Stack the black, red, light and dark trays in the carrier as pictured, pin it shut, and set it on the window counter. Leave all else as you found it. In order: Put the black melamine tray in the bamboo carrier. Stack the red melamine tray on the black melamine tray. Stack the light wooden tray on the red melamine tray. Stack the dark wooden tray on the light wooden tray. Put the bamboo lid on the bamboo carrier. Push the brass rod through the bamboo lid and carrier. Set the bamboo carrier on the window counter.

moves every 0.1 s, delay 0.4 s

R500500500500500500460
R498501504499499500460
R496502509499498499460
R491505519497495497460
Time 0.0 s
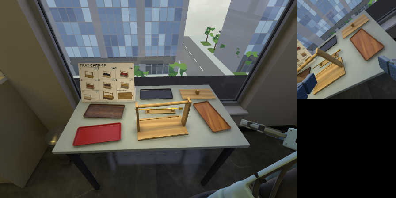C540 R607610333474553581590543501138e565510264 E496540

R487507528494492494460
R482509538492488492460
R479511545491486490460
R476513551490484488460
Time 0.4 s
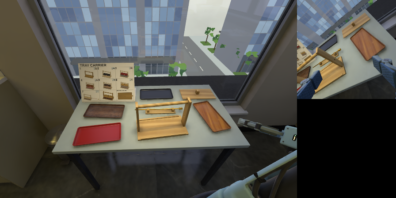C540 R606611337472555578591541504105e565510266 E496540

R475513553491483487460
R474514554492482485473
R474514554493482484500
R474513553495482483500
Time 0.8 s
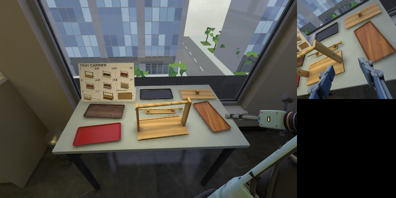C540 R597616355466569563594529519047e564511274 E496540

R474513553497482482500
R473514552498482482500
R472514552499481482500
R471515551501481481500e487516535
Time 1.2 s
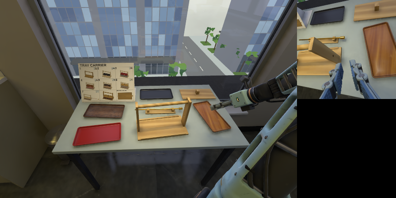C540 R586622378468583545590511543020e564515288 E496540

R470516549503481481500
R469517547505481482500
R466518546506481483500
R464520543508482483500
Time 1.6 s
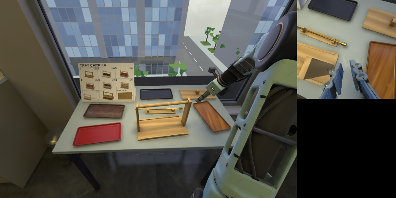C540 R574629401480592535573490567020e559522305 E496540

R462523541510481483500
R461525537510482485500
R460527533511483487500
R458528531512483488500
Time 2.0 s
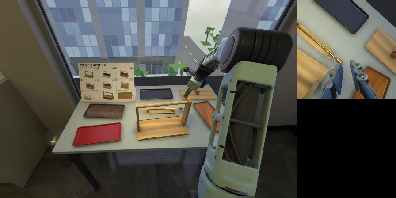C540 R561635419492592538549471582020e553528316 E496540

R460529527511485490500
R464527523509488492500
R471524518507492495500
R480518512504496497500
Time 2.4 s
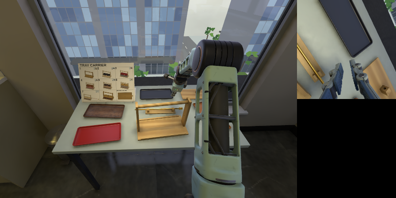C540 R541648437499586552514449585020e539538328 E496540

R488513507
R493507504
hold
hold
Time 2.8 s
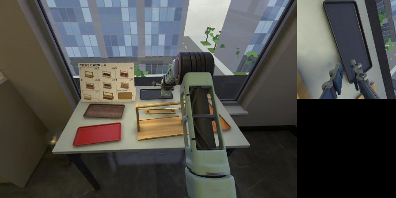C540 R527658445499580560498440580020e530547335 E496540

hold
hold
R497505501500499500500
R494510502
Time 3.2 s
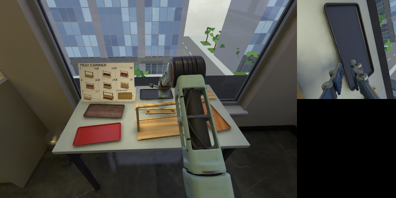C540 R525659447499580560498440580020e528549336 E496540

R490517504500499501500
R487520506
R488521507501499500500
R491517507501499500500
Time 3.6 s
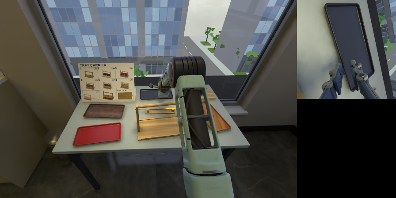C540 R525661447499580560498440580020e528549336 E496540

R495513506500499500500
R498509506
R499507505
R500510505
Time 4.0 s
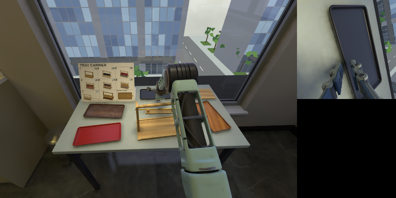C540 R520669449497580560497440580020e526556340 E496540

R500509504
hold
hold
hold
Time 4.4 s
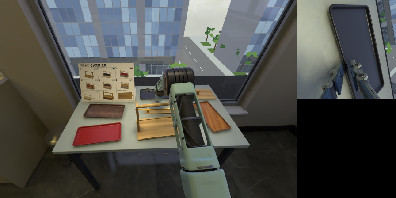C540 R519672452497580560496440580019e525561342 E496540

R500504501500500500480
hold
hold
hold
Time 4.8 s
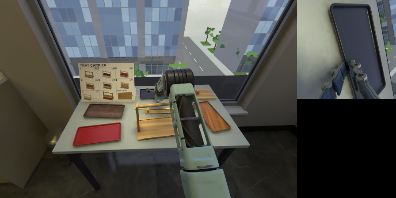C540 R519673453497580560496440580018e525562342 E496540

hold
hold
hold
hold
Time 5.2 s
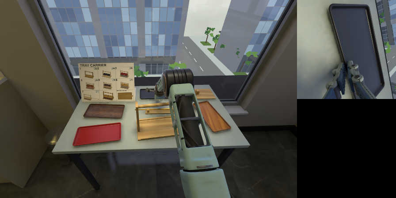C540 R519673453497579561496439579007e525562342 E496540

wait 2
R500504497
R500499498
R501493498
R501483499
R501472499
R502462494
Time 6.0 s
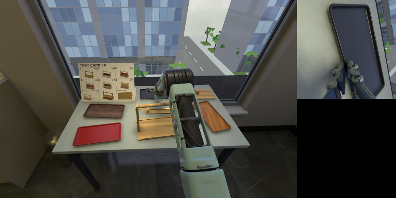C540 R519673453497580561496439579007e525562342 E496540

R504458487501500501500
R506454482
R506455478501499501500
R507454476501499501500e518461472
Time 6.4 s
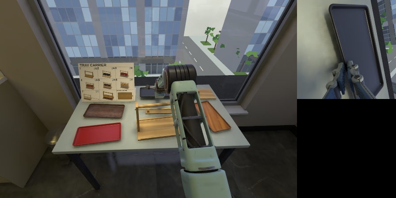C540 R519663451497581559496441580007e526554338 E496540

R508454475501499502500e518463471
R508453474501499502500e515465468
R507454474501499502500e513468467
R508455474e512470466
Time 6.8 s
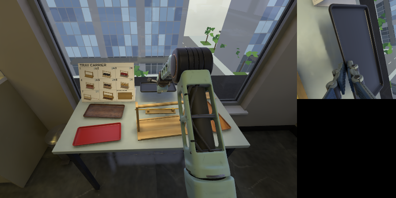C540 R522644442495580560497440580007e531537328 E496540

R507455474501499501500e511473465
R507455473500499502500
R507457474
R507462478501499501500
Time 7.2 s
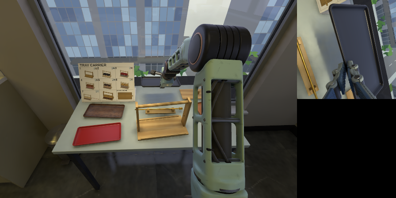C540 R525625431492580560497440580007e537523314 E496540

R505468481
R504477487
R502485492
R501493497
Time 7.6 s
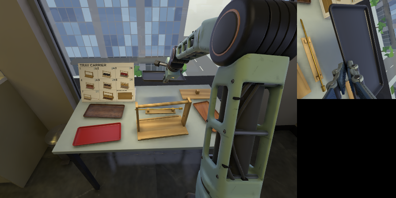C540 R528609421490580559497441580007e540516302 E496540

hold
R500498500
hold
R500498500502500500500
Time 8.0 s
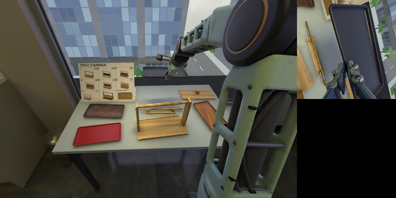C540 R529601416490580559497441580007e540511293 E496540

B494503499
B484509498
B472516497
R499497497 B462521496
B455525495
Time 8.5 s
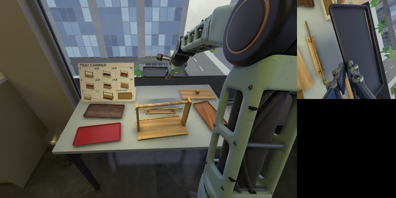C541 R529600416490580559497440580007e540511292 E496540

B449529494
R499498499 B446530493
B445530493
B447529494
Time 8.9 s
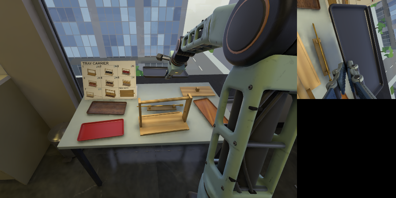C541 R529601416490580559497440580007e539511290 E496540

B452527495
B459523495
B468518496
R501499501501500501500 B478512497
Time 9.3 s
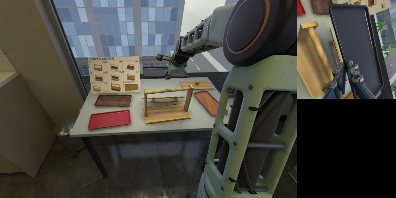C540 R529600416490580560497440580007e538511290 E496540

B489506499
hold
hold
hold
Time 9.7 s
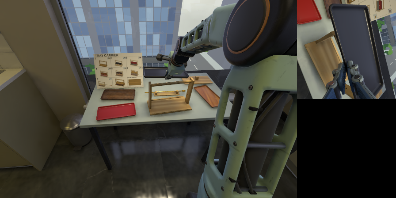C540 R529600416490580560497440580007e540511292 E496540

hold
hold
hold
R503500494
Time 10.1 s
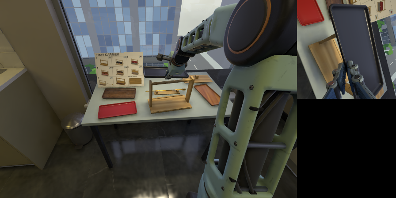C541 R529601416489580560497440580007e540511292 E496540

R507501486
R511502477501499501500
R515504469501499502500
R520510462500499502500
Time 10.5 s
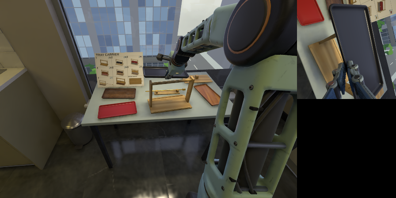C540 R529600416489580560497440580007e540511293 E496540

R522516459500499502500
R521526463500499503500
R519535470499499503500
R515543481499498502500
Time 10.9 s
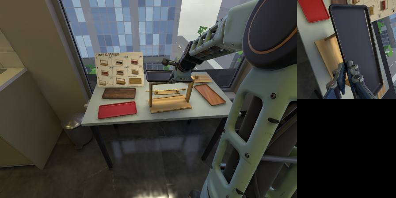C540 R535602405487579560498439579007e542509285 E496540

R512549489500498502500
R510551493500499503500
R509551495500499503500
R508548501500498503500
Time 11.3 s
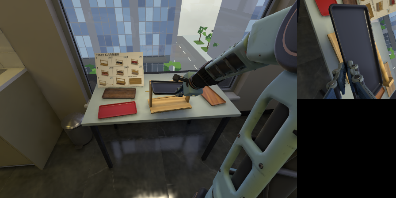C540 R543615390482579559498440580007e546507278 E496540

R506546507
R504541513501499502500
R501531515
R500521512
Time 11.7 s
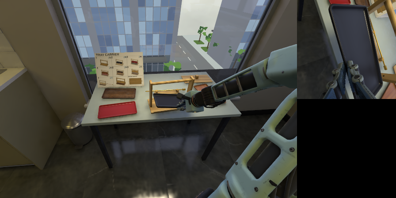C540 R547640388478578558499440580007e576521289 E496540

R500512509
R500505504
hold
hold
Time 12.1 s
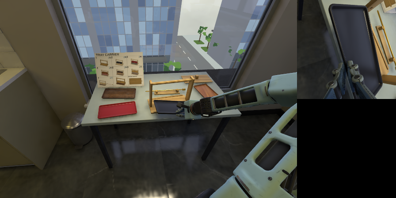C540 R548654393476578558499440580007e589535296 E496540

hold
R500498500
hold
R501500502502499501500
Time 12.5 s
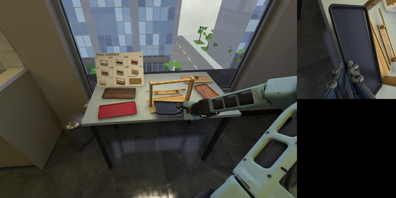C540 R548657395476578558499440580007e592539299 E496540

R501503506504499501500e514515499
R501504515505499501500e515521504
R498503526505499501500e506519513
R495502533e494513521
R492501535e485507526
R493500535e480504527
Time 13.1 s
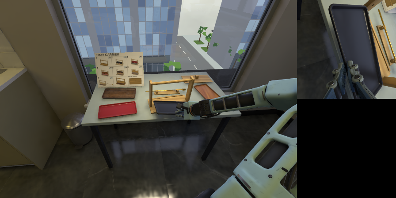C540 R549658396475576559499438579007e594541299 E496540

R494500532e480504524
R495501525502500498500e481503520
R496504516501500494500e481500516
R497506509501501491500e480498514
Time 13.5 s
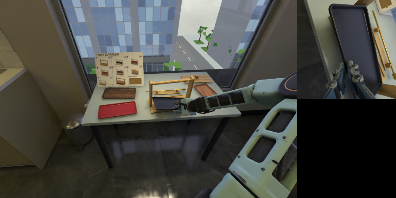C540 R546660411473574561498436577007e588546311 E496540

R498508505500500489500e478498513
R498508503501499490500e483500511
R498507502501499493500e492504508
R498507501501500496500e501507505
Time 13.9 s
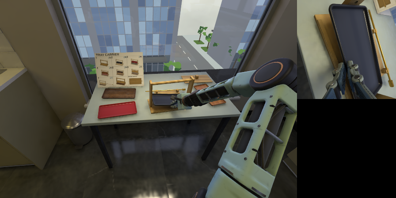C540 R544661420476575561496436577007e580546318 E496540

R499508500e507509503
R500505500e510509501
R500501499e508506499
Re504503499
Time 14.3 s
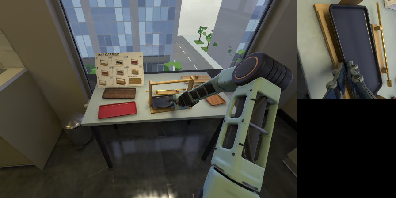C540 R544665422488578561487438577007e571545323 E496540

Re503502499
Re503502500
Re503502500
Re504502499
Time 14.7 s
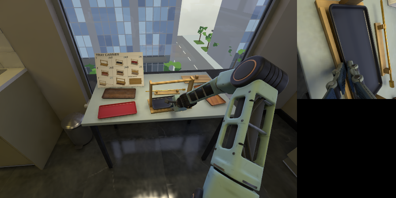C540 R544668422489578561486438577007e572547324 E496540

Re503502499
Re503502499
Re504503500
R500500500500500500513
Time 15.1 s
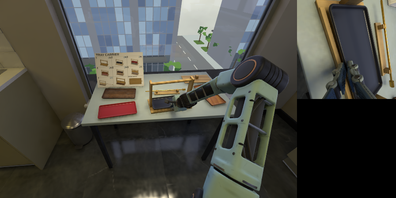C540 R544668422489578561486438577007e572547324 E496540

hold
hold
R500501499
hold
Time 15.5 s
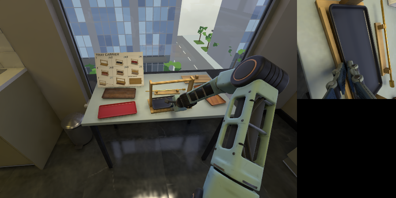C540 R544668422489578561486438577007e572547324 E496540

hold
hold
hold
R500498498
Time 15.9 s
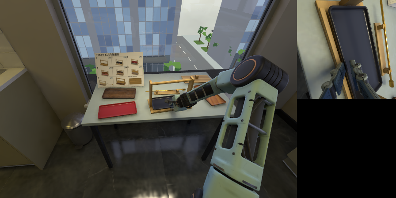C540 R544668422489578561486438577019e572547324 E496540

R501494495
R502488491
R502485489500499500500
R499483487
R492482484
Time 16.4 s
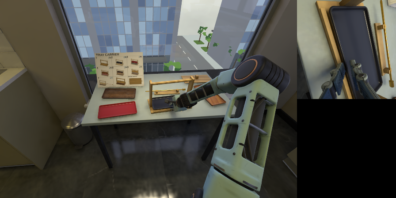C540 R544667421489578561486438577020e573546323 E496540

R479485484
R465491486
R455497488499500500500
R449500488
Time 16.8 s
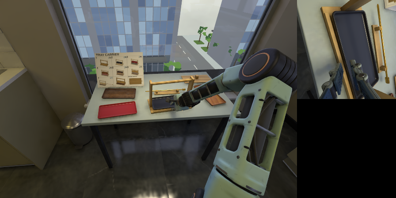C540 R543659415488578561485438577020e572539318 E496540

R449501490
R449501491
R448502490499500500500
R449503491e471503512
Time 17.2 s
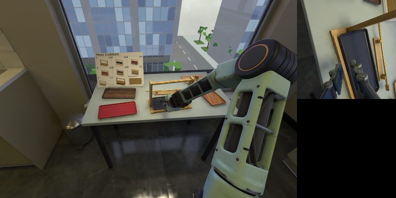C540 R525657409488579561486438577020e564535319 E496540

R449503492e472506512
R448504492499500500500e470507512
R448503492e470508512
R449503492e470509511
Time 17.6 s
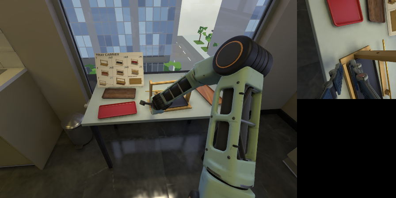C540 R503658405489579560486439578020e552535324 E496540

R449503492e469510510
R449504491499500500500e469511509
R454503492e471511508
R460503493e474511506
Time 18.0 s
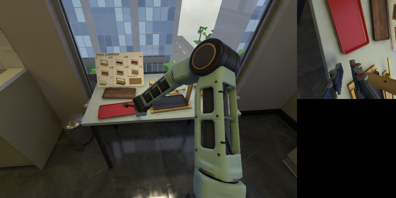C540 R480659402489580560485439578020e539539329 E496540

R469502495e480509504
R479501497e487507503
R488500499
hold
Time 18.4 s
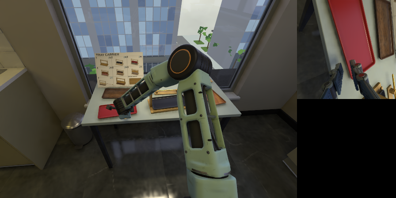C540 R461661399490580559485440579020e526543332 E496540

hold
R501500500
hold
R499502501
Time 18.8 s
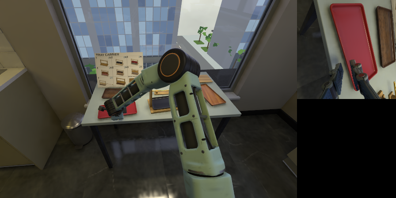C540 R454661398489580559485440579020e522545333 E496540

R496505503
R492511506
R488516509500499500500
R487518510
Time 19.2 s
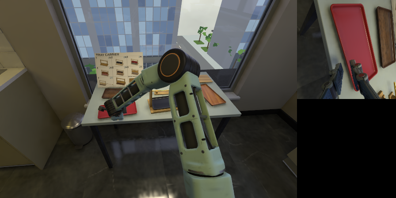C540 R454661398489580559485440579020e522546333 E496540

R491515510
R494512508
R496510507
R498508506
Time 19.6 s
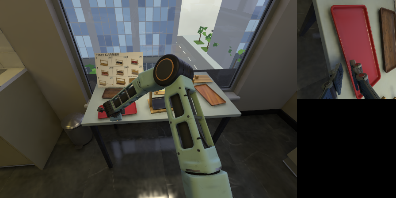C540 R450668401489580559485440579020e518552336 E496540

R500507505
R500508505
hold
hold
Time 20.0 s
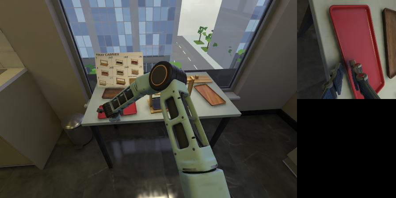C540 R448671404489580559485440579020e516556338 E496540

hold
hold
R500503502501500500480
hold
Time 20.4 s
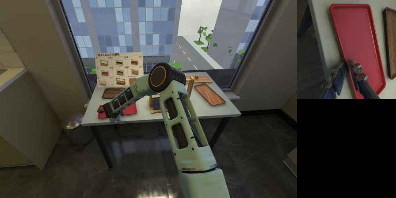C540 R448673405489580559485440579019e516558339 E496540

hold
hold
hold
hold
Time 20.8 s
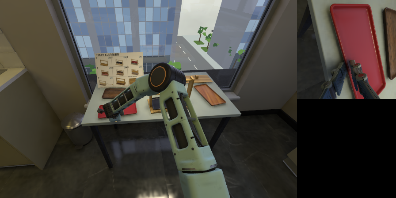C540 R448673405489580559485440578017e516558339 E496540

hold
hold
hold
hold
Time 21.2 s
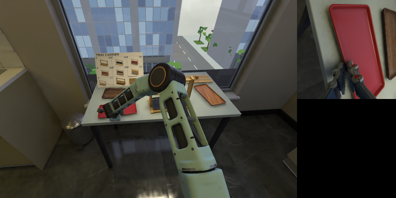C540 R448672406489579560485439578007e516558339 E496540

R501501499
R501494499
R502485497
R503475495
R510472487501500501500
R520474475501500502500e523471487
R528480466501500503500e527469484
R534485462500500503500e528469481
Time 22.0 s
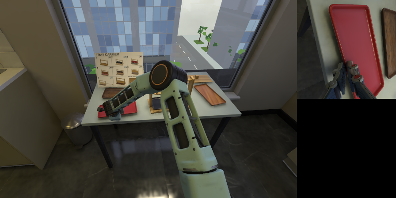C540 R448669405489580559484440579007e517555338 E496540

R539489463500500502500e529472480
R544490467500500502500e532475480
R548490473500501503500e536477478
R551491480500501503500e538481477
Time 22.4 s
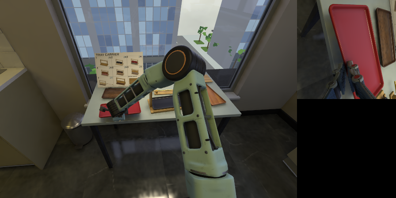C540 R460658391485580558487440579007e529540330 E496540

R553493488500500503500
R555494496500500503500
R555494501500501502500
R556493502501502502500
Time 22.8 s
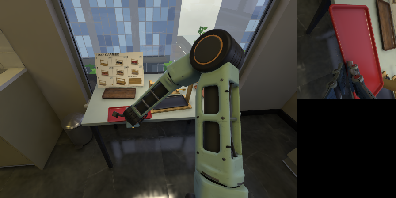C540 R477655380482579558489440579007e540532323 E496540

R557492502501501502500
R556493502501501502500
R556494505501501502500
R554496509501501502500
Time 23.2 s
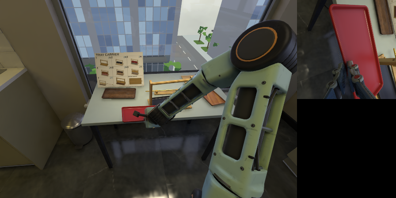C540 R501652378478579557492440580007e558526312 E496540

R553500517501501502500
R548505525501501502500
R540507530
R532508530
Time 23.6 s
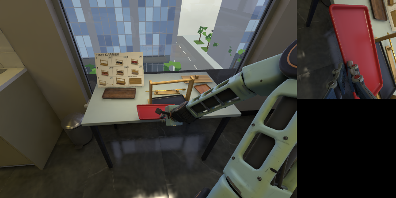C540 R525650379475579557494440580007e574525299 E496540

R523507525502502500500
R515505517
R508502509
R502499504501500500500
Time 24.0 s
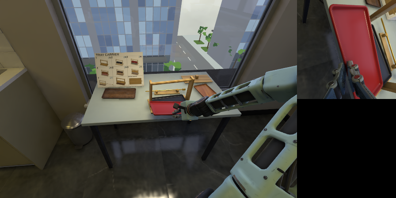C540 R545653392473578556496441580007e585532298 E496540

hold
hold
R501499499
R500501500503500501500
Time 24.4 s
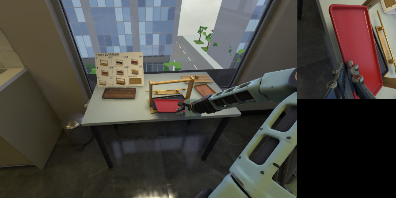C540 R550655397474578557497440580007e587535301 E496540

R497503501505501501500
R495503508506501501500
R494502518
R493501528503500500500
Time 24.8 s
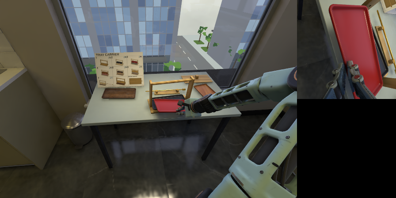C540 R550655397474577558497440580007e588536301 E496540

R492501534
R493501535
R493500533
R494502525501500497500
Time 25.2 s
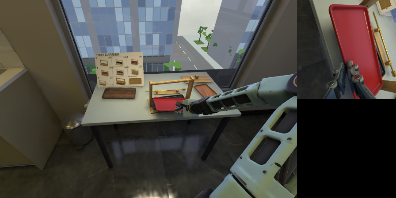C540 R547657405474574562498436577007e589542305 E496540

R496506514502500493500
R497508507502500490500
R498510503502500489500
R498509503502500491500
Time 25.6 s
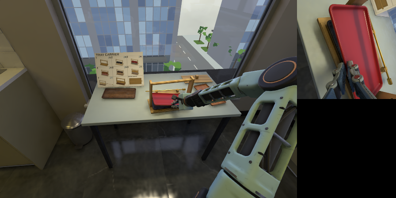C540 R544658417474574562498436576007e583544313 E496540

R498510501501499494500
R498508500
R498506501
R498503501
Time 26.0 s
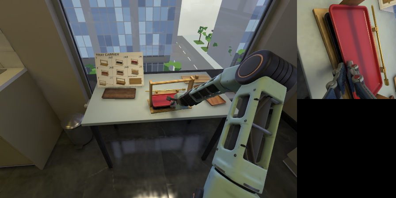C540 R544662421486576563489435576007e572542321 E496540

hold
hold
R498502500500500499513
hold
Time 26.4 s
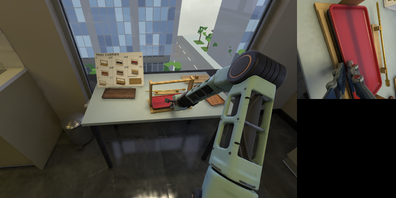C540 R543665422488577563486436575007e568544324 E496540

hold
hold
hold
hold
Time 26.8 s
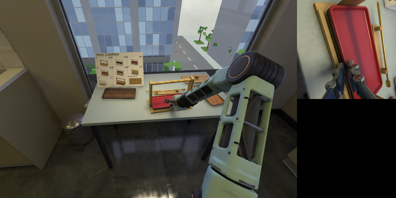C540 R543666422489577563486436575019e568544325 E496540

R501498498
R502493494
R502488490
R502486488
R505485487500497500500
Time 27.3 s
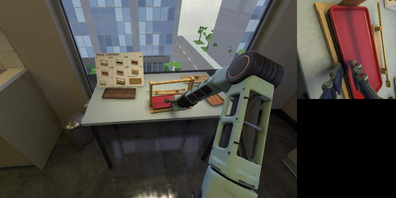C540 R543666422489577563485436575020e568544325 E496540

R509486484499491500500
R514489483499484500500
R517492484499478500500
R518495486499474500500
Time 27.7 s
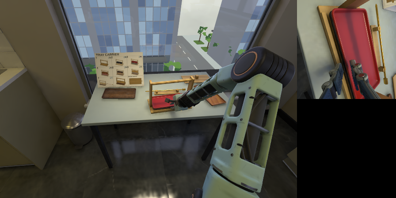C540 R544661418489577563485436575020e570539319 E496540

R518497487499473500500
R518498487499473500500
R517498487499473500500
R517498487499473500500
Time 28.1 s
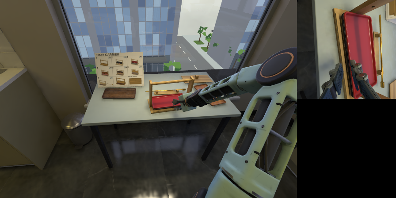C540 R549656411476577559469437571020e581539311 E496540

R517498487499473500500
R517499487500475499500
R517499487500477499500
R514499488499483500500
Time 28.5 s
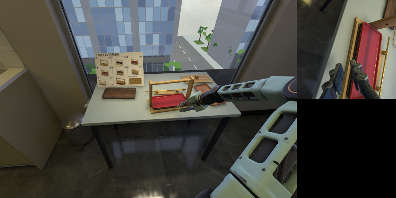C540 R557655405453578541441438551020e597550305 E496540

R511499492499490500500
R507499495500495500500
hold
hold
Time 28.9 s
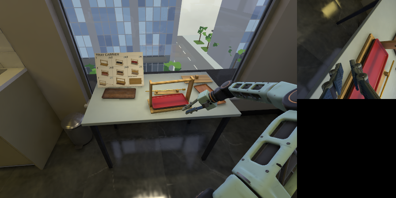C540 R564654400443579523427439529020e600557306 E496540

hold
hold
hold
B502498500
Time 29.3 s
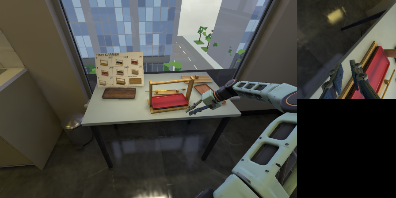C540 R567654397441579517424438522020e601560306 E496540

B506494500
B511490500
B516486500
B521483500
B525479500
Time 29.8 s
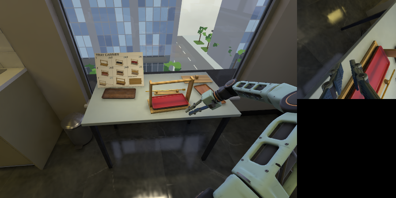C540 R567653397441579517424438522020e601560306 E496540

B528476500
B531472500
B534470500
B537468500
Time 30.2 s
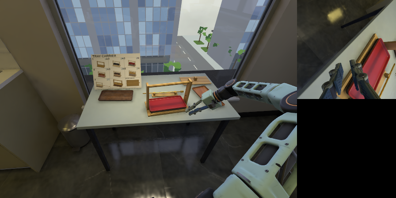C540 R567654397441579517424438522020e600560305 E496540

B540465500
B541463499
B542463499
B543463500
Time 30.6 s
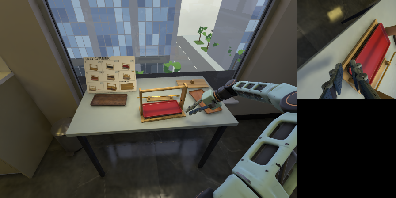C540 R567653397441579517424438522020e601560307 E496540

B545461500
B544462500
B543462500
B541464500
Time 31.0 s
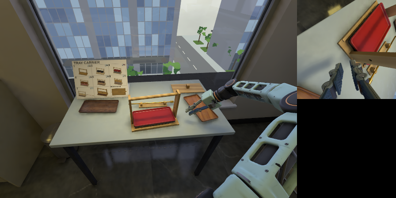C540 R567653397441579517424438522020e601560307 E496540

B540465500
B538467500
B536468500
B533471500
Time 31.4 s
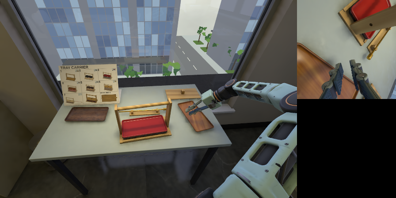C540 R567654397441579517424438522020e601560306 E496540

B529475500
B526478500
B522481499
B518484499
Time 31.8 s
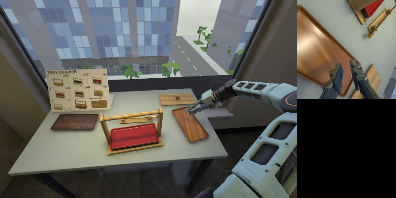C540 R567654397441579517424438522020e601560306 E496540

B513488500
B509492501
hold
hold
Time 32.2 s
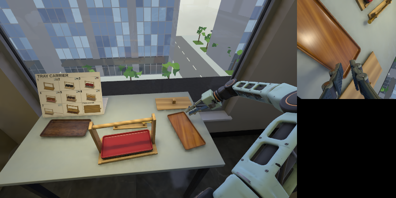C540 R567654397441579517424438522020e600560305 E496540

hold
hold
hold
R503502498500497500500
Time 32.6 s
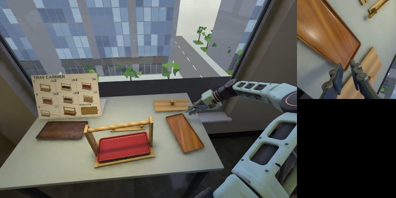C540 R567654397441579517424438522020e601560306 E496540

R506503495500493500500
R509506493500488500500
R512508491500483499500
R515510488499479499500
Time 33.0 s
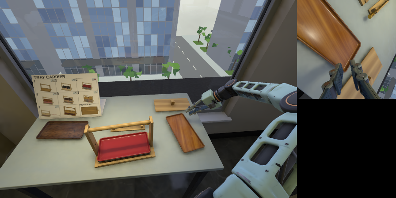C540 R567654397441579517424438522020e601560307 E496540

R516509487499478499500
R515509488500479499500
R513509489500482499500
R511507492500488499500
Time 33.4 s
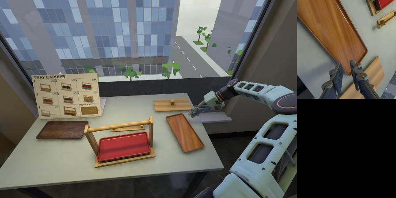C540 R573657393439579502421439502020e601568312 E496540

R507505494500493499500
R504502497
R501501499
hold
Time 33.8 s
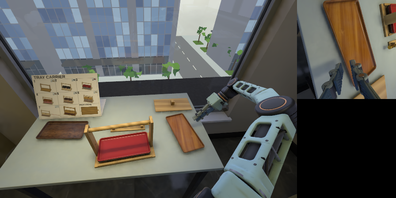C540 R579660388441580486423439482020e598576318 E496540

hold
R498503497500499500500
R496507493
R493512488500499500500
R492515485500499500500
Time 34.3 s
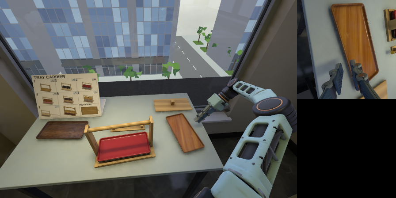C540 R580661388442580485423440480020e598576318 E496540

R491516487
R492513491500499500500
R493510494
R494508497
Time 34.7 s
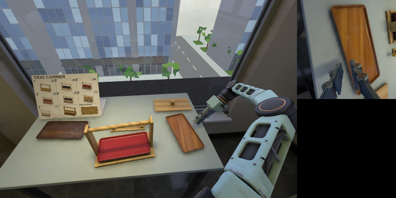C540 R578665384442580484423440478020e600575315 E496540

R495507498
R495506499
R495506499
hold
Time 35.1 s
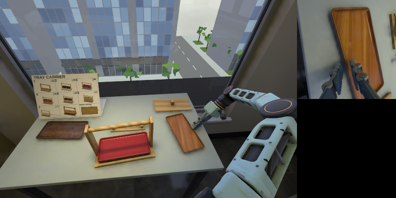C540 R575670380442580483423440477020e601575314 E496540

hold
hold
R498502500500500501480
hold
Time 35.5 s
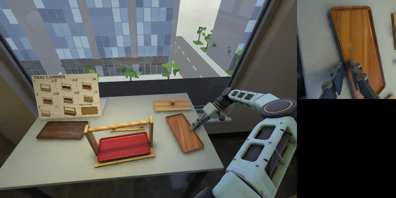C540 R573672380443580483423440477019e601575315 E496540

hold
hold
hold
hold
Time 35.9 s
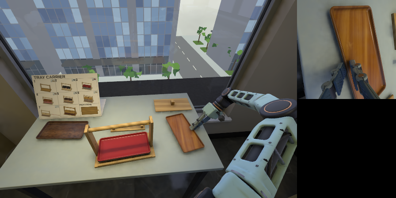C540 R573672380442580483423440477013e601576315 E496540

hold
hold
hold
hold
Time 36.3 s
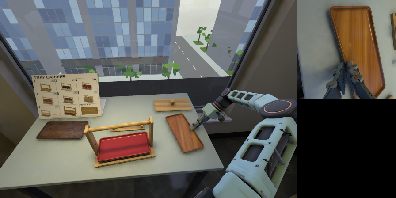C540 R573672380442580483424439477006e601575315 E496540

R501501500
R501495500e502499498
R501488500e502494495
R500480497500500500500e501487494
R500477491e503483490
R501481477499500501500
R503487463
R504492452
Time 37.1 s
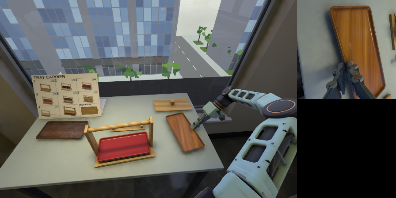C540 R573669379442580483423440477006e602574313 E496540

R504493448
R503495451
R503496459e507485469
R502497471
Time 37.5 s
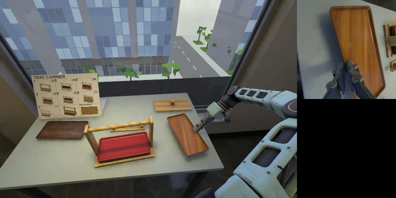C540 R574661365443580483423440478006e606561301 E496540

R502498482
R501499492
R500500497
hold
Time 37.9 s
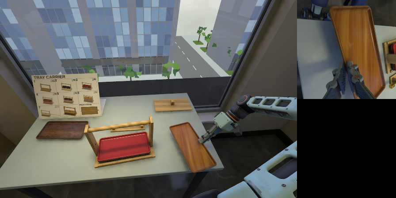C540 R575660347442580483423440478006e608553287 E496540

hold
R500499500
B497503498
B493507495
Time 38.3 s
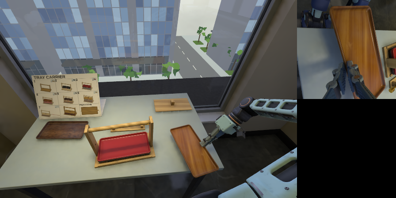C540 R575660345442580483423440478006e608553286 E496540

B487511492
B482515489
B478520486
B474524483
B470528480
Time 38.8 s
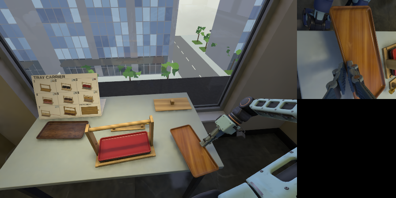C540 R575660345442580482423440478006e609553287 E496540

B466531477
B464533476
B461536474
B460537474
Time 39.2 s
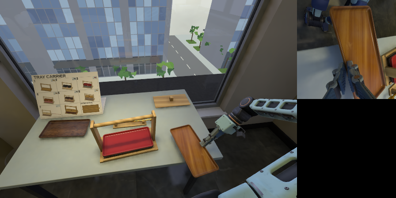C541 R575660344442580482423440478006e609553288 E496540

B459538473
B459538472
B460538472
B460538473
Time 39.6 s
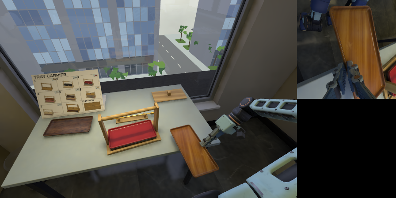C540 R575660345442580483423440478006e610553289 E496540

B461536475
B463534476
B465532477
B469529479
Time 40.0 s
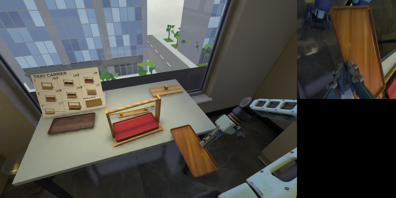C540 R575660345442580483423440478006e610553289 E496540

B473525481
B477521484
B481518487
B485513491
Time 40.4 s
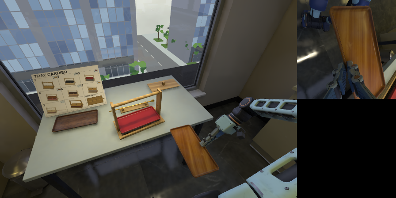C540 R575660345442580483423440478006e610553288 E496540

B490508494
B496504497
hold
hold
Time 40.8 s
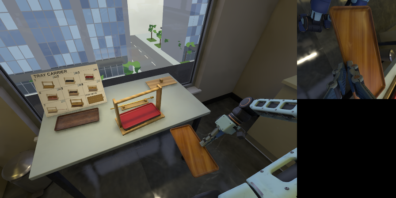C540 R575660345442580483423440478006e609553287 E496540

hold
hold
hold
R494498502499503500500
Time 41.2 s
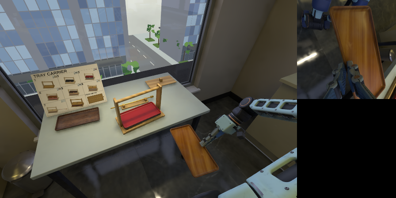C540 R575660345442580483423440478006e609553285 E496540

R487496504499507500500
R476493507498513500500
R468491509497519501500
R463490511497523501500
R461490512497525501500
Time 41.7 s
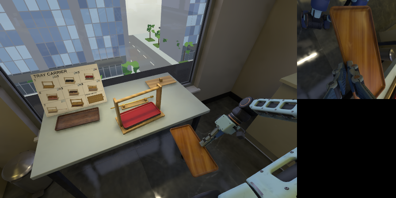C540 R573659345442580484422440481006e607551285 E496540

R459489513496527502500
R460489513496527503500
R460489513497527503500
R461490512497527503500
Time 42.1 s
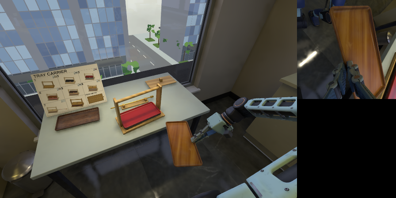C540 R559656349440580499420440507006e602542283 E496540

R459489512497527503500
R459489512497526504500
R457492514498526504500
R457496516498524504500
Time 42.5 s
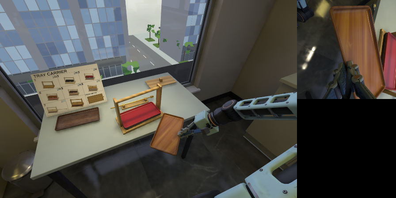C540 R541652355442579519432440542006e594532282 E496540

R460500516499519504500
R465504515499513503500
R476505511500506502500
R485503508
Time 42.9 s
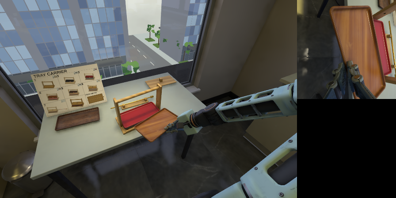C540 R526649360450579536453441565006e588527284 E496540

R494501504501500501500
hold
hold
R500499500
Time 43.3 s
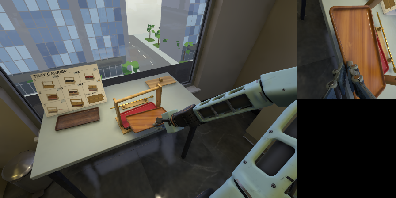C540 R511651366456578544470441575006e584530296 E496540

hold
hold
hold
R500499501501500500500
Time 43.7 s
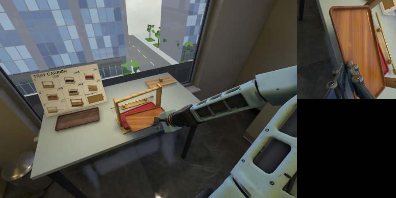C540 R510651367456578544470441575006e584530297 E496540

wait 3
R495501503501501500500
R489503508
R484505517500501499500
R482504526
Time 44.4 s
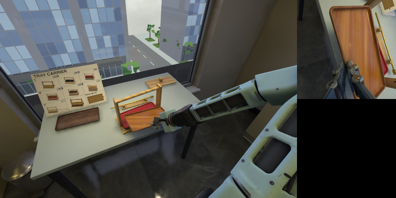C540 R509651367456578545470440574006e584530297 E496540

R480503531
R481502531
R483502529502500500500
R486503525502500498500
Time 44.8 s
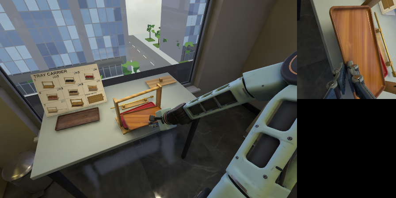C540 R503653374458579545470441575006e578532306 E496540

R490507515503500495500
R494509507504500492500
R497510504505500490500
R497510503505500490500
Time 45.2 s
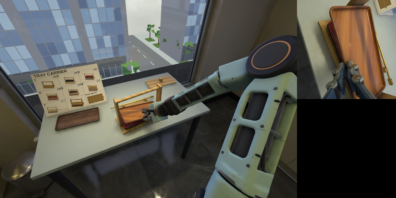C540 R496655387459579545469441575006e567533315 E496540

R498510501503500494500e482501508
R499510500501500497500e492505507
R499508501e499507506
R498505502
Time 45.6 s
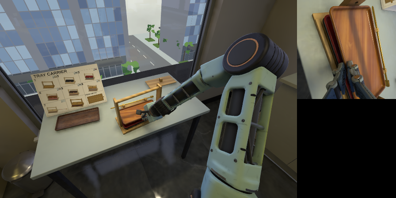C540 R494659390470581551461441571006e557533320 E496540

hold
hold
R499501501500500500514
hold
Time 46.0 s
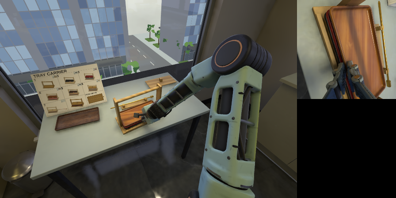C540 R494663390472581551460442571006e554534322 E496540

hold
hold
hold
hold
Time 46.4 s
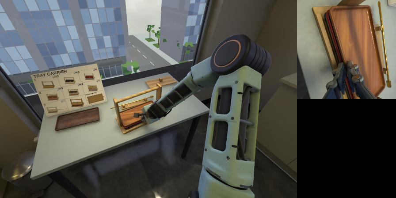C540 R493662390472582551460442571014e553534323 E496540

hold
hold
R500500498
R502494495
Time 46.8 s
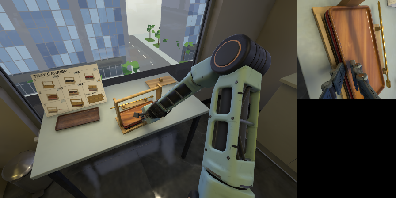C540 R493662390472582551460442571019e554534323 E496540

R504488492
R506483490
R502481487499497500500
R494480485498493498500
R484484484495487496500
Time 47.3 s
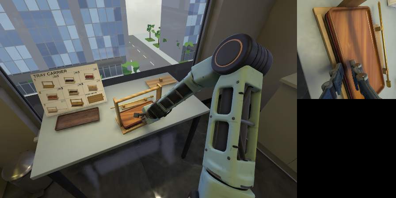C540 R494661389472582551459442571021e554532320 E496540

R475488486493481495500
R469489489493478494500
R466490489493476493500e449493490
R464491488493475491500e458499495
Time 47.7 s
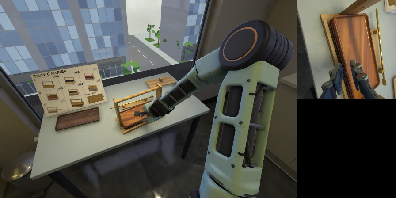C540 R493653383470583547453444569021e546522311 E496540

R468494489494475490500e465503500
R467495490495475489500e469507503
R466497490496474489500e472510505
R468497491497474489500
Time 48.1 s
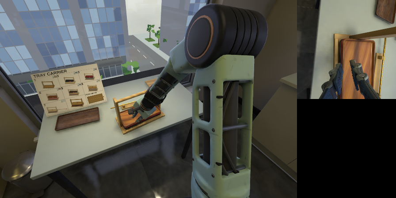C540 R482648378465589529431455556021e529518307 E496540

R469498492498475489500
R467499493499475489500
R467500495500474489500
R468501496501474489500
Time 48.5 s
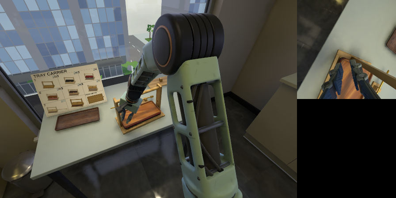C540 R466646373474596508407473523021e512522308 E496540

R469502496503475489500
R469503497504475490500
R469504498505474490500
R469505500505475490500
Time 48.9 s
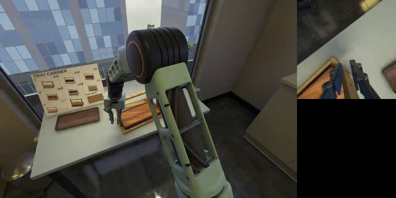C540 R454645371488599500401488490021e503527310 E496540

R468506500506475491500
R468506501508474492500
R469506501509474493500
R468507501509475493500
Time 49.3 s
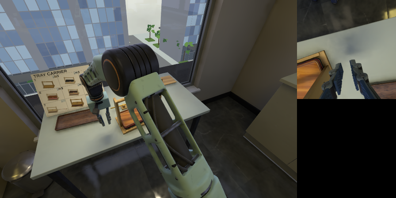C540 R439647370505600504414507449021e487537311 E496540

R468508502510475494500
R467508503510475495500
R466508503511474496500
R465509503512474497500
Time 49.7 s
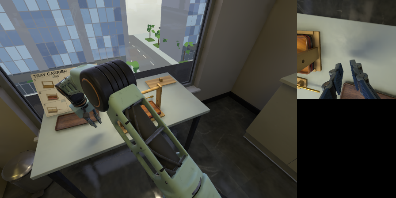C540 R427649371513598517438521424021e479543308 E496540

R464509503512474499500
R463509503511474500500
R461510504511474500500
R460511504511476501500
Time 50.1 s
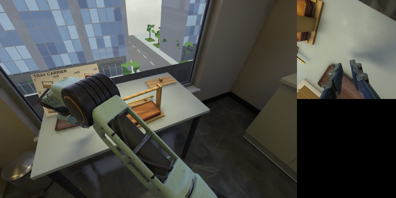C540 R410653372510592538477539411021e469549302 E496540

R462511504509480502500
R467510503507484503500
R476507503
R485504501
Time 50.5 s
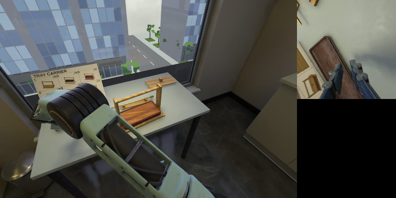C540 R394657374493585553512553416021e463554298 E496540

R493501501500500501500
hold
hold
hold
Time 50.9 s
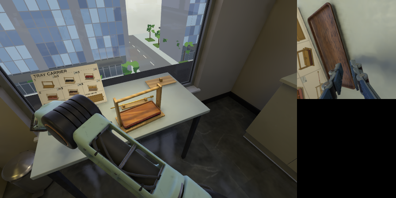C540 R381661375481580557526560424021e460560298 E496540

R504503503
R510506507500499500500
R516510512500498500500
R519512515500498500500
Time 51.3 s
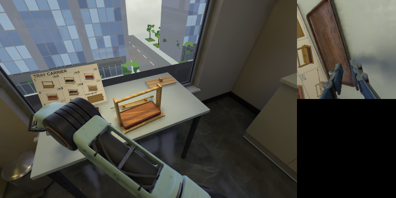C540 R380661375481580557525560424021e460560298 E496540

R518514515500498500500
R515514514
R507512510500499500500
R501510508
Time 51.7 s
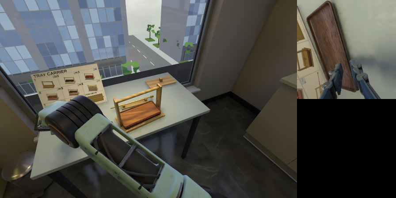C540 R385664379480580557527560425021e461560301 E496540

R499508507
R499507505
hold
hold
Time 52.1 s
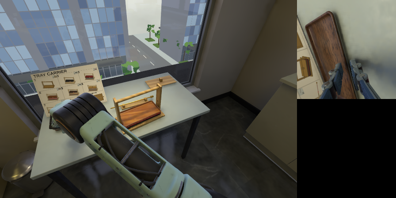C540 R390669383479580557528560425021e462561303 E496540

hold
R499503501500500500480
hold
hold
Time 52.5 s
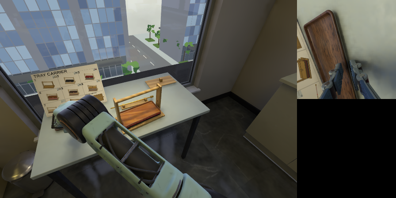C540 R389671386479580557528560426020e462564305 E496540

hold
hold
hold
hold
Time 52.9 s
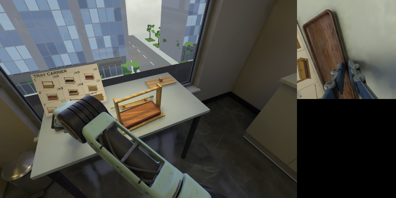C540 R389672386479580556528560425007e462564305 E496540

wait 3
R500497500
R500490500
R501481499
R502474497
R507473487501502500500
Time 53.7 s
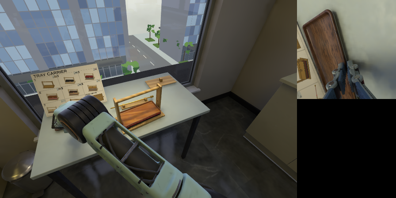C540 R389672386479580556528560425007e462564305 E496540

R514475472501504499500
R520479459501505498500
R524484453501507498500
R526488452501508497500
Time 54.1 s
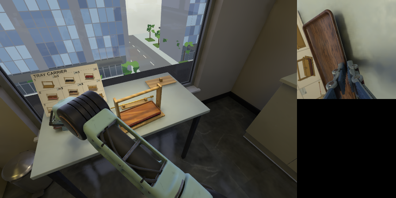C540 R390664384479580556528560425007e465556302 E496540

R527489451500508496500
R528490452500508496500
R529492453501508497500
R532493455501508497500
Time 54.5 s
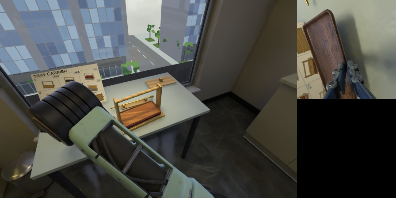C540 R399656367485579559523561424007e465542285 E496540

R537493459500508496500
R543493464500508496500
R546494470500508497500
R546494476500507497500
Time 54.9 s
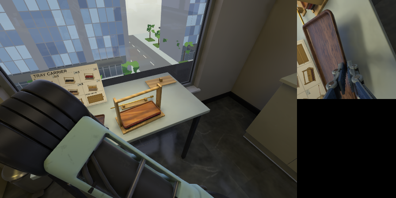C540 R410652349494580560517560422007e468534274 E496540

R543495482500506497500
R534496488
R524497492
R514498495
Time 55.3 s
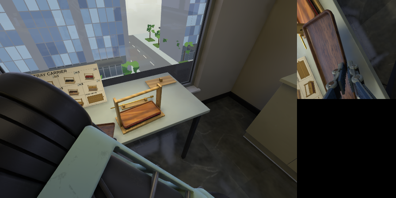C540 R427649333504579561511560421007e475526264 E496540

hold
hold
hold
R500499500501500500500
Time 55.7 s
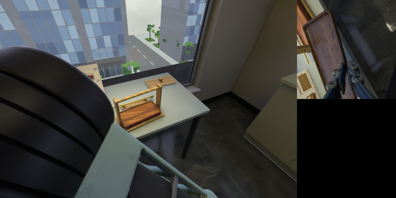C540 R443647326509580560508559420007e482520261 E496540

hold
hold
B501499501
R500500500 B503495504
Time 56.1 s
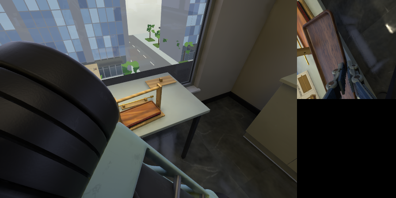C540 R444647326510580560508559420007e482520261 E496540

B506490508
B509486512
B512482516
B514477519
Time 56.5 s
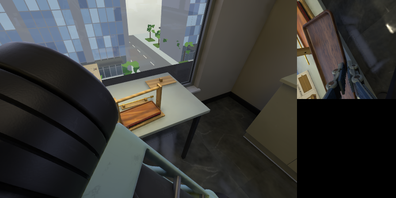C540 R444647326510579560508560420007e482520261 E496540

B517473522
R501499500 B519470525
B521468528
B522466529
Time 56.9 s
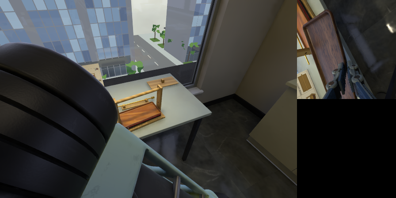C540 R444647326510579560508560420007e482520261 E496540

B523464531
B524463531
B523464531
B523465530
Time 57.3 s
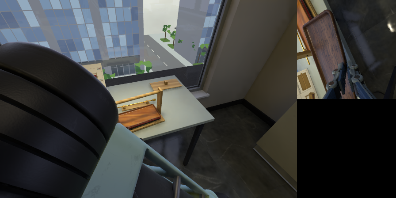C540 R444647326510579560508560420007e482520261 E496540

B522466529
B521467528
B519470526
B517474523
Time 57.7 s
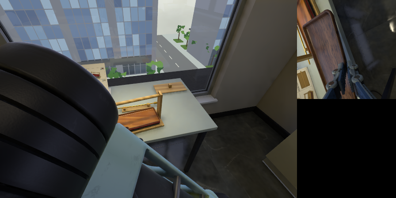C540 R444647326510579560508560420007e482520261 E496540

B515477520
B512480516
B509484513
B506490509
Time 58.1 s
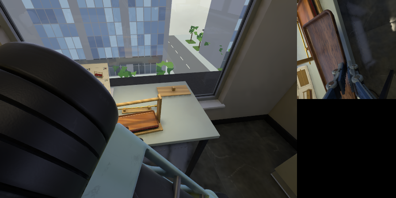C540 R444647326509579560508560420007e481520260 E496540

B504495505
B501498502
B501496503
B502492506
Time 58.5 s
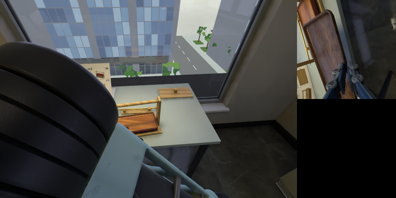C540 R444647326509579560508560420007e482520261 E496540

B503487509
B503482512
B504478516
B506475519
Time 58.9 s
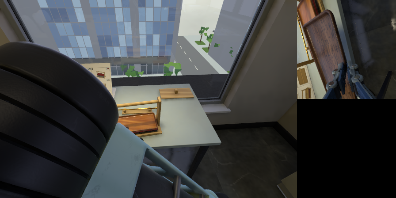C540 R444647326510579560508560420007e482520261 E496540

B507471521
B507469523
B507466525
B508465526
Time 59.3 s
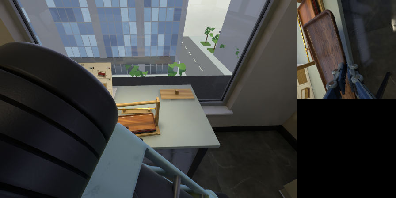C540 R444647326510579560508560420007e482520261 E496540

B508464526
B509463527
B509462528
B509463528
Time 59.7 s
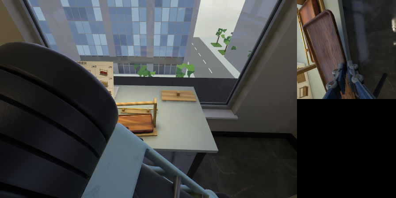C540 R444647326510579560508560420007e482520261 E496540

B508464527
B508465526
B507467524
B507470522
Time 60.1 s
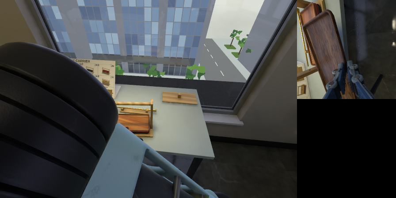C540 R444647326510579560508560420007e480520261 E496540

B506473520
B505475519
B504479516
B504483513
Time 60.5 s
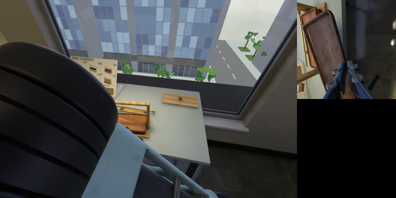C540 R444647326509579560508560420007e480520261 E496540

B503487509
B502491506
hold
hold
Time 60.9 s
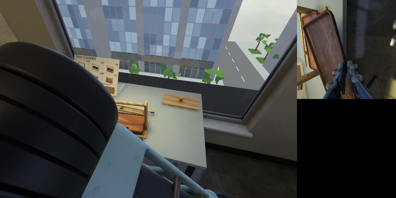C540 R444647326509579560508560420007e482520261 E496540

hold
hold
R503498504501502499500
R505497509501504499500
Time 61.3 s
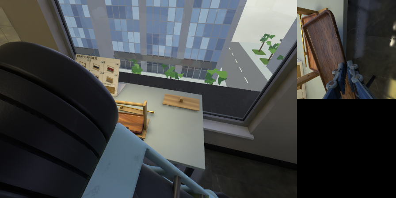C540 R444647326510579560508560420007e482520261 E496540

R508496516500507498500
R511495520501509497500
R510496520501509497500
R508497519501507497500
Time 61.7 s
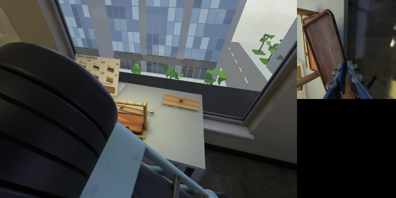C540 R445646328512579560507560420007e482520262 E496540

R508501521501504498500
R507505522501502499500
R505505518501501500500
R503504512
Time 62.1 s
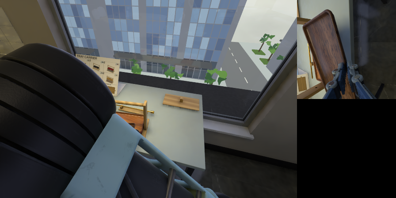C540 R449645336523578558499559420007e480522267 E496540

R501502505
hold
hold
R500499500
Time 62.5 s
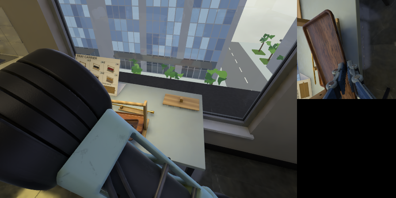C540 R451647344525578557498560420007e477524270 E496540

hold
Re495502491
Re491505483
Re490506479
Re489508479
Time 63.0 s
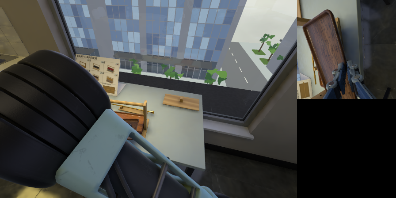C540 R451647344525578558498560420007e477524270 E496540

Re489508478
Re489509479
hold
hold
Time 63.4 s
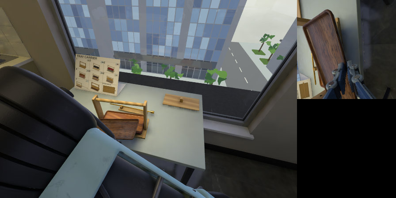C540 R451647345525578557498560420007e475526265 E496540

hold
R505501504
R510502509
R512502520500501501500
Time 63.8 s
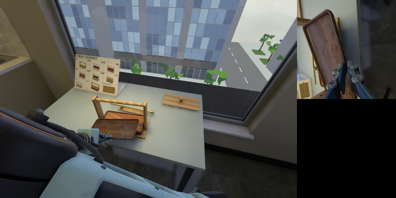C540 R451647344525578557498560420007e472528259 E496540

R511502530
R509502536
R507502537
R506501534
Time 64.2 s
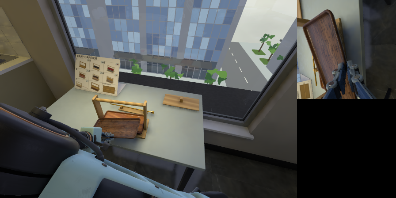C540 R454648347525578557498560420007e472528260 E496540

R506502530501500502500
R504505519501500506500
R503509510501500509500
R502510504502500511500
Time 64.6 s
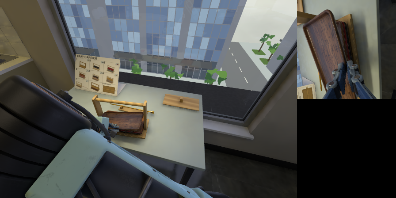C540 R458649363525579557496559419007e471530270 E496540

R502511503502500510500
R501511501501500507500
R500511501
R501508502501500501500
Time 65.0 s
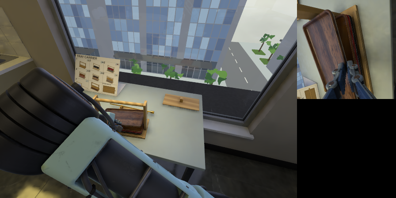C540 R460653370515581557489559420007e471532276 E496540

R500504502
R501501501
R500501501500500500500
R500500501
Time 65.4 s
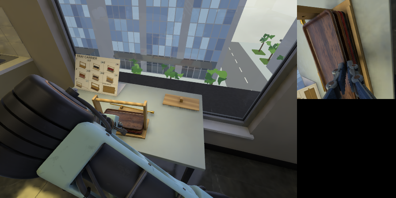C540 R460658371510581558485559420007e468534276 E496540

hold
hold
R500501499
R500502498
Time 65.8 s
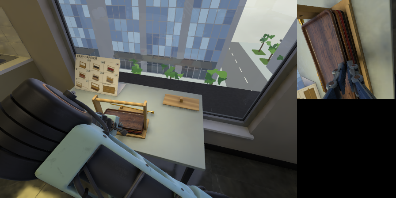C540 R460659371509581558485559420006e468535276 E496540

R500501498
hold
hold
hold
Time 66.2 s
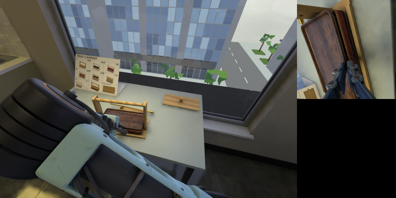C540 R460659371510581558486559420006e467535276 E496540

hold
hold
R500499499
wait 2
R500500500
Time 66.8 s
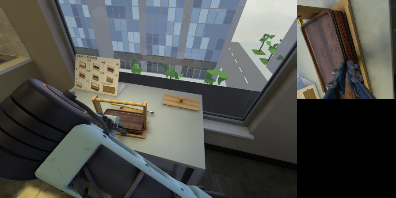C540 R460659371509581558485559420006e467535276 E496540

hold
hold
R499499498
R499498496
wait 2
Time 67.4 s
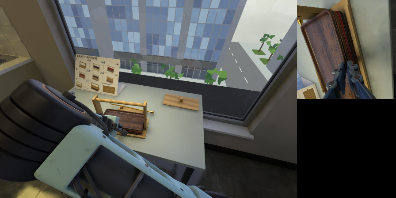C540 R460659371510581558485559420006e467535276 E496540

R500500500500501500500
hold
hold
R500500499500500501535
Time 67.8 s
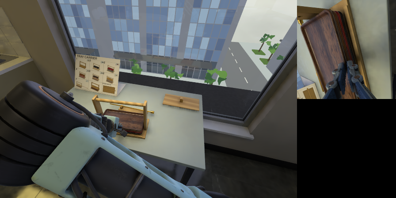C540 R460659370509581558486559420006e467535275 E496540

hold
hold
hold
hold
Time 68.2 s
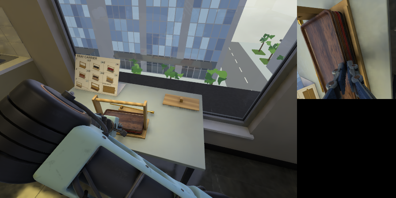C540 R460659370510581558486559420007e468534275 E496540

hold
hold
hold
R500499500
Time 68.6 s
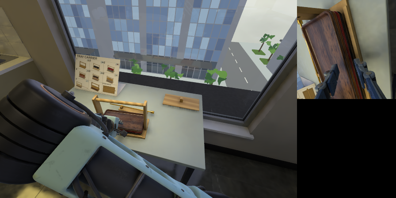C540 R460659370509581558485558420042e468534275 E496540

R499495497
R498489492
R498485489
R501483487500501500500
R509482486499504501500
R520481485498507502500
R534485489496511504500
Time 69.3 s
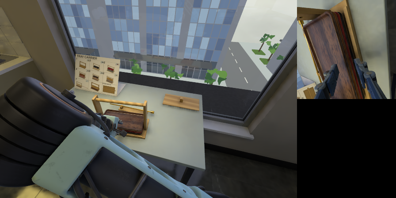C540 R460656368509581558485558420042e469532273 E496540

R544490493495514505500
R548494497495516506500
R547496500495516506500
R545497504496516506500
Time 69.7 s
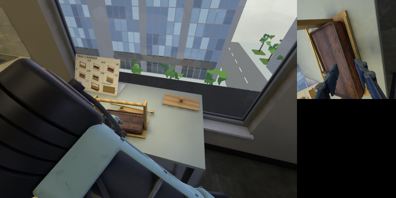C540 R465648361511583555478556420042e480522270 E496540

R542498508497517507500
R540498511497517507500
R540499514497517507500
R538499518498516508500
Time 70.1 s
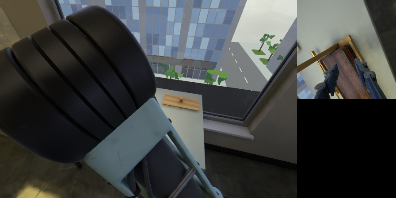C540 R485645360515587546455548425042e492516276 E496540

R536500522499516508500
R535500526500516508500
R533501527500516507500
R533502530501516508500
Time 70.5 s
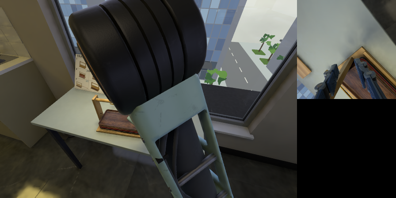C540 R503645365516591538432538437042e503513284 E496540

R532503532501516508500
R532503535502517508500
R531504536503517507500
R531505537503516507500e513514527
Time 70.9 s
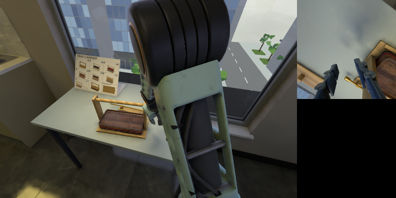C540 R518645376514593534415529456042e511515295 E496540

R531505537503516507500e514516526
R531505539504516507500e515517526
R531506541505516507500
R532507541506515506500
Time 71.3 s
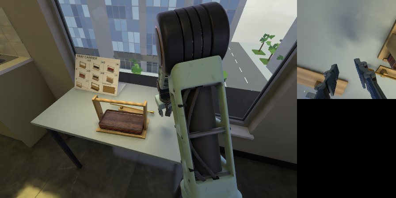C540 R531647392512593534404519480042e518520308 E496540

R532507542506515505500
R531507543506515505500
R530508542506513505500
R527507537505510503500
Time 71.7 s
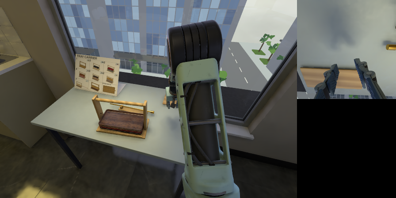C540 R545649409510593536401509505042e525529320 E496540

R522505530503506501500
R516503522502503500500
R510502514
R505501507
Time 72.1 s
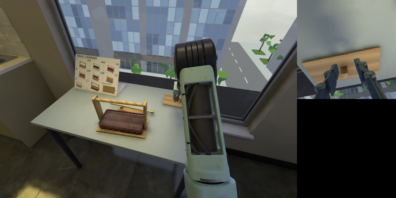C540 R557652425511591540403501524042e530538328 E496540

R501500502501500500500
hold
hold
R500505504
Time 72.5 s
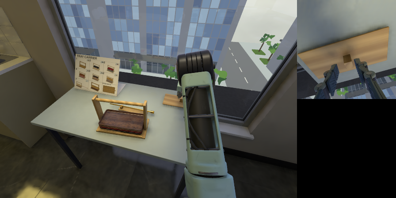C540 R564654436513590541405500530042e534546335 E496540

R501511509500499500500
R502519514500498499500
R503523516
R503522515
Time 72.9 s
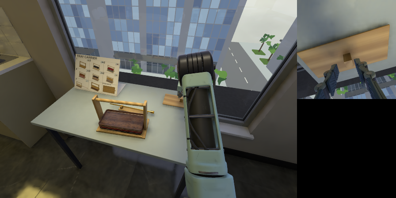C540 R565654436513590542405499530042e534546334 E496540

R503518512
R502514508501499500500
R501511505
hold
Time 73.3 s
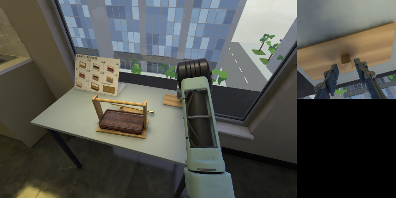C540 R565663442513590542404500528042e535557340 E496540

R500502501
hold
hold
R500500499500500500460
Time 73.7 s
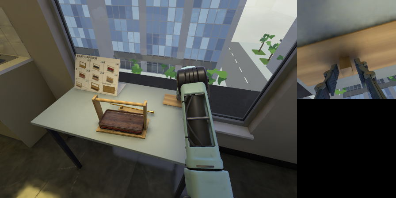C540 R566668445512590542404500528042e537562342 E496540

R500500500500500500460
R500500500500500500460
R500500500
hold
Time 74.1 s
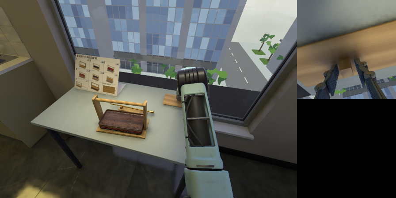C540 R566669445512590542404500528042e537562342 E496540

hold
hold
hold
hold
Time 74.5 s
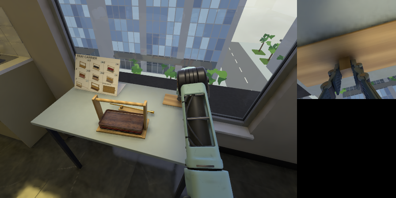C540 R566669445512590542404500528024e537562342 E496540

hold
R500499500
R500493500
R499486500
R497477499
R494470496
R486464491
R478461486
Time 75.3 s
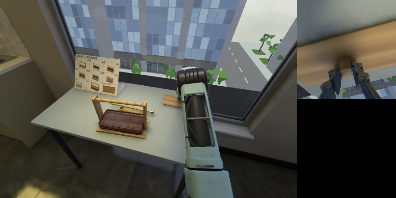C540 R566668445512590542404500528023e537561342 E496540

R472460482
R469461479499499500500
R467462478
R466462477
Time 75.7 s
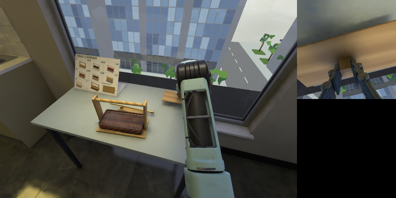C540 R562654442512590543404500528023e532549336 E496540

R466463477500499500500
R465462476
R465463475499499500500
R464464475
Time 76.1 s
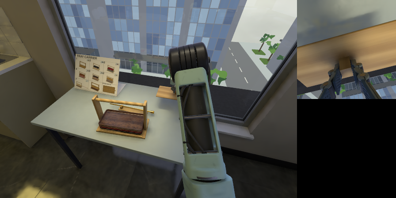C540 R548638433512590543404500527023e523534325 E496540

R465467474
R464468473500499500500
R463470471e488483467
R462472470499499500500
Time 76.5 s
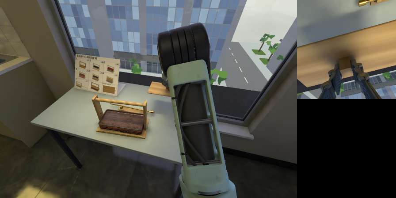C540 R533622423511590543403500525023e516523311 E496540

R461476469499499500500
R461479468500499500500
R460482465500499500500
R460486465
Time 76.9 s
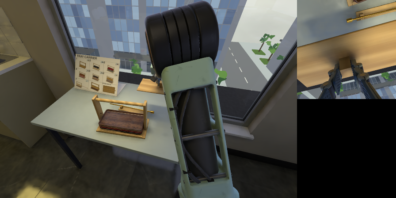C540 R518609411511590543403500524023e511516296 E496540

R460490464499499500500
R460493462499498501500
R461497460
R462501458
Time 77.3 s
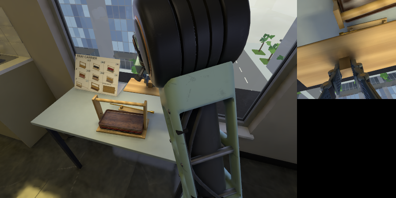C540 R501600397511590543403501523023e510510283 E496540

R464507458500499500500
R467511458
R469516459499499500500
R469521459499498500500
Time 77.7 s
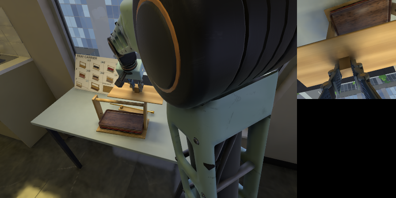C540 R483598380510590543402500521023e513508273 E496540

R471528464
R475535470499499501500
R480543483
R484549494499499500500e462513505
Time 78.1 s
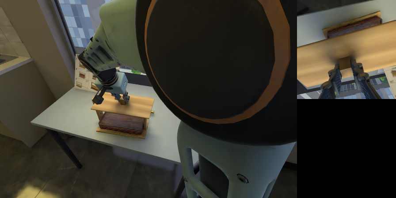C540 R471603364510590543402501520023e514507269 E496540

R489549507
R494549516500499500500
R499542520
R500533519500499501500
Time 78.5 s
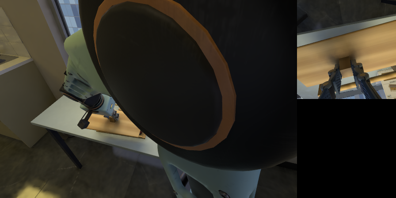C540 R460618352509590543402500519023e506509268 E496540

R501522515
R501512511
R500505505
hold
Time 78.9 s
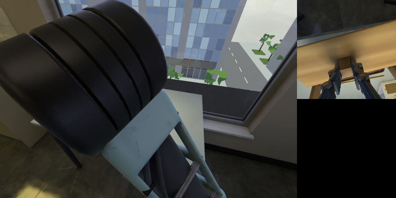C540 R457641358509590543402501518023e487519276 E496540

R501499500
hold
hold
hold
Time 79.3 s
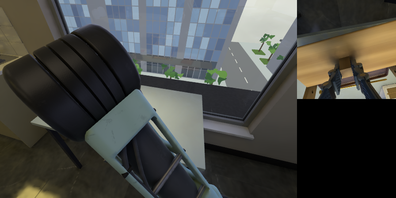C540 R457647362508590543402500517023e484521279 E496540

R501500507
R503502515501500501500
R505503524
R506502532
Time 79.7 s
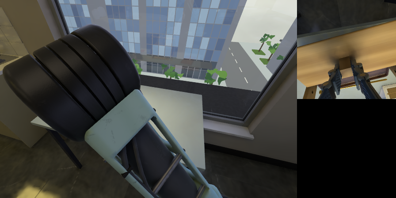C540 R457647362508590543402500517023e484521279 E496540

R507503536
R507504537
R506503533
R505504527
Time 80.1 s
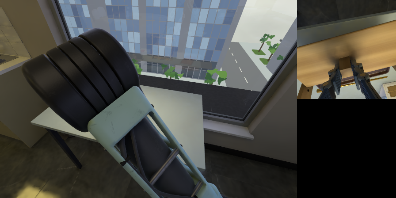C540 R459648372507590543402499518023e484524286 E496540

R503507516
R501508506501500500500
R500505501
R500501500
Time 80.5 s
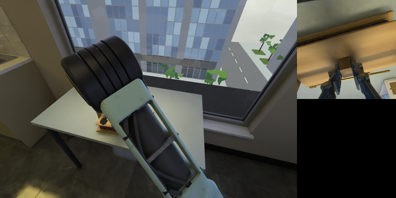C540 R462651386507590543402500518023e485529297 E496540

hold
hold
hold
R500500500500500500510
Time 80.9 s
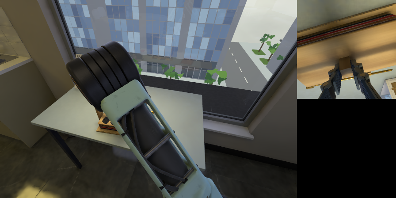C540 R462653388508590544402500518023e483531298 E496540

R500500500500500500505
hold
hold
hold
hold
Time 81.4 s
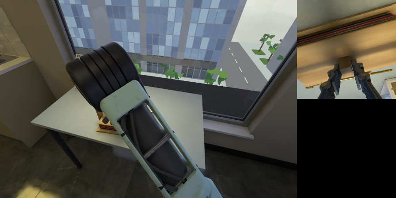C540 R462653388508589544402500518031e483531298 E496540

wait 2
R500498499
R500493497
R499487494
R499483492
R499481491
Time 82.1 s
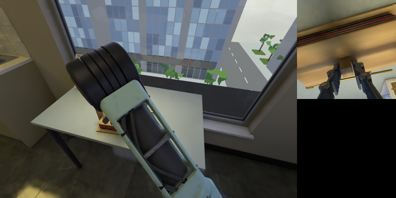C540 R462653388508590544402500518029e483531298 E496540

R499481490
R498481490
R498480491
R498480491
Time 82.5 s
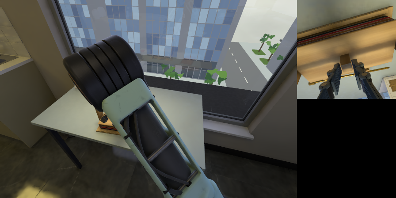C540 R462646385507589544402499517029e486526294 E496540

R499480490
R500476489500498500500
R502468488500495500500
R505460491500490500500
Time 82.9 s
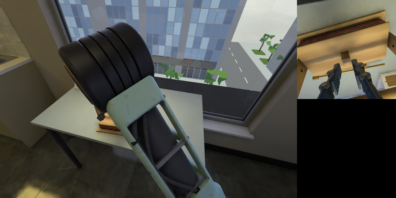C540 R461638381507589544402499517029e489521289 E496540

R509454496499485500500
R514457507499480499500
R518466521499477499500
R520480534500475500500
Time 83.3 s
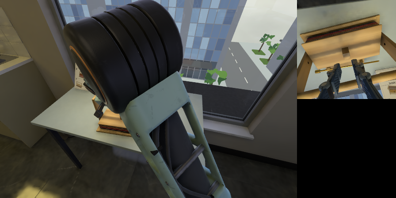C540 R461626376505589545401499512029e495516284 E496540

R523492543500473500500
R523505543500472499500
R522514541500472499500
R521523536500472499500
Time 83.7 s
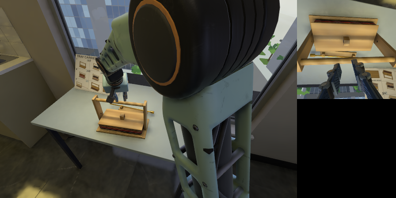C540 R467610381491590543402500481029e511510281 E496540

R521532532501472500500
R520540526501472500500
R520547521501473500500
R518552517500475499500
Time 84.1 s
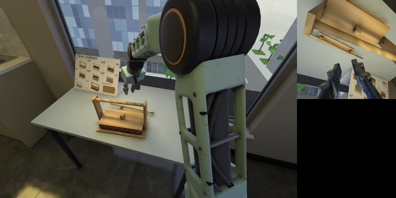C540 R478615401474591533421500439029e520516301 E496540

R517554514500477499500
R515549511501481500500
R513541509501487500500
R509529507501493500500
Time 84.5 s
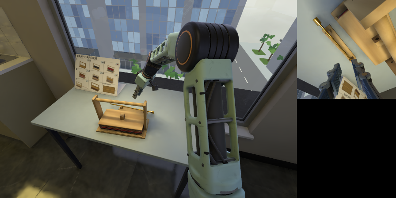C540 R486634410463591520451499413029e531529321 E496540

R506520505501497500500
R505511503
R502504501
hold
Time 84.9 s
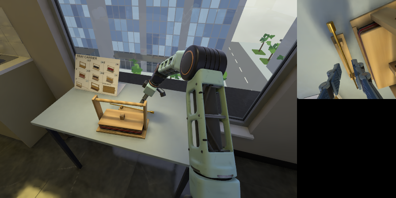C540 R491651414459591512470499405029e536541331 E496540

hold
hold
R497506501
R494513502500499500500
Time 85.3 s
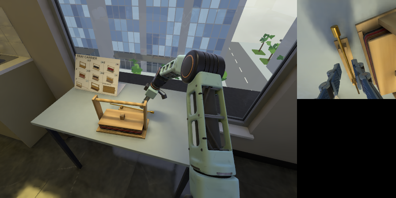C540 R493655415459590512471500404029e538545334 E496540

R490521504
R489525505500499499500
R490524504500499499500
R491520503500499500500
R494515502
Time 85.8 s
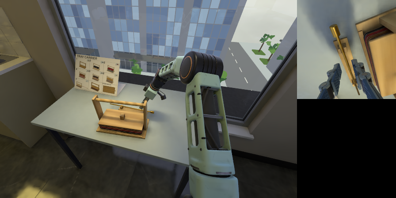C540 R491657416459590512472500404029e538547335 E496540

R495511501
R497505500
R499502500
hold
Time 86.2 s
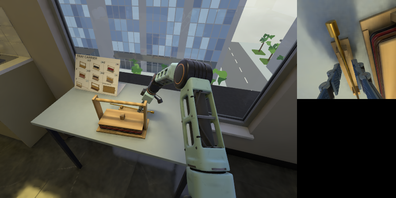C540 R487668417460591511473500404029e534556340 E496540

hold
R500502500500500500471
hold
hold
R500501500
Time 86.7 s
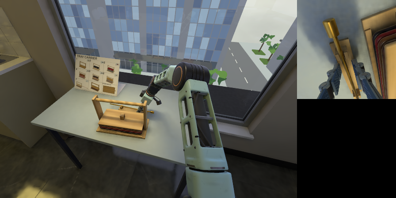C540 R486670418459591511473500404029e534557340 E496540

hold
hold
hold
hold
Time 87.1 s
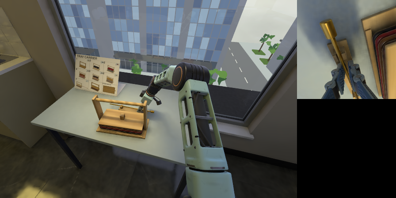C540 R486670418459591511473500404007e534557340 E496540

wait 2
R500497500
R500491500
R499483500
R500479500e496487493
R505476498
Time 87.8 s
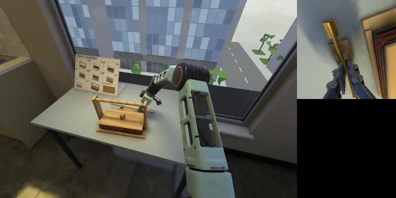C540 R486670417459591511473500404006e534557340 E496540

R512475495
R525476491
R537482486500499500500
R545488482500498500500
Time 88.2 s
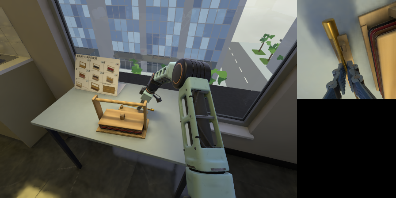C540 R486662417460591511473500404006e533551337 E496540

R548491481
R548493481499499501500
R549494480499498500500
R549494480
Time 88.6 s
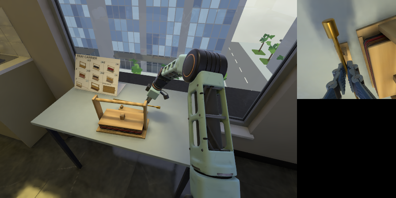C540 R501654411460591511474501403006e542542331 E496540

R549494480500499500500
R548496480500499500500
R549497479499498500500
R549497478499498500500
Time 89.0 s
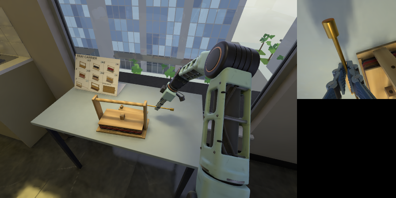C540 R522651403459591510476500403006e554537324 E496540

R549498479
R547499478500499500500
R547501477500498499500e516498488
R544503475
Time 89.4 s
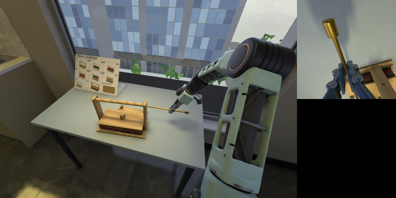C540 R540650395459591509478500402006e562534319 E496540

R536504473499499500500
R524505471499499500500
R508506471500499500500
R496506476500499500500
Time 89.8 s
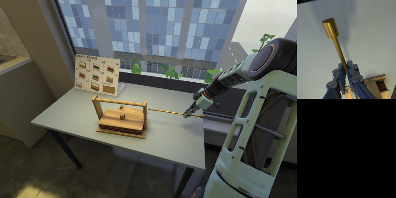C540 R563650384459591509481500402006e573533311 E496540

R491505483
R493502491
R497500497
hold
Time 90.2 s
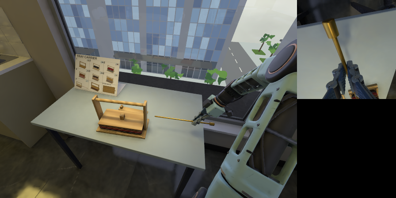C540 R568653372458591508482500402006e576530305 E496540

hold
R495501501
R490502501500499500500
R487502501
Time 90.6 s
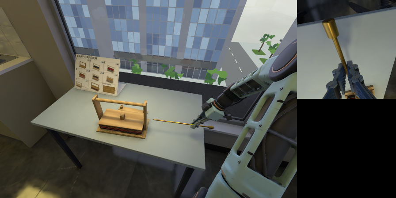C540 R566653369458591507482500402006e575529304 E496540

R487501502
R488501502
R489501501
R491500501
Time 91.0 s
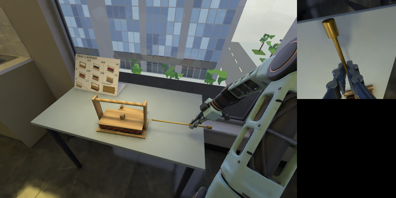C540 R563654370458591507483500401006e574529305 E496540

R492499501
R492499502
R492499502
R493499501
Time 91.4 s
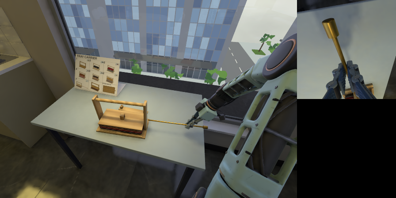C540 R558655370458591507483500401006e572528306 E496540

R492500501
R492500501
R492500501
R493499501
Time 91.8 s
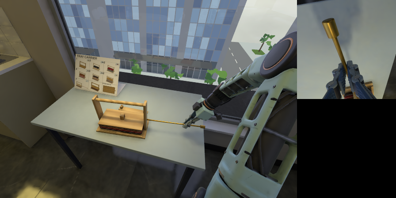C540 R555655371458591507483500401006e571528306 E496540

R493499501
hold
R499500501
hold
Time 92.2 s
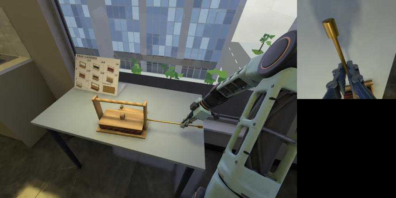C540 R552655372458590507483500401006e570528307 E496540

hold
hold
hold
R493500501
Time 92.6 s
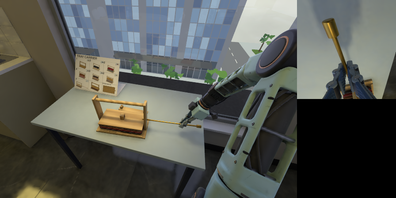C540 R550655372458591507483500401006e569528307 E496540

R485499502
R476499504
R472499505
R471500505
R470500504
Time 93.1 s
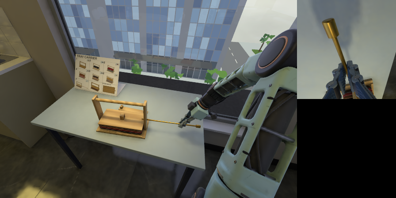C540 R547655372458591507483500401006e568527307 E496540

R470499505
R471499505
R475499504501500501500
R481499502
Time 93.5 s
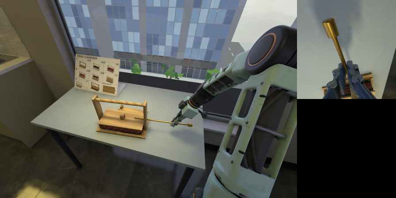C540 R536655374459591507483500401006e564527309 E496540

R487499502
R489499502
R490500502
R490500501
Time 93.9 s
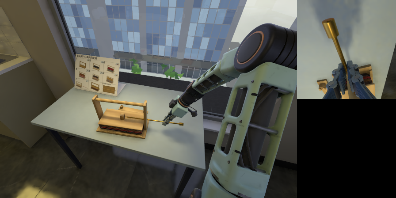C540 R524655376458591508483500401006e559526312 E496540

R489499502
R489499502
R486499503
R482500503
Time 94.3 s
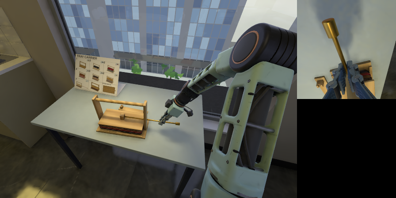C540 R520655377458591508483500401006e558526312 E496540

R478500503
R477499503
R480499503
R485499503e489501504
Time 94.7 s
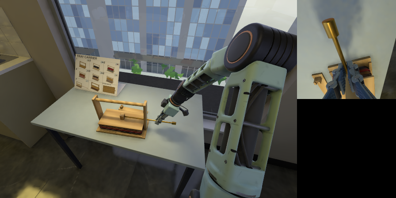C540 R513655378458591508483500401006e554527314 E496540

R491499502
hold
hold
hold
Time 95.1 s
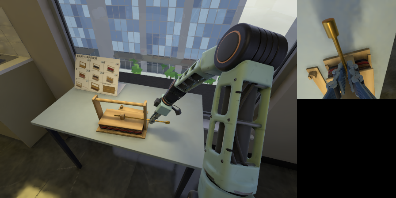C540 R505655379458591508483500401006e549527316 E496540

R500500500500500500522
hold
hold
hold
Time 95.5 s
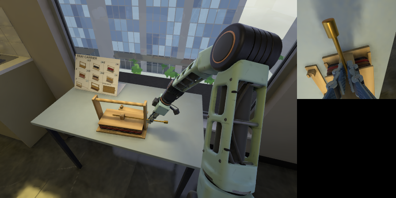C540 R504654380458591508483500401006e549527316 E496540

hold
hold
hold
hold
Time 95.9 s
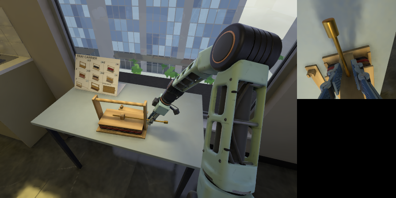C540 R504654380458591508483500401029e549527316 E496540

R501500499
R507500498
R514500498
R523499497
R528499495
R530499494499499500500
R530500494
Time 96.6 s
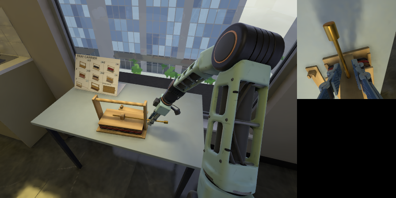C540 R507654379458591508483501401029e550527316 E496540

R531500495
R530499495
R523499496
R516500497
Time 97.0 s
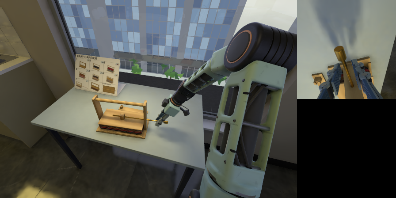C540 R519654377458590507484500401029e556526313 E496540

R508500499
hold
hold
R500500500500500500471
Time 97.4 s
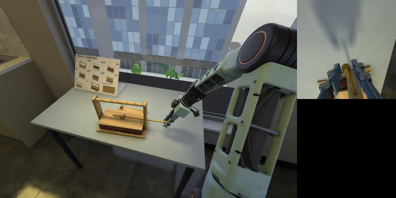C540 R530654375458590507484500401029e561526310 E496540

R500500500
hold
hold
hold
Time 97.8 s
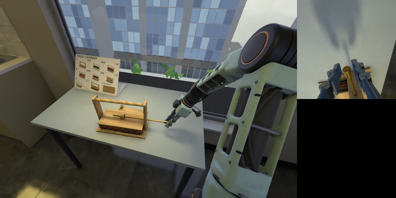C540 R530654375458590507484500401029e561526310 E496540

hold
hold
hold
hold
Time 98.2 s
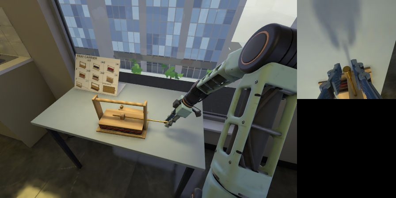C540 R530654375458590507484500401017e561526310 E496540

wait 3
R499500500
R494500501
R487500502
R481500503
R478501504
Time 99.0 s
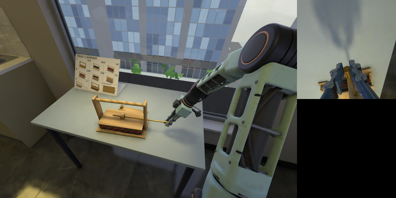C540 R530654375458590507484500401016e561526310 E496540

R476501504
R477501504
R480500504
R485501503
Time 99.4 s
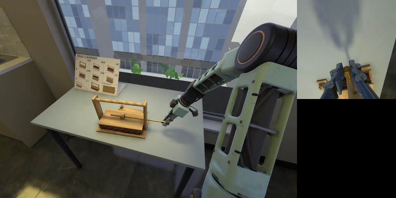C540 R524654376458591507484500401016e558526312 E496540

R492501501
hold
hold
R497501500500501500500
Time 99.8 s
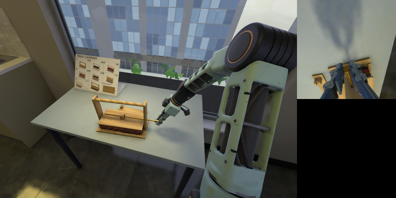C540 R515654378458591507484500401016e554526314 E496540

R495500501
R493500501
R493501501
R493501501
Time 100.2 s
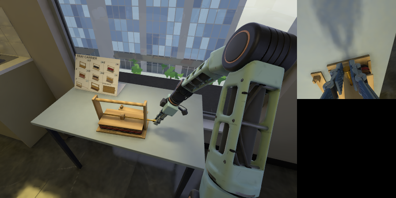C540 R514654378458591507484500401016e554526314 E496540

R493501502
R492501502
R492501502
R492501501
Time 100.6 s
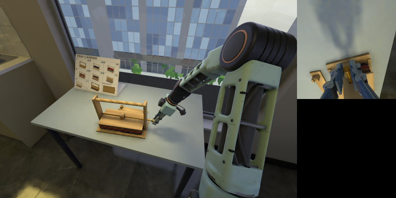C540 R511654378458591507483500402016e552526314 E496540

R493501501
R493501501
R492501501
R492501501
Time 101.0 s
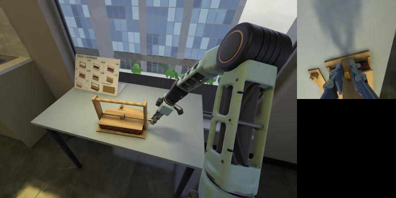C540 R508654379458591507483500401016e551527315 E496540

R493501501
hold
hold
R496501501500500500529
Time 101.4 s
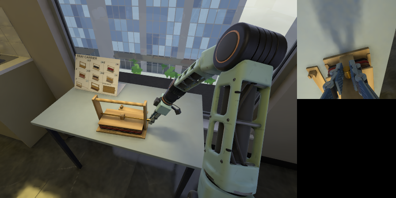C540 R505654379458591507483500401016e549527316 E496540

hold
hold
hold
R501499500
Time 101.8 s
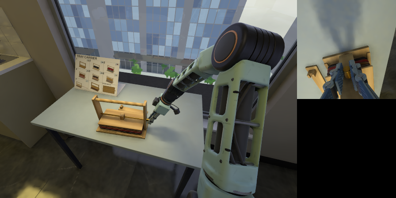C540 R504654380459591507483500402017e549527316 E496540

hold
hold
hold
R502497500
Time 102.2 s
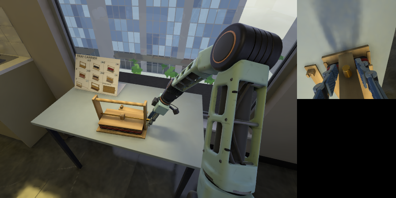C540 R504654380459591507483500401046e549527316 E496540

R506492499
R510487498
R512482497
R512474497500500499500
R508464496501500497500
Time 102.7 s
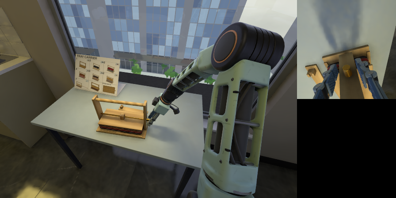C540 R504653380459591507483500402046e549527316 E496540

R503456495503501495500
R496450494504501493500
R489449494504501491500
R482449495505501489500
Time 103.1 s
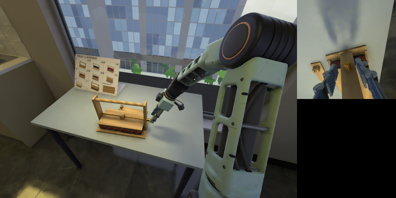C540 R509641378460591508483501402046e548520306 E496540

R471456497506502488500
R459469500507502487500
R451481503506502488500
R446489505506502489500
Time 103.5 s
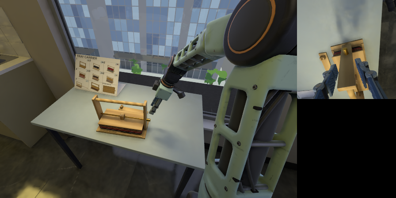C540 R506619376473595516481511402046e538510289 E496540

R445496506506501490500
R444500507506501491500
R449503508505502492500
R456505509504501494500
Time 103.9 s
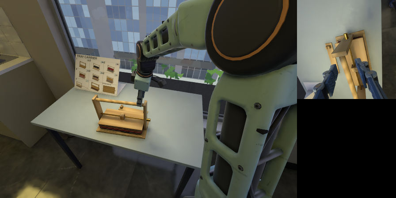C540 R489610376489596524482522404046e530508285 E496540

R468505508
R478504506501500499500
R489502504
R495501502
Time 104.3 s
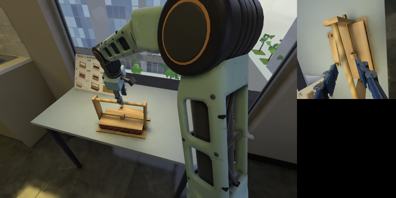C540 R465610380505594532484533407046e516514295 E496540

hold
hold
E494499
E475496
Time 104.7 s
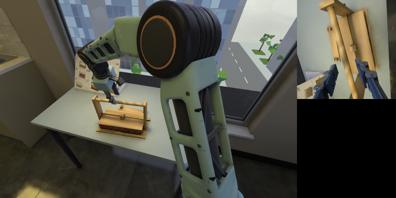C540 R458611382506594533484534407046e512517299 E496540

E446491
E414485
E386480
E363476
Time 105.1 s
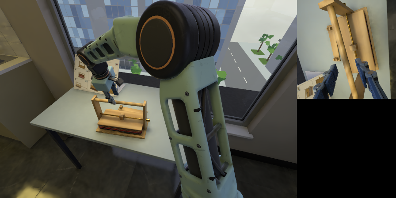C540 R453611381505594533487534407046e510517299 E495540

E348473
E343472
E347473
E362476
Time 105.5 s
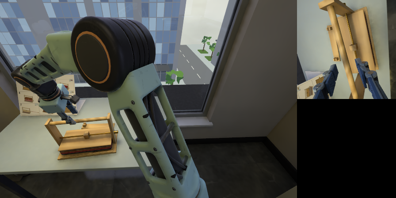C537 R403613354493594533520534408046e484518297 E474536

E385480
E414485
E448491
hold
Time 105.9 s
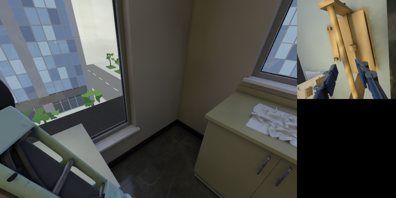C529 R344615254472594519577534446046e442521267 E432529

hold
hold
hold
hold
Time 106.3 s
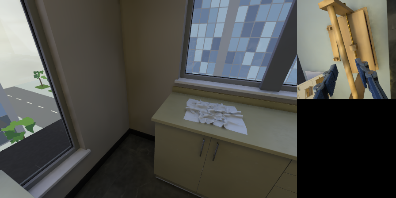C526 R343617207468594510590534471046e433522248 E415526

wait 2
E514503
E540511
E574520
E605529
E630535
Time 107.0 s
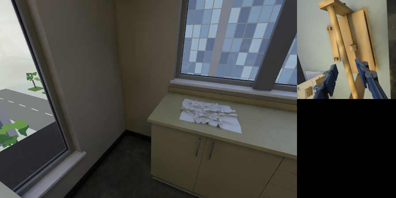C526 R343617207468594510590534471046e433522248 E415526

E642539
E643539
E630535
E603528
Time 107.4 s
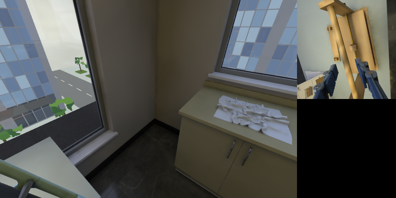C532 R347614269474594522572534439046e446520273 E437532

E568519
hold
hold
hold
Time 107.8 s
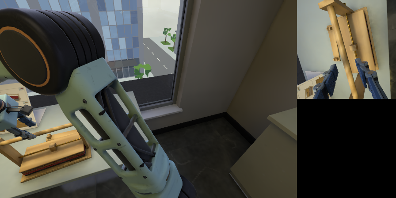C540 R388611341488594532532534412046e476517295 E467540

hold
hold
hold
R500501500
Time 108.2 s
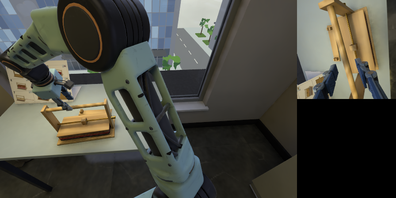C543 R409610359494594533516534407046e488516299 E477543

R501505502
R501511505
R502519509
R502526511
R502527512
R502527512
R501522510501501501500
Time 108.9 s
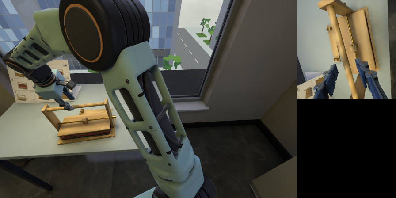C543 R410613361494594533516534407046e486517301 E477543

R500517506
R500513504500500500500
R500510504
R500505503
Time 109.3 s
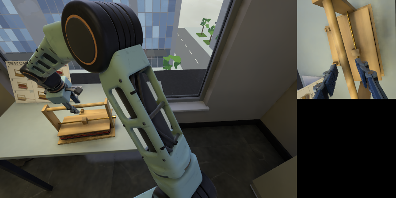C543 R411625366494594533516534407046e483520305 E477543

hold
hold
hold
R500500500500500500460
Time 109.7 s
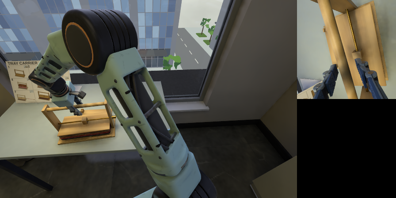C543 R411630368494594533515534407046e482522307 E477543

R500500500500500500460
R500500500500500500460
R500500500500500500463
hold
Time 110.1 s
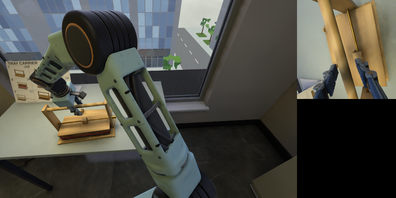C543 R411630368494594534515534407046e482522307 E477543

hold
hold
hold
hold
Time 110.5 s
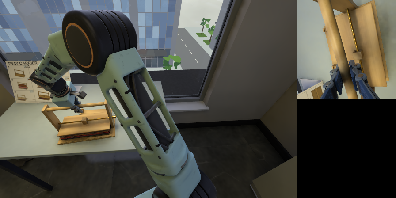C543 R411630368494594534515534407015e482522307 E477543

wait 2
R500495500
R500489500
R500483500
R500476500
R500470500
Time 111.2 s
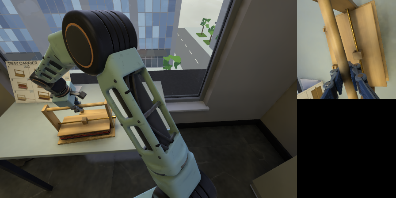C543 R411630368494594534515534407012e482522307 E477543

R502461500
R508457506500498501500
R516457514501495501500
R524458522501493500500
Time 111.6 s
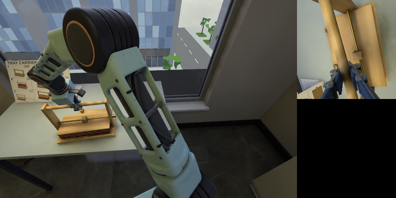C543 R411625368495594533516534407012e484521305 E477543

R528456527501492500500
R529456529500492500500
R529458529500492500500
R526462526501493500500
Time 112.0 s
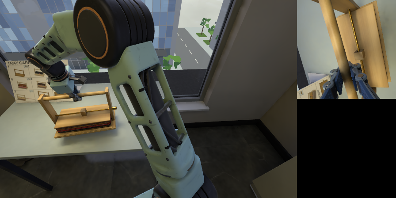C543 R415613372492594533520534408012e490517304 E477543

R522466521501495500500
R515473513
R510480507
R505487502500500501500
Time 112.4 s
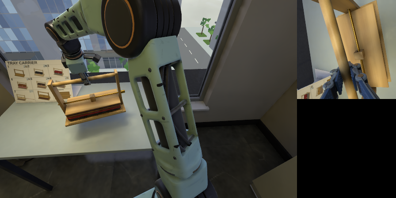C543 R427598385488594532533534412012e499514305 E477543

hold
hold
hold
hold
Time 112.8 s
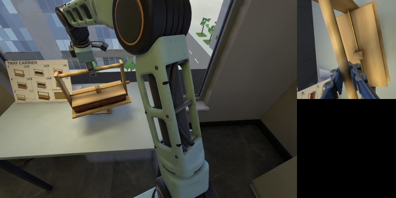C543 R433591391486594531536534413012e503514306 E477543

hold
R502490497
hold
R502490497
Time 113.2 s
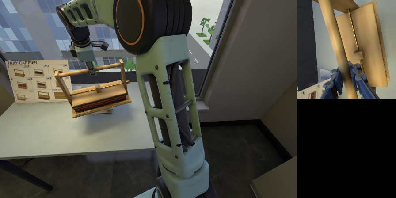C543 R433591392487594532536534413012e503514306 E477543

hold
hold
B499500499
B497498494
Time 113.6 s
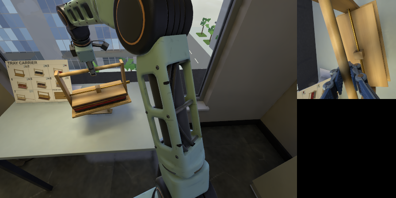C543 R433591391487594532536535413012e503514306 E477543

B494495487
R504491498500500499500 B491492479
B488490472
B484488466
B480485459
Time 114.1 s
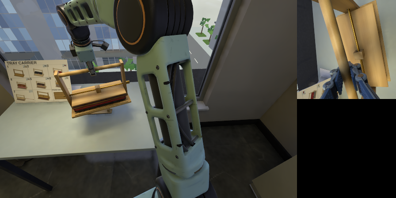C543 R433591391486594532536535413012e505514305 E477543

B478483453
R503490497 B475481446
B473480441
B470478436
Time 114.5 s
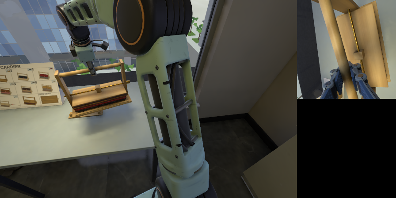C543 R433591392487594532536534413012e505514305 E477543

B468476431
B466475428
B465474425
B462473421
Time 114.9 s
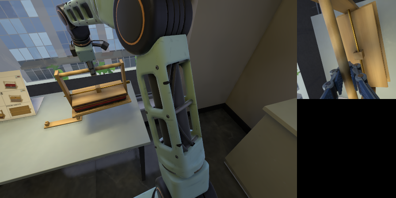C543 R433591392487594532536534413012e503514305 E477543

B461472418
B460472417
B460472416
B461472417
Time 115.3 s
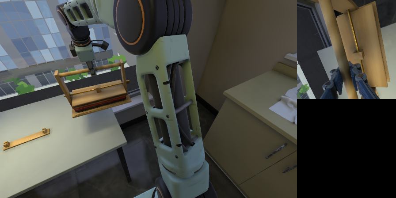C543 R433591391487594532536534413012e507514305 E477543

B461472416
B461472417
B461472419
B462473421
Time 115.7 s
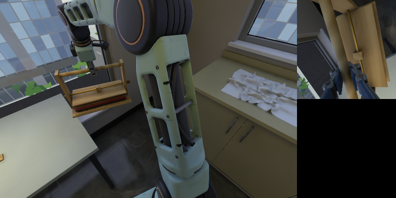C543 R433591392487594532536534413012e503514305 E477543

B464474424
B466475427
B469477433
B471478438
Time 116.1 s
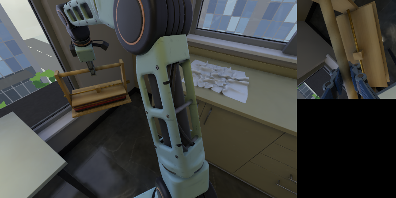C543 R433591392487594532536534413012e506514305 E477543

B473479441
B475481447
B478484453
B482486460
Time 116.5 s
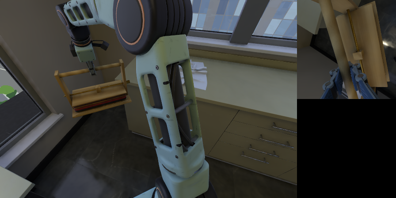C543 R433591392487594532536534413012e503514306 E477543

B485488466
B488490473
B491493480
B494495487
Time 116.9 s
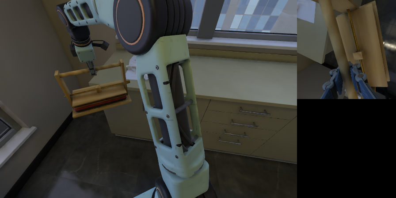C543 R433591392487594532536534413012e503514306 E477543

hold
hold
hold
R502492497
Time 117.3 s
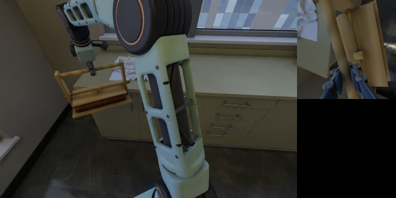C543 R433591391487594532537534413012e503514306 E477543

R503492498500500499500 B500498499
R503491498 B500496498
B500493497
B500491496
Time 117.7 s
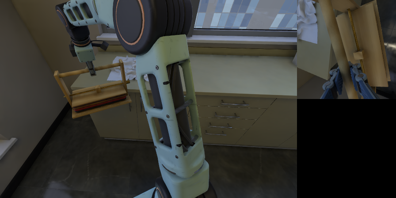C543 R433591391487594531536534413012e503514306 E477543

B501490496
B501488495
B501486494
B501484494
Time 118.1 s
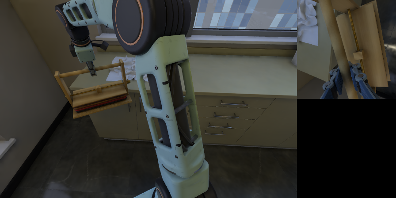C543 R433591391488594532537534413012e503514306 E477543

B502482493
B502480492
B502478491
B502476491
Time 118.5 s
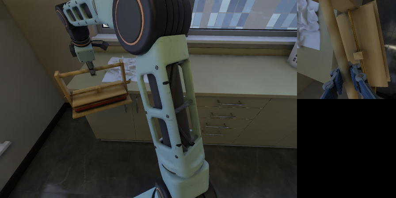C543 R433591391487594531537534413012e504514306 E477543

B502474490
B502473489
B503472489
B503470489
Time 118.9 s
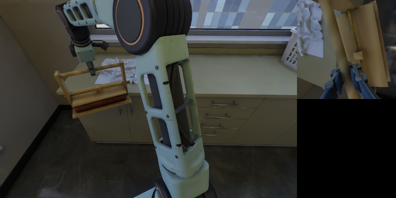C543 R433591391487594532537534413012e504514307 E477543

B503469488
B503467487
B503465486
B502464486
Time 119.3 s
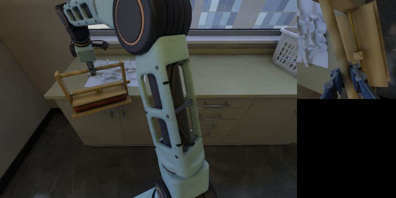C543 R433591391488594532537534413012e503514306 E477543

B502464486
B503463485
B504463485
B503462485
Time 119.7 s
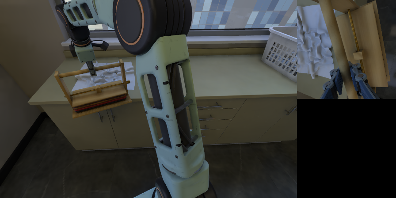C543 R433591391487594531537534413012e503514306 E477543

B503460485
B503460484
B504459484
B503460484
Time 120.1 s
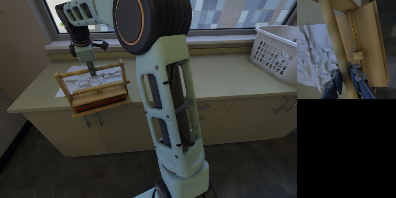C543 R433591391488594531537534413012e503514306 E477543

B503460484
B503460484
B504459484
B503460484
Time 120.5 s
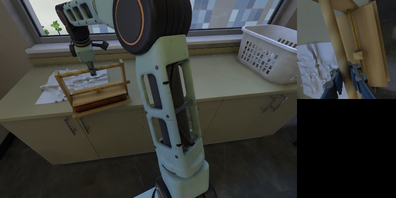C543 R433591391488594531537534413012e505514307 E477543

B503459484
B503461485
B503461485
B503462485
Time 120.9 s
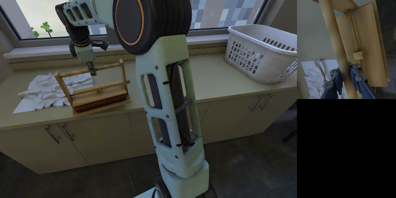C543 R433591391488594531537534413012e503514306 E477543

B503462485
B503463485
B503463486
B503465486
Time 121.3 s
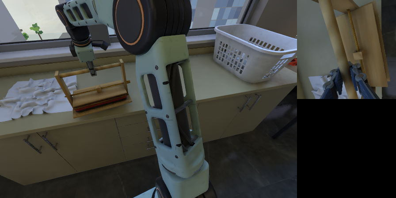C543 R433591391488594532537534413012e505514307 E477543

B503466487
B503467487
B503469488
B503470488
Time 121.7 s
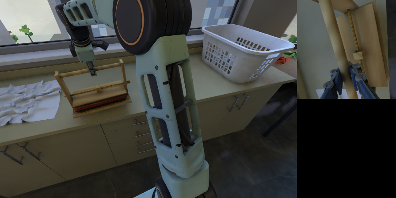C543 R433591391488594532537534413012e505514307 E477543

B502472489
B502473489
B502475490
B502477491
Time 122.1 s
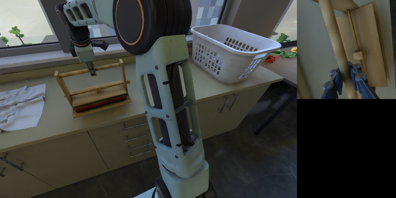C543 R433591391488594532537534413012e504514306 E477543

B502478492
B502480492
B502482493
B501484494
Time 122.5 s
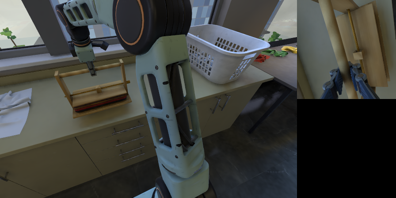C543 R433591391487594531537534413012e503514306 E477543

B501486494
B501488495
B501490496
B501492497
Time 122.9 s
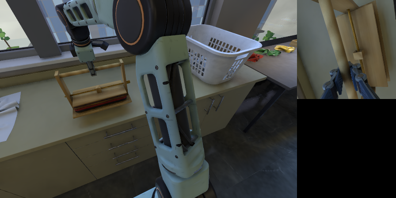C543 R433591391487594531537534413012e503514306 E477543

B501494498
hold
B500499499
hold
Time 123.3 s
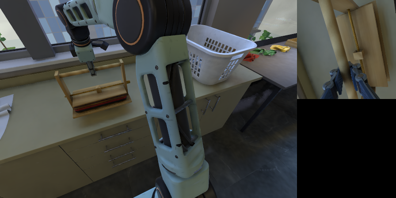C543 R433591391488594531537534413012e503514306 E477543

hold
hold
R499496503
R497501509
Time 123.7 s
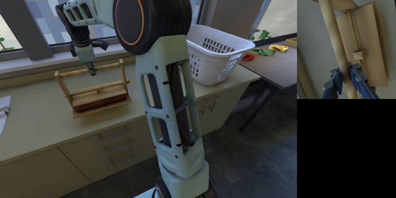C543 R433591391488594532536534413012e503514306 E477543

R495508515501500501500
R494511518
R495513514
R497513508501500500500
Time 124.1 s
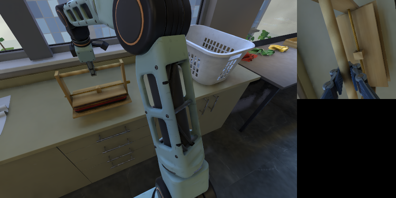C543 R433592393488594531537534413012e502515308 E477543

R499508501
R500501498
R502497497
R502498497
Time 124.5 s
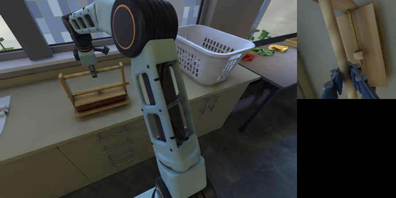C543 R430600399487594532536535414012e499519313 E477543

R502499497
hold
hold
R502506498500500500540
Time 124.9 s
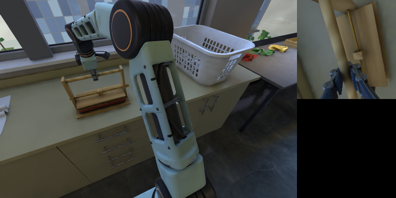C543 R429605401487593533537535414012e498520315 E477543

R502506498500500500540
R501505498499500500540
R500503499499500500532
R501502499
hold
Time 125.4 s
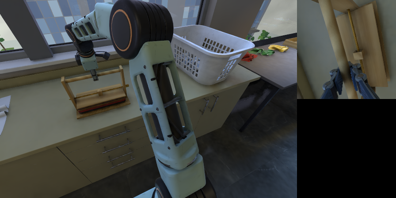C543 R429605401486593534537536414019e498520316 E477543

hold
hold
hold
hold
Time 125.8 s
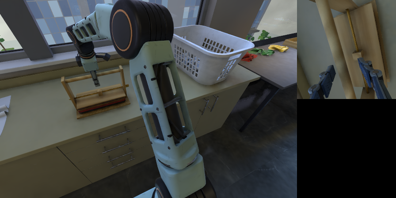C543 R429606401486593533536536414060e498520316 E477543

R500497499
R501492497
R503483494
R504475491
R505469488
R506467486
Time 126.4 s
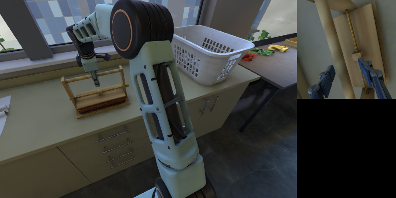C543 R430605400486593533537536414060e498520315 E477543

R508469481
R511472474
R514478467
R516484462
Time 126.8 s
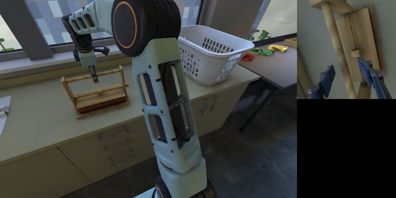C543 R431594396486593533536536414060e501516309 E477543

R517489459
R517491459
R516492463
R514493467
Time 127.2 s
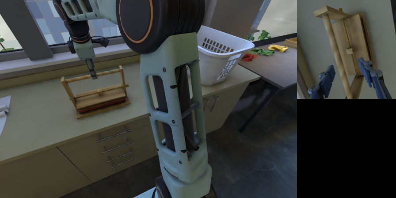C543 R436584386486593533536536414060e506510300 E477543

R511494474
R507496482
R504498490
hold
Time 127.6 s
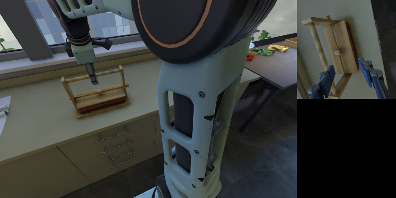C543 R443580369486593534536537414060e513504282 E477543

hold
hold
R500500500
hold
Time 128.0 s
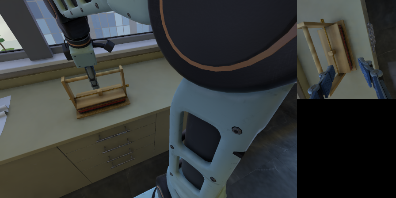C543 R447578360486593533536536414060e516503273 E477543

R499501500
R499501501
hold
hold
hold
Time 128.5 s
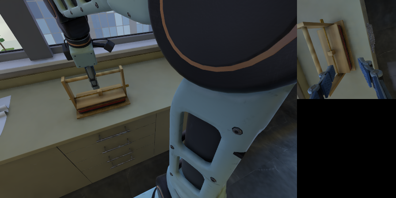C543 R447578361486593533536536414060e516503274 E477543

hold
hold
hold
hold
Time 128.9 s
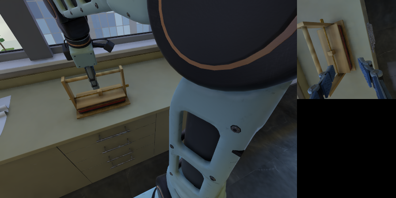C543 R446578361486593533536536414060e516503274 E477543

hold
hold
hold
hold
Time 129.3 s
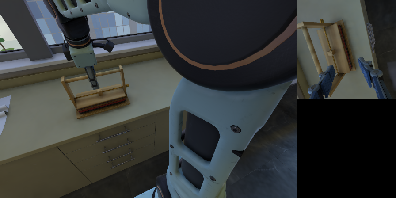C543 R446578361486593533536536414060e516503274 E477543

hold
hold
hold
hold
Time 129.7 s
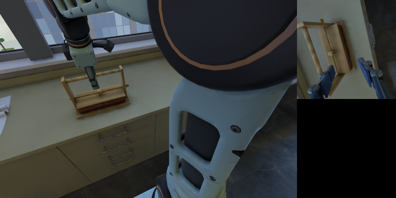C543 R446578361486593533536536414060e516503274 E477543

done
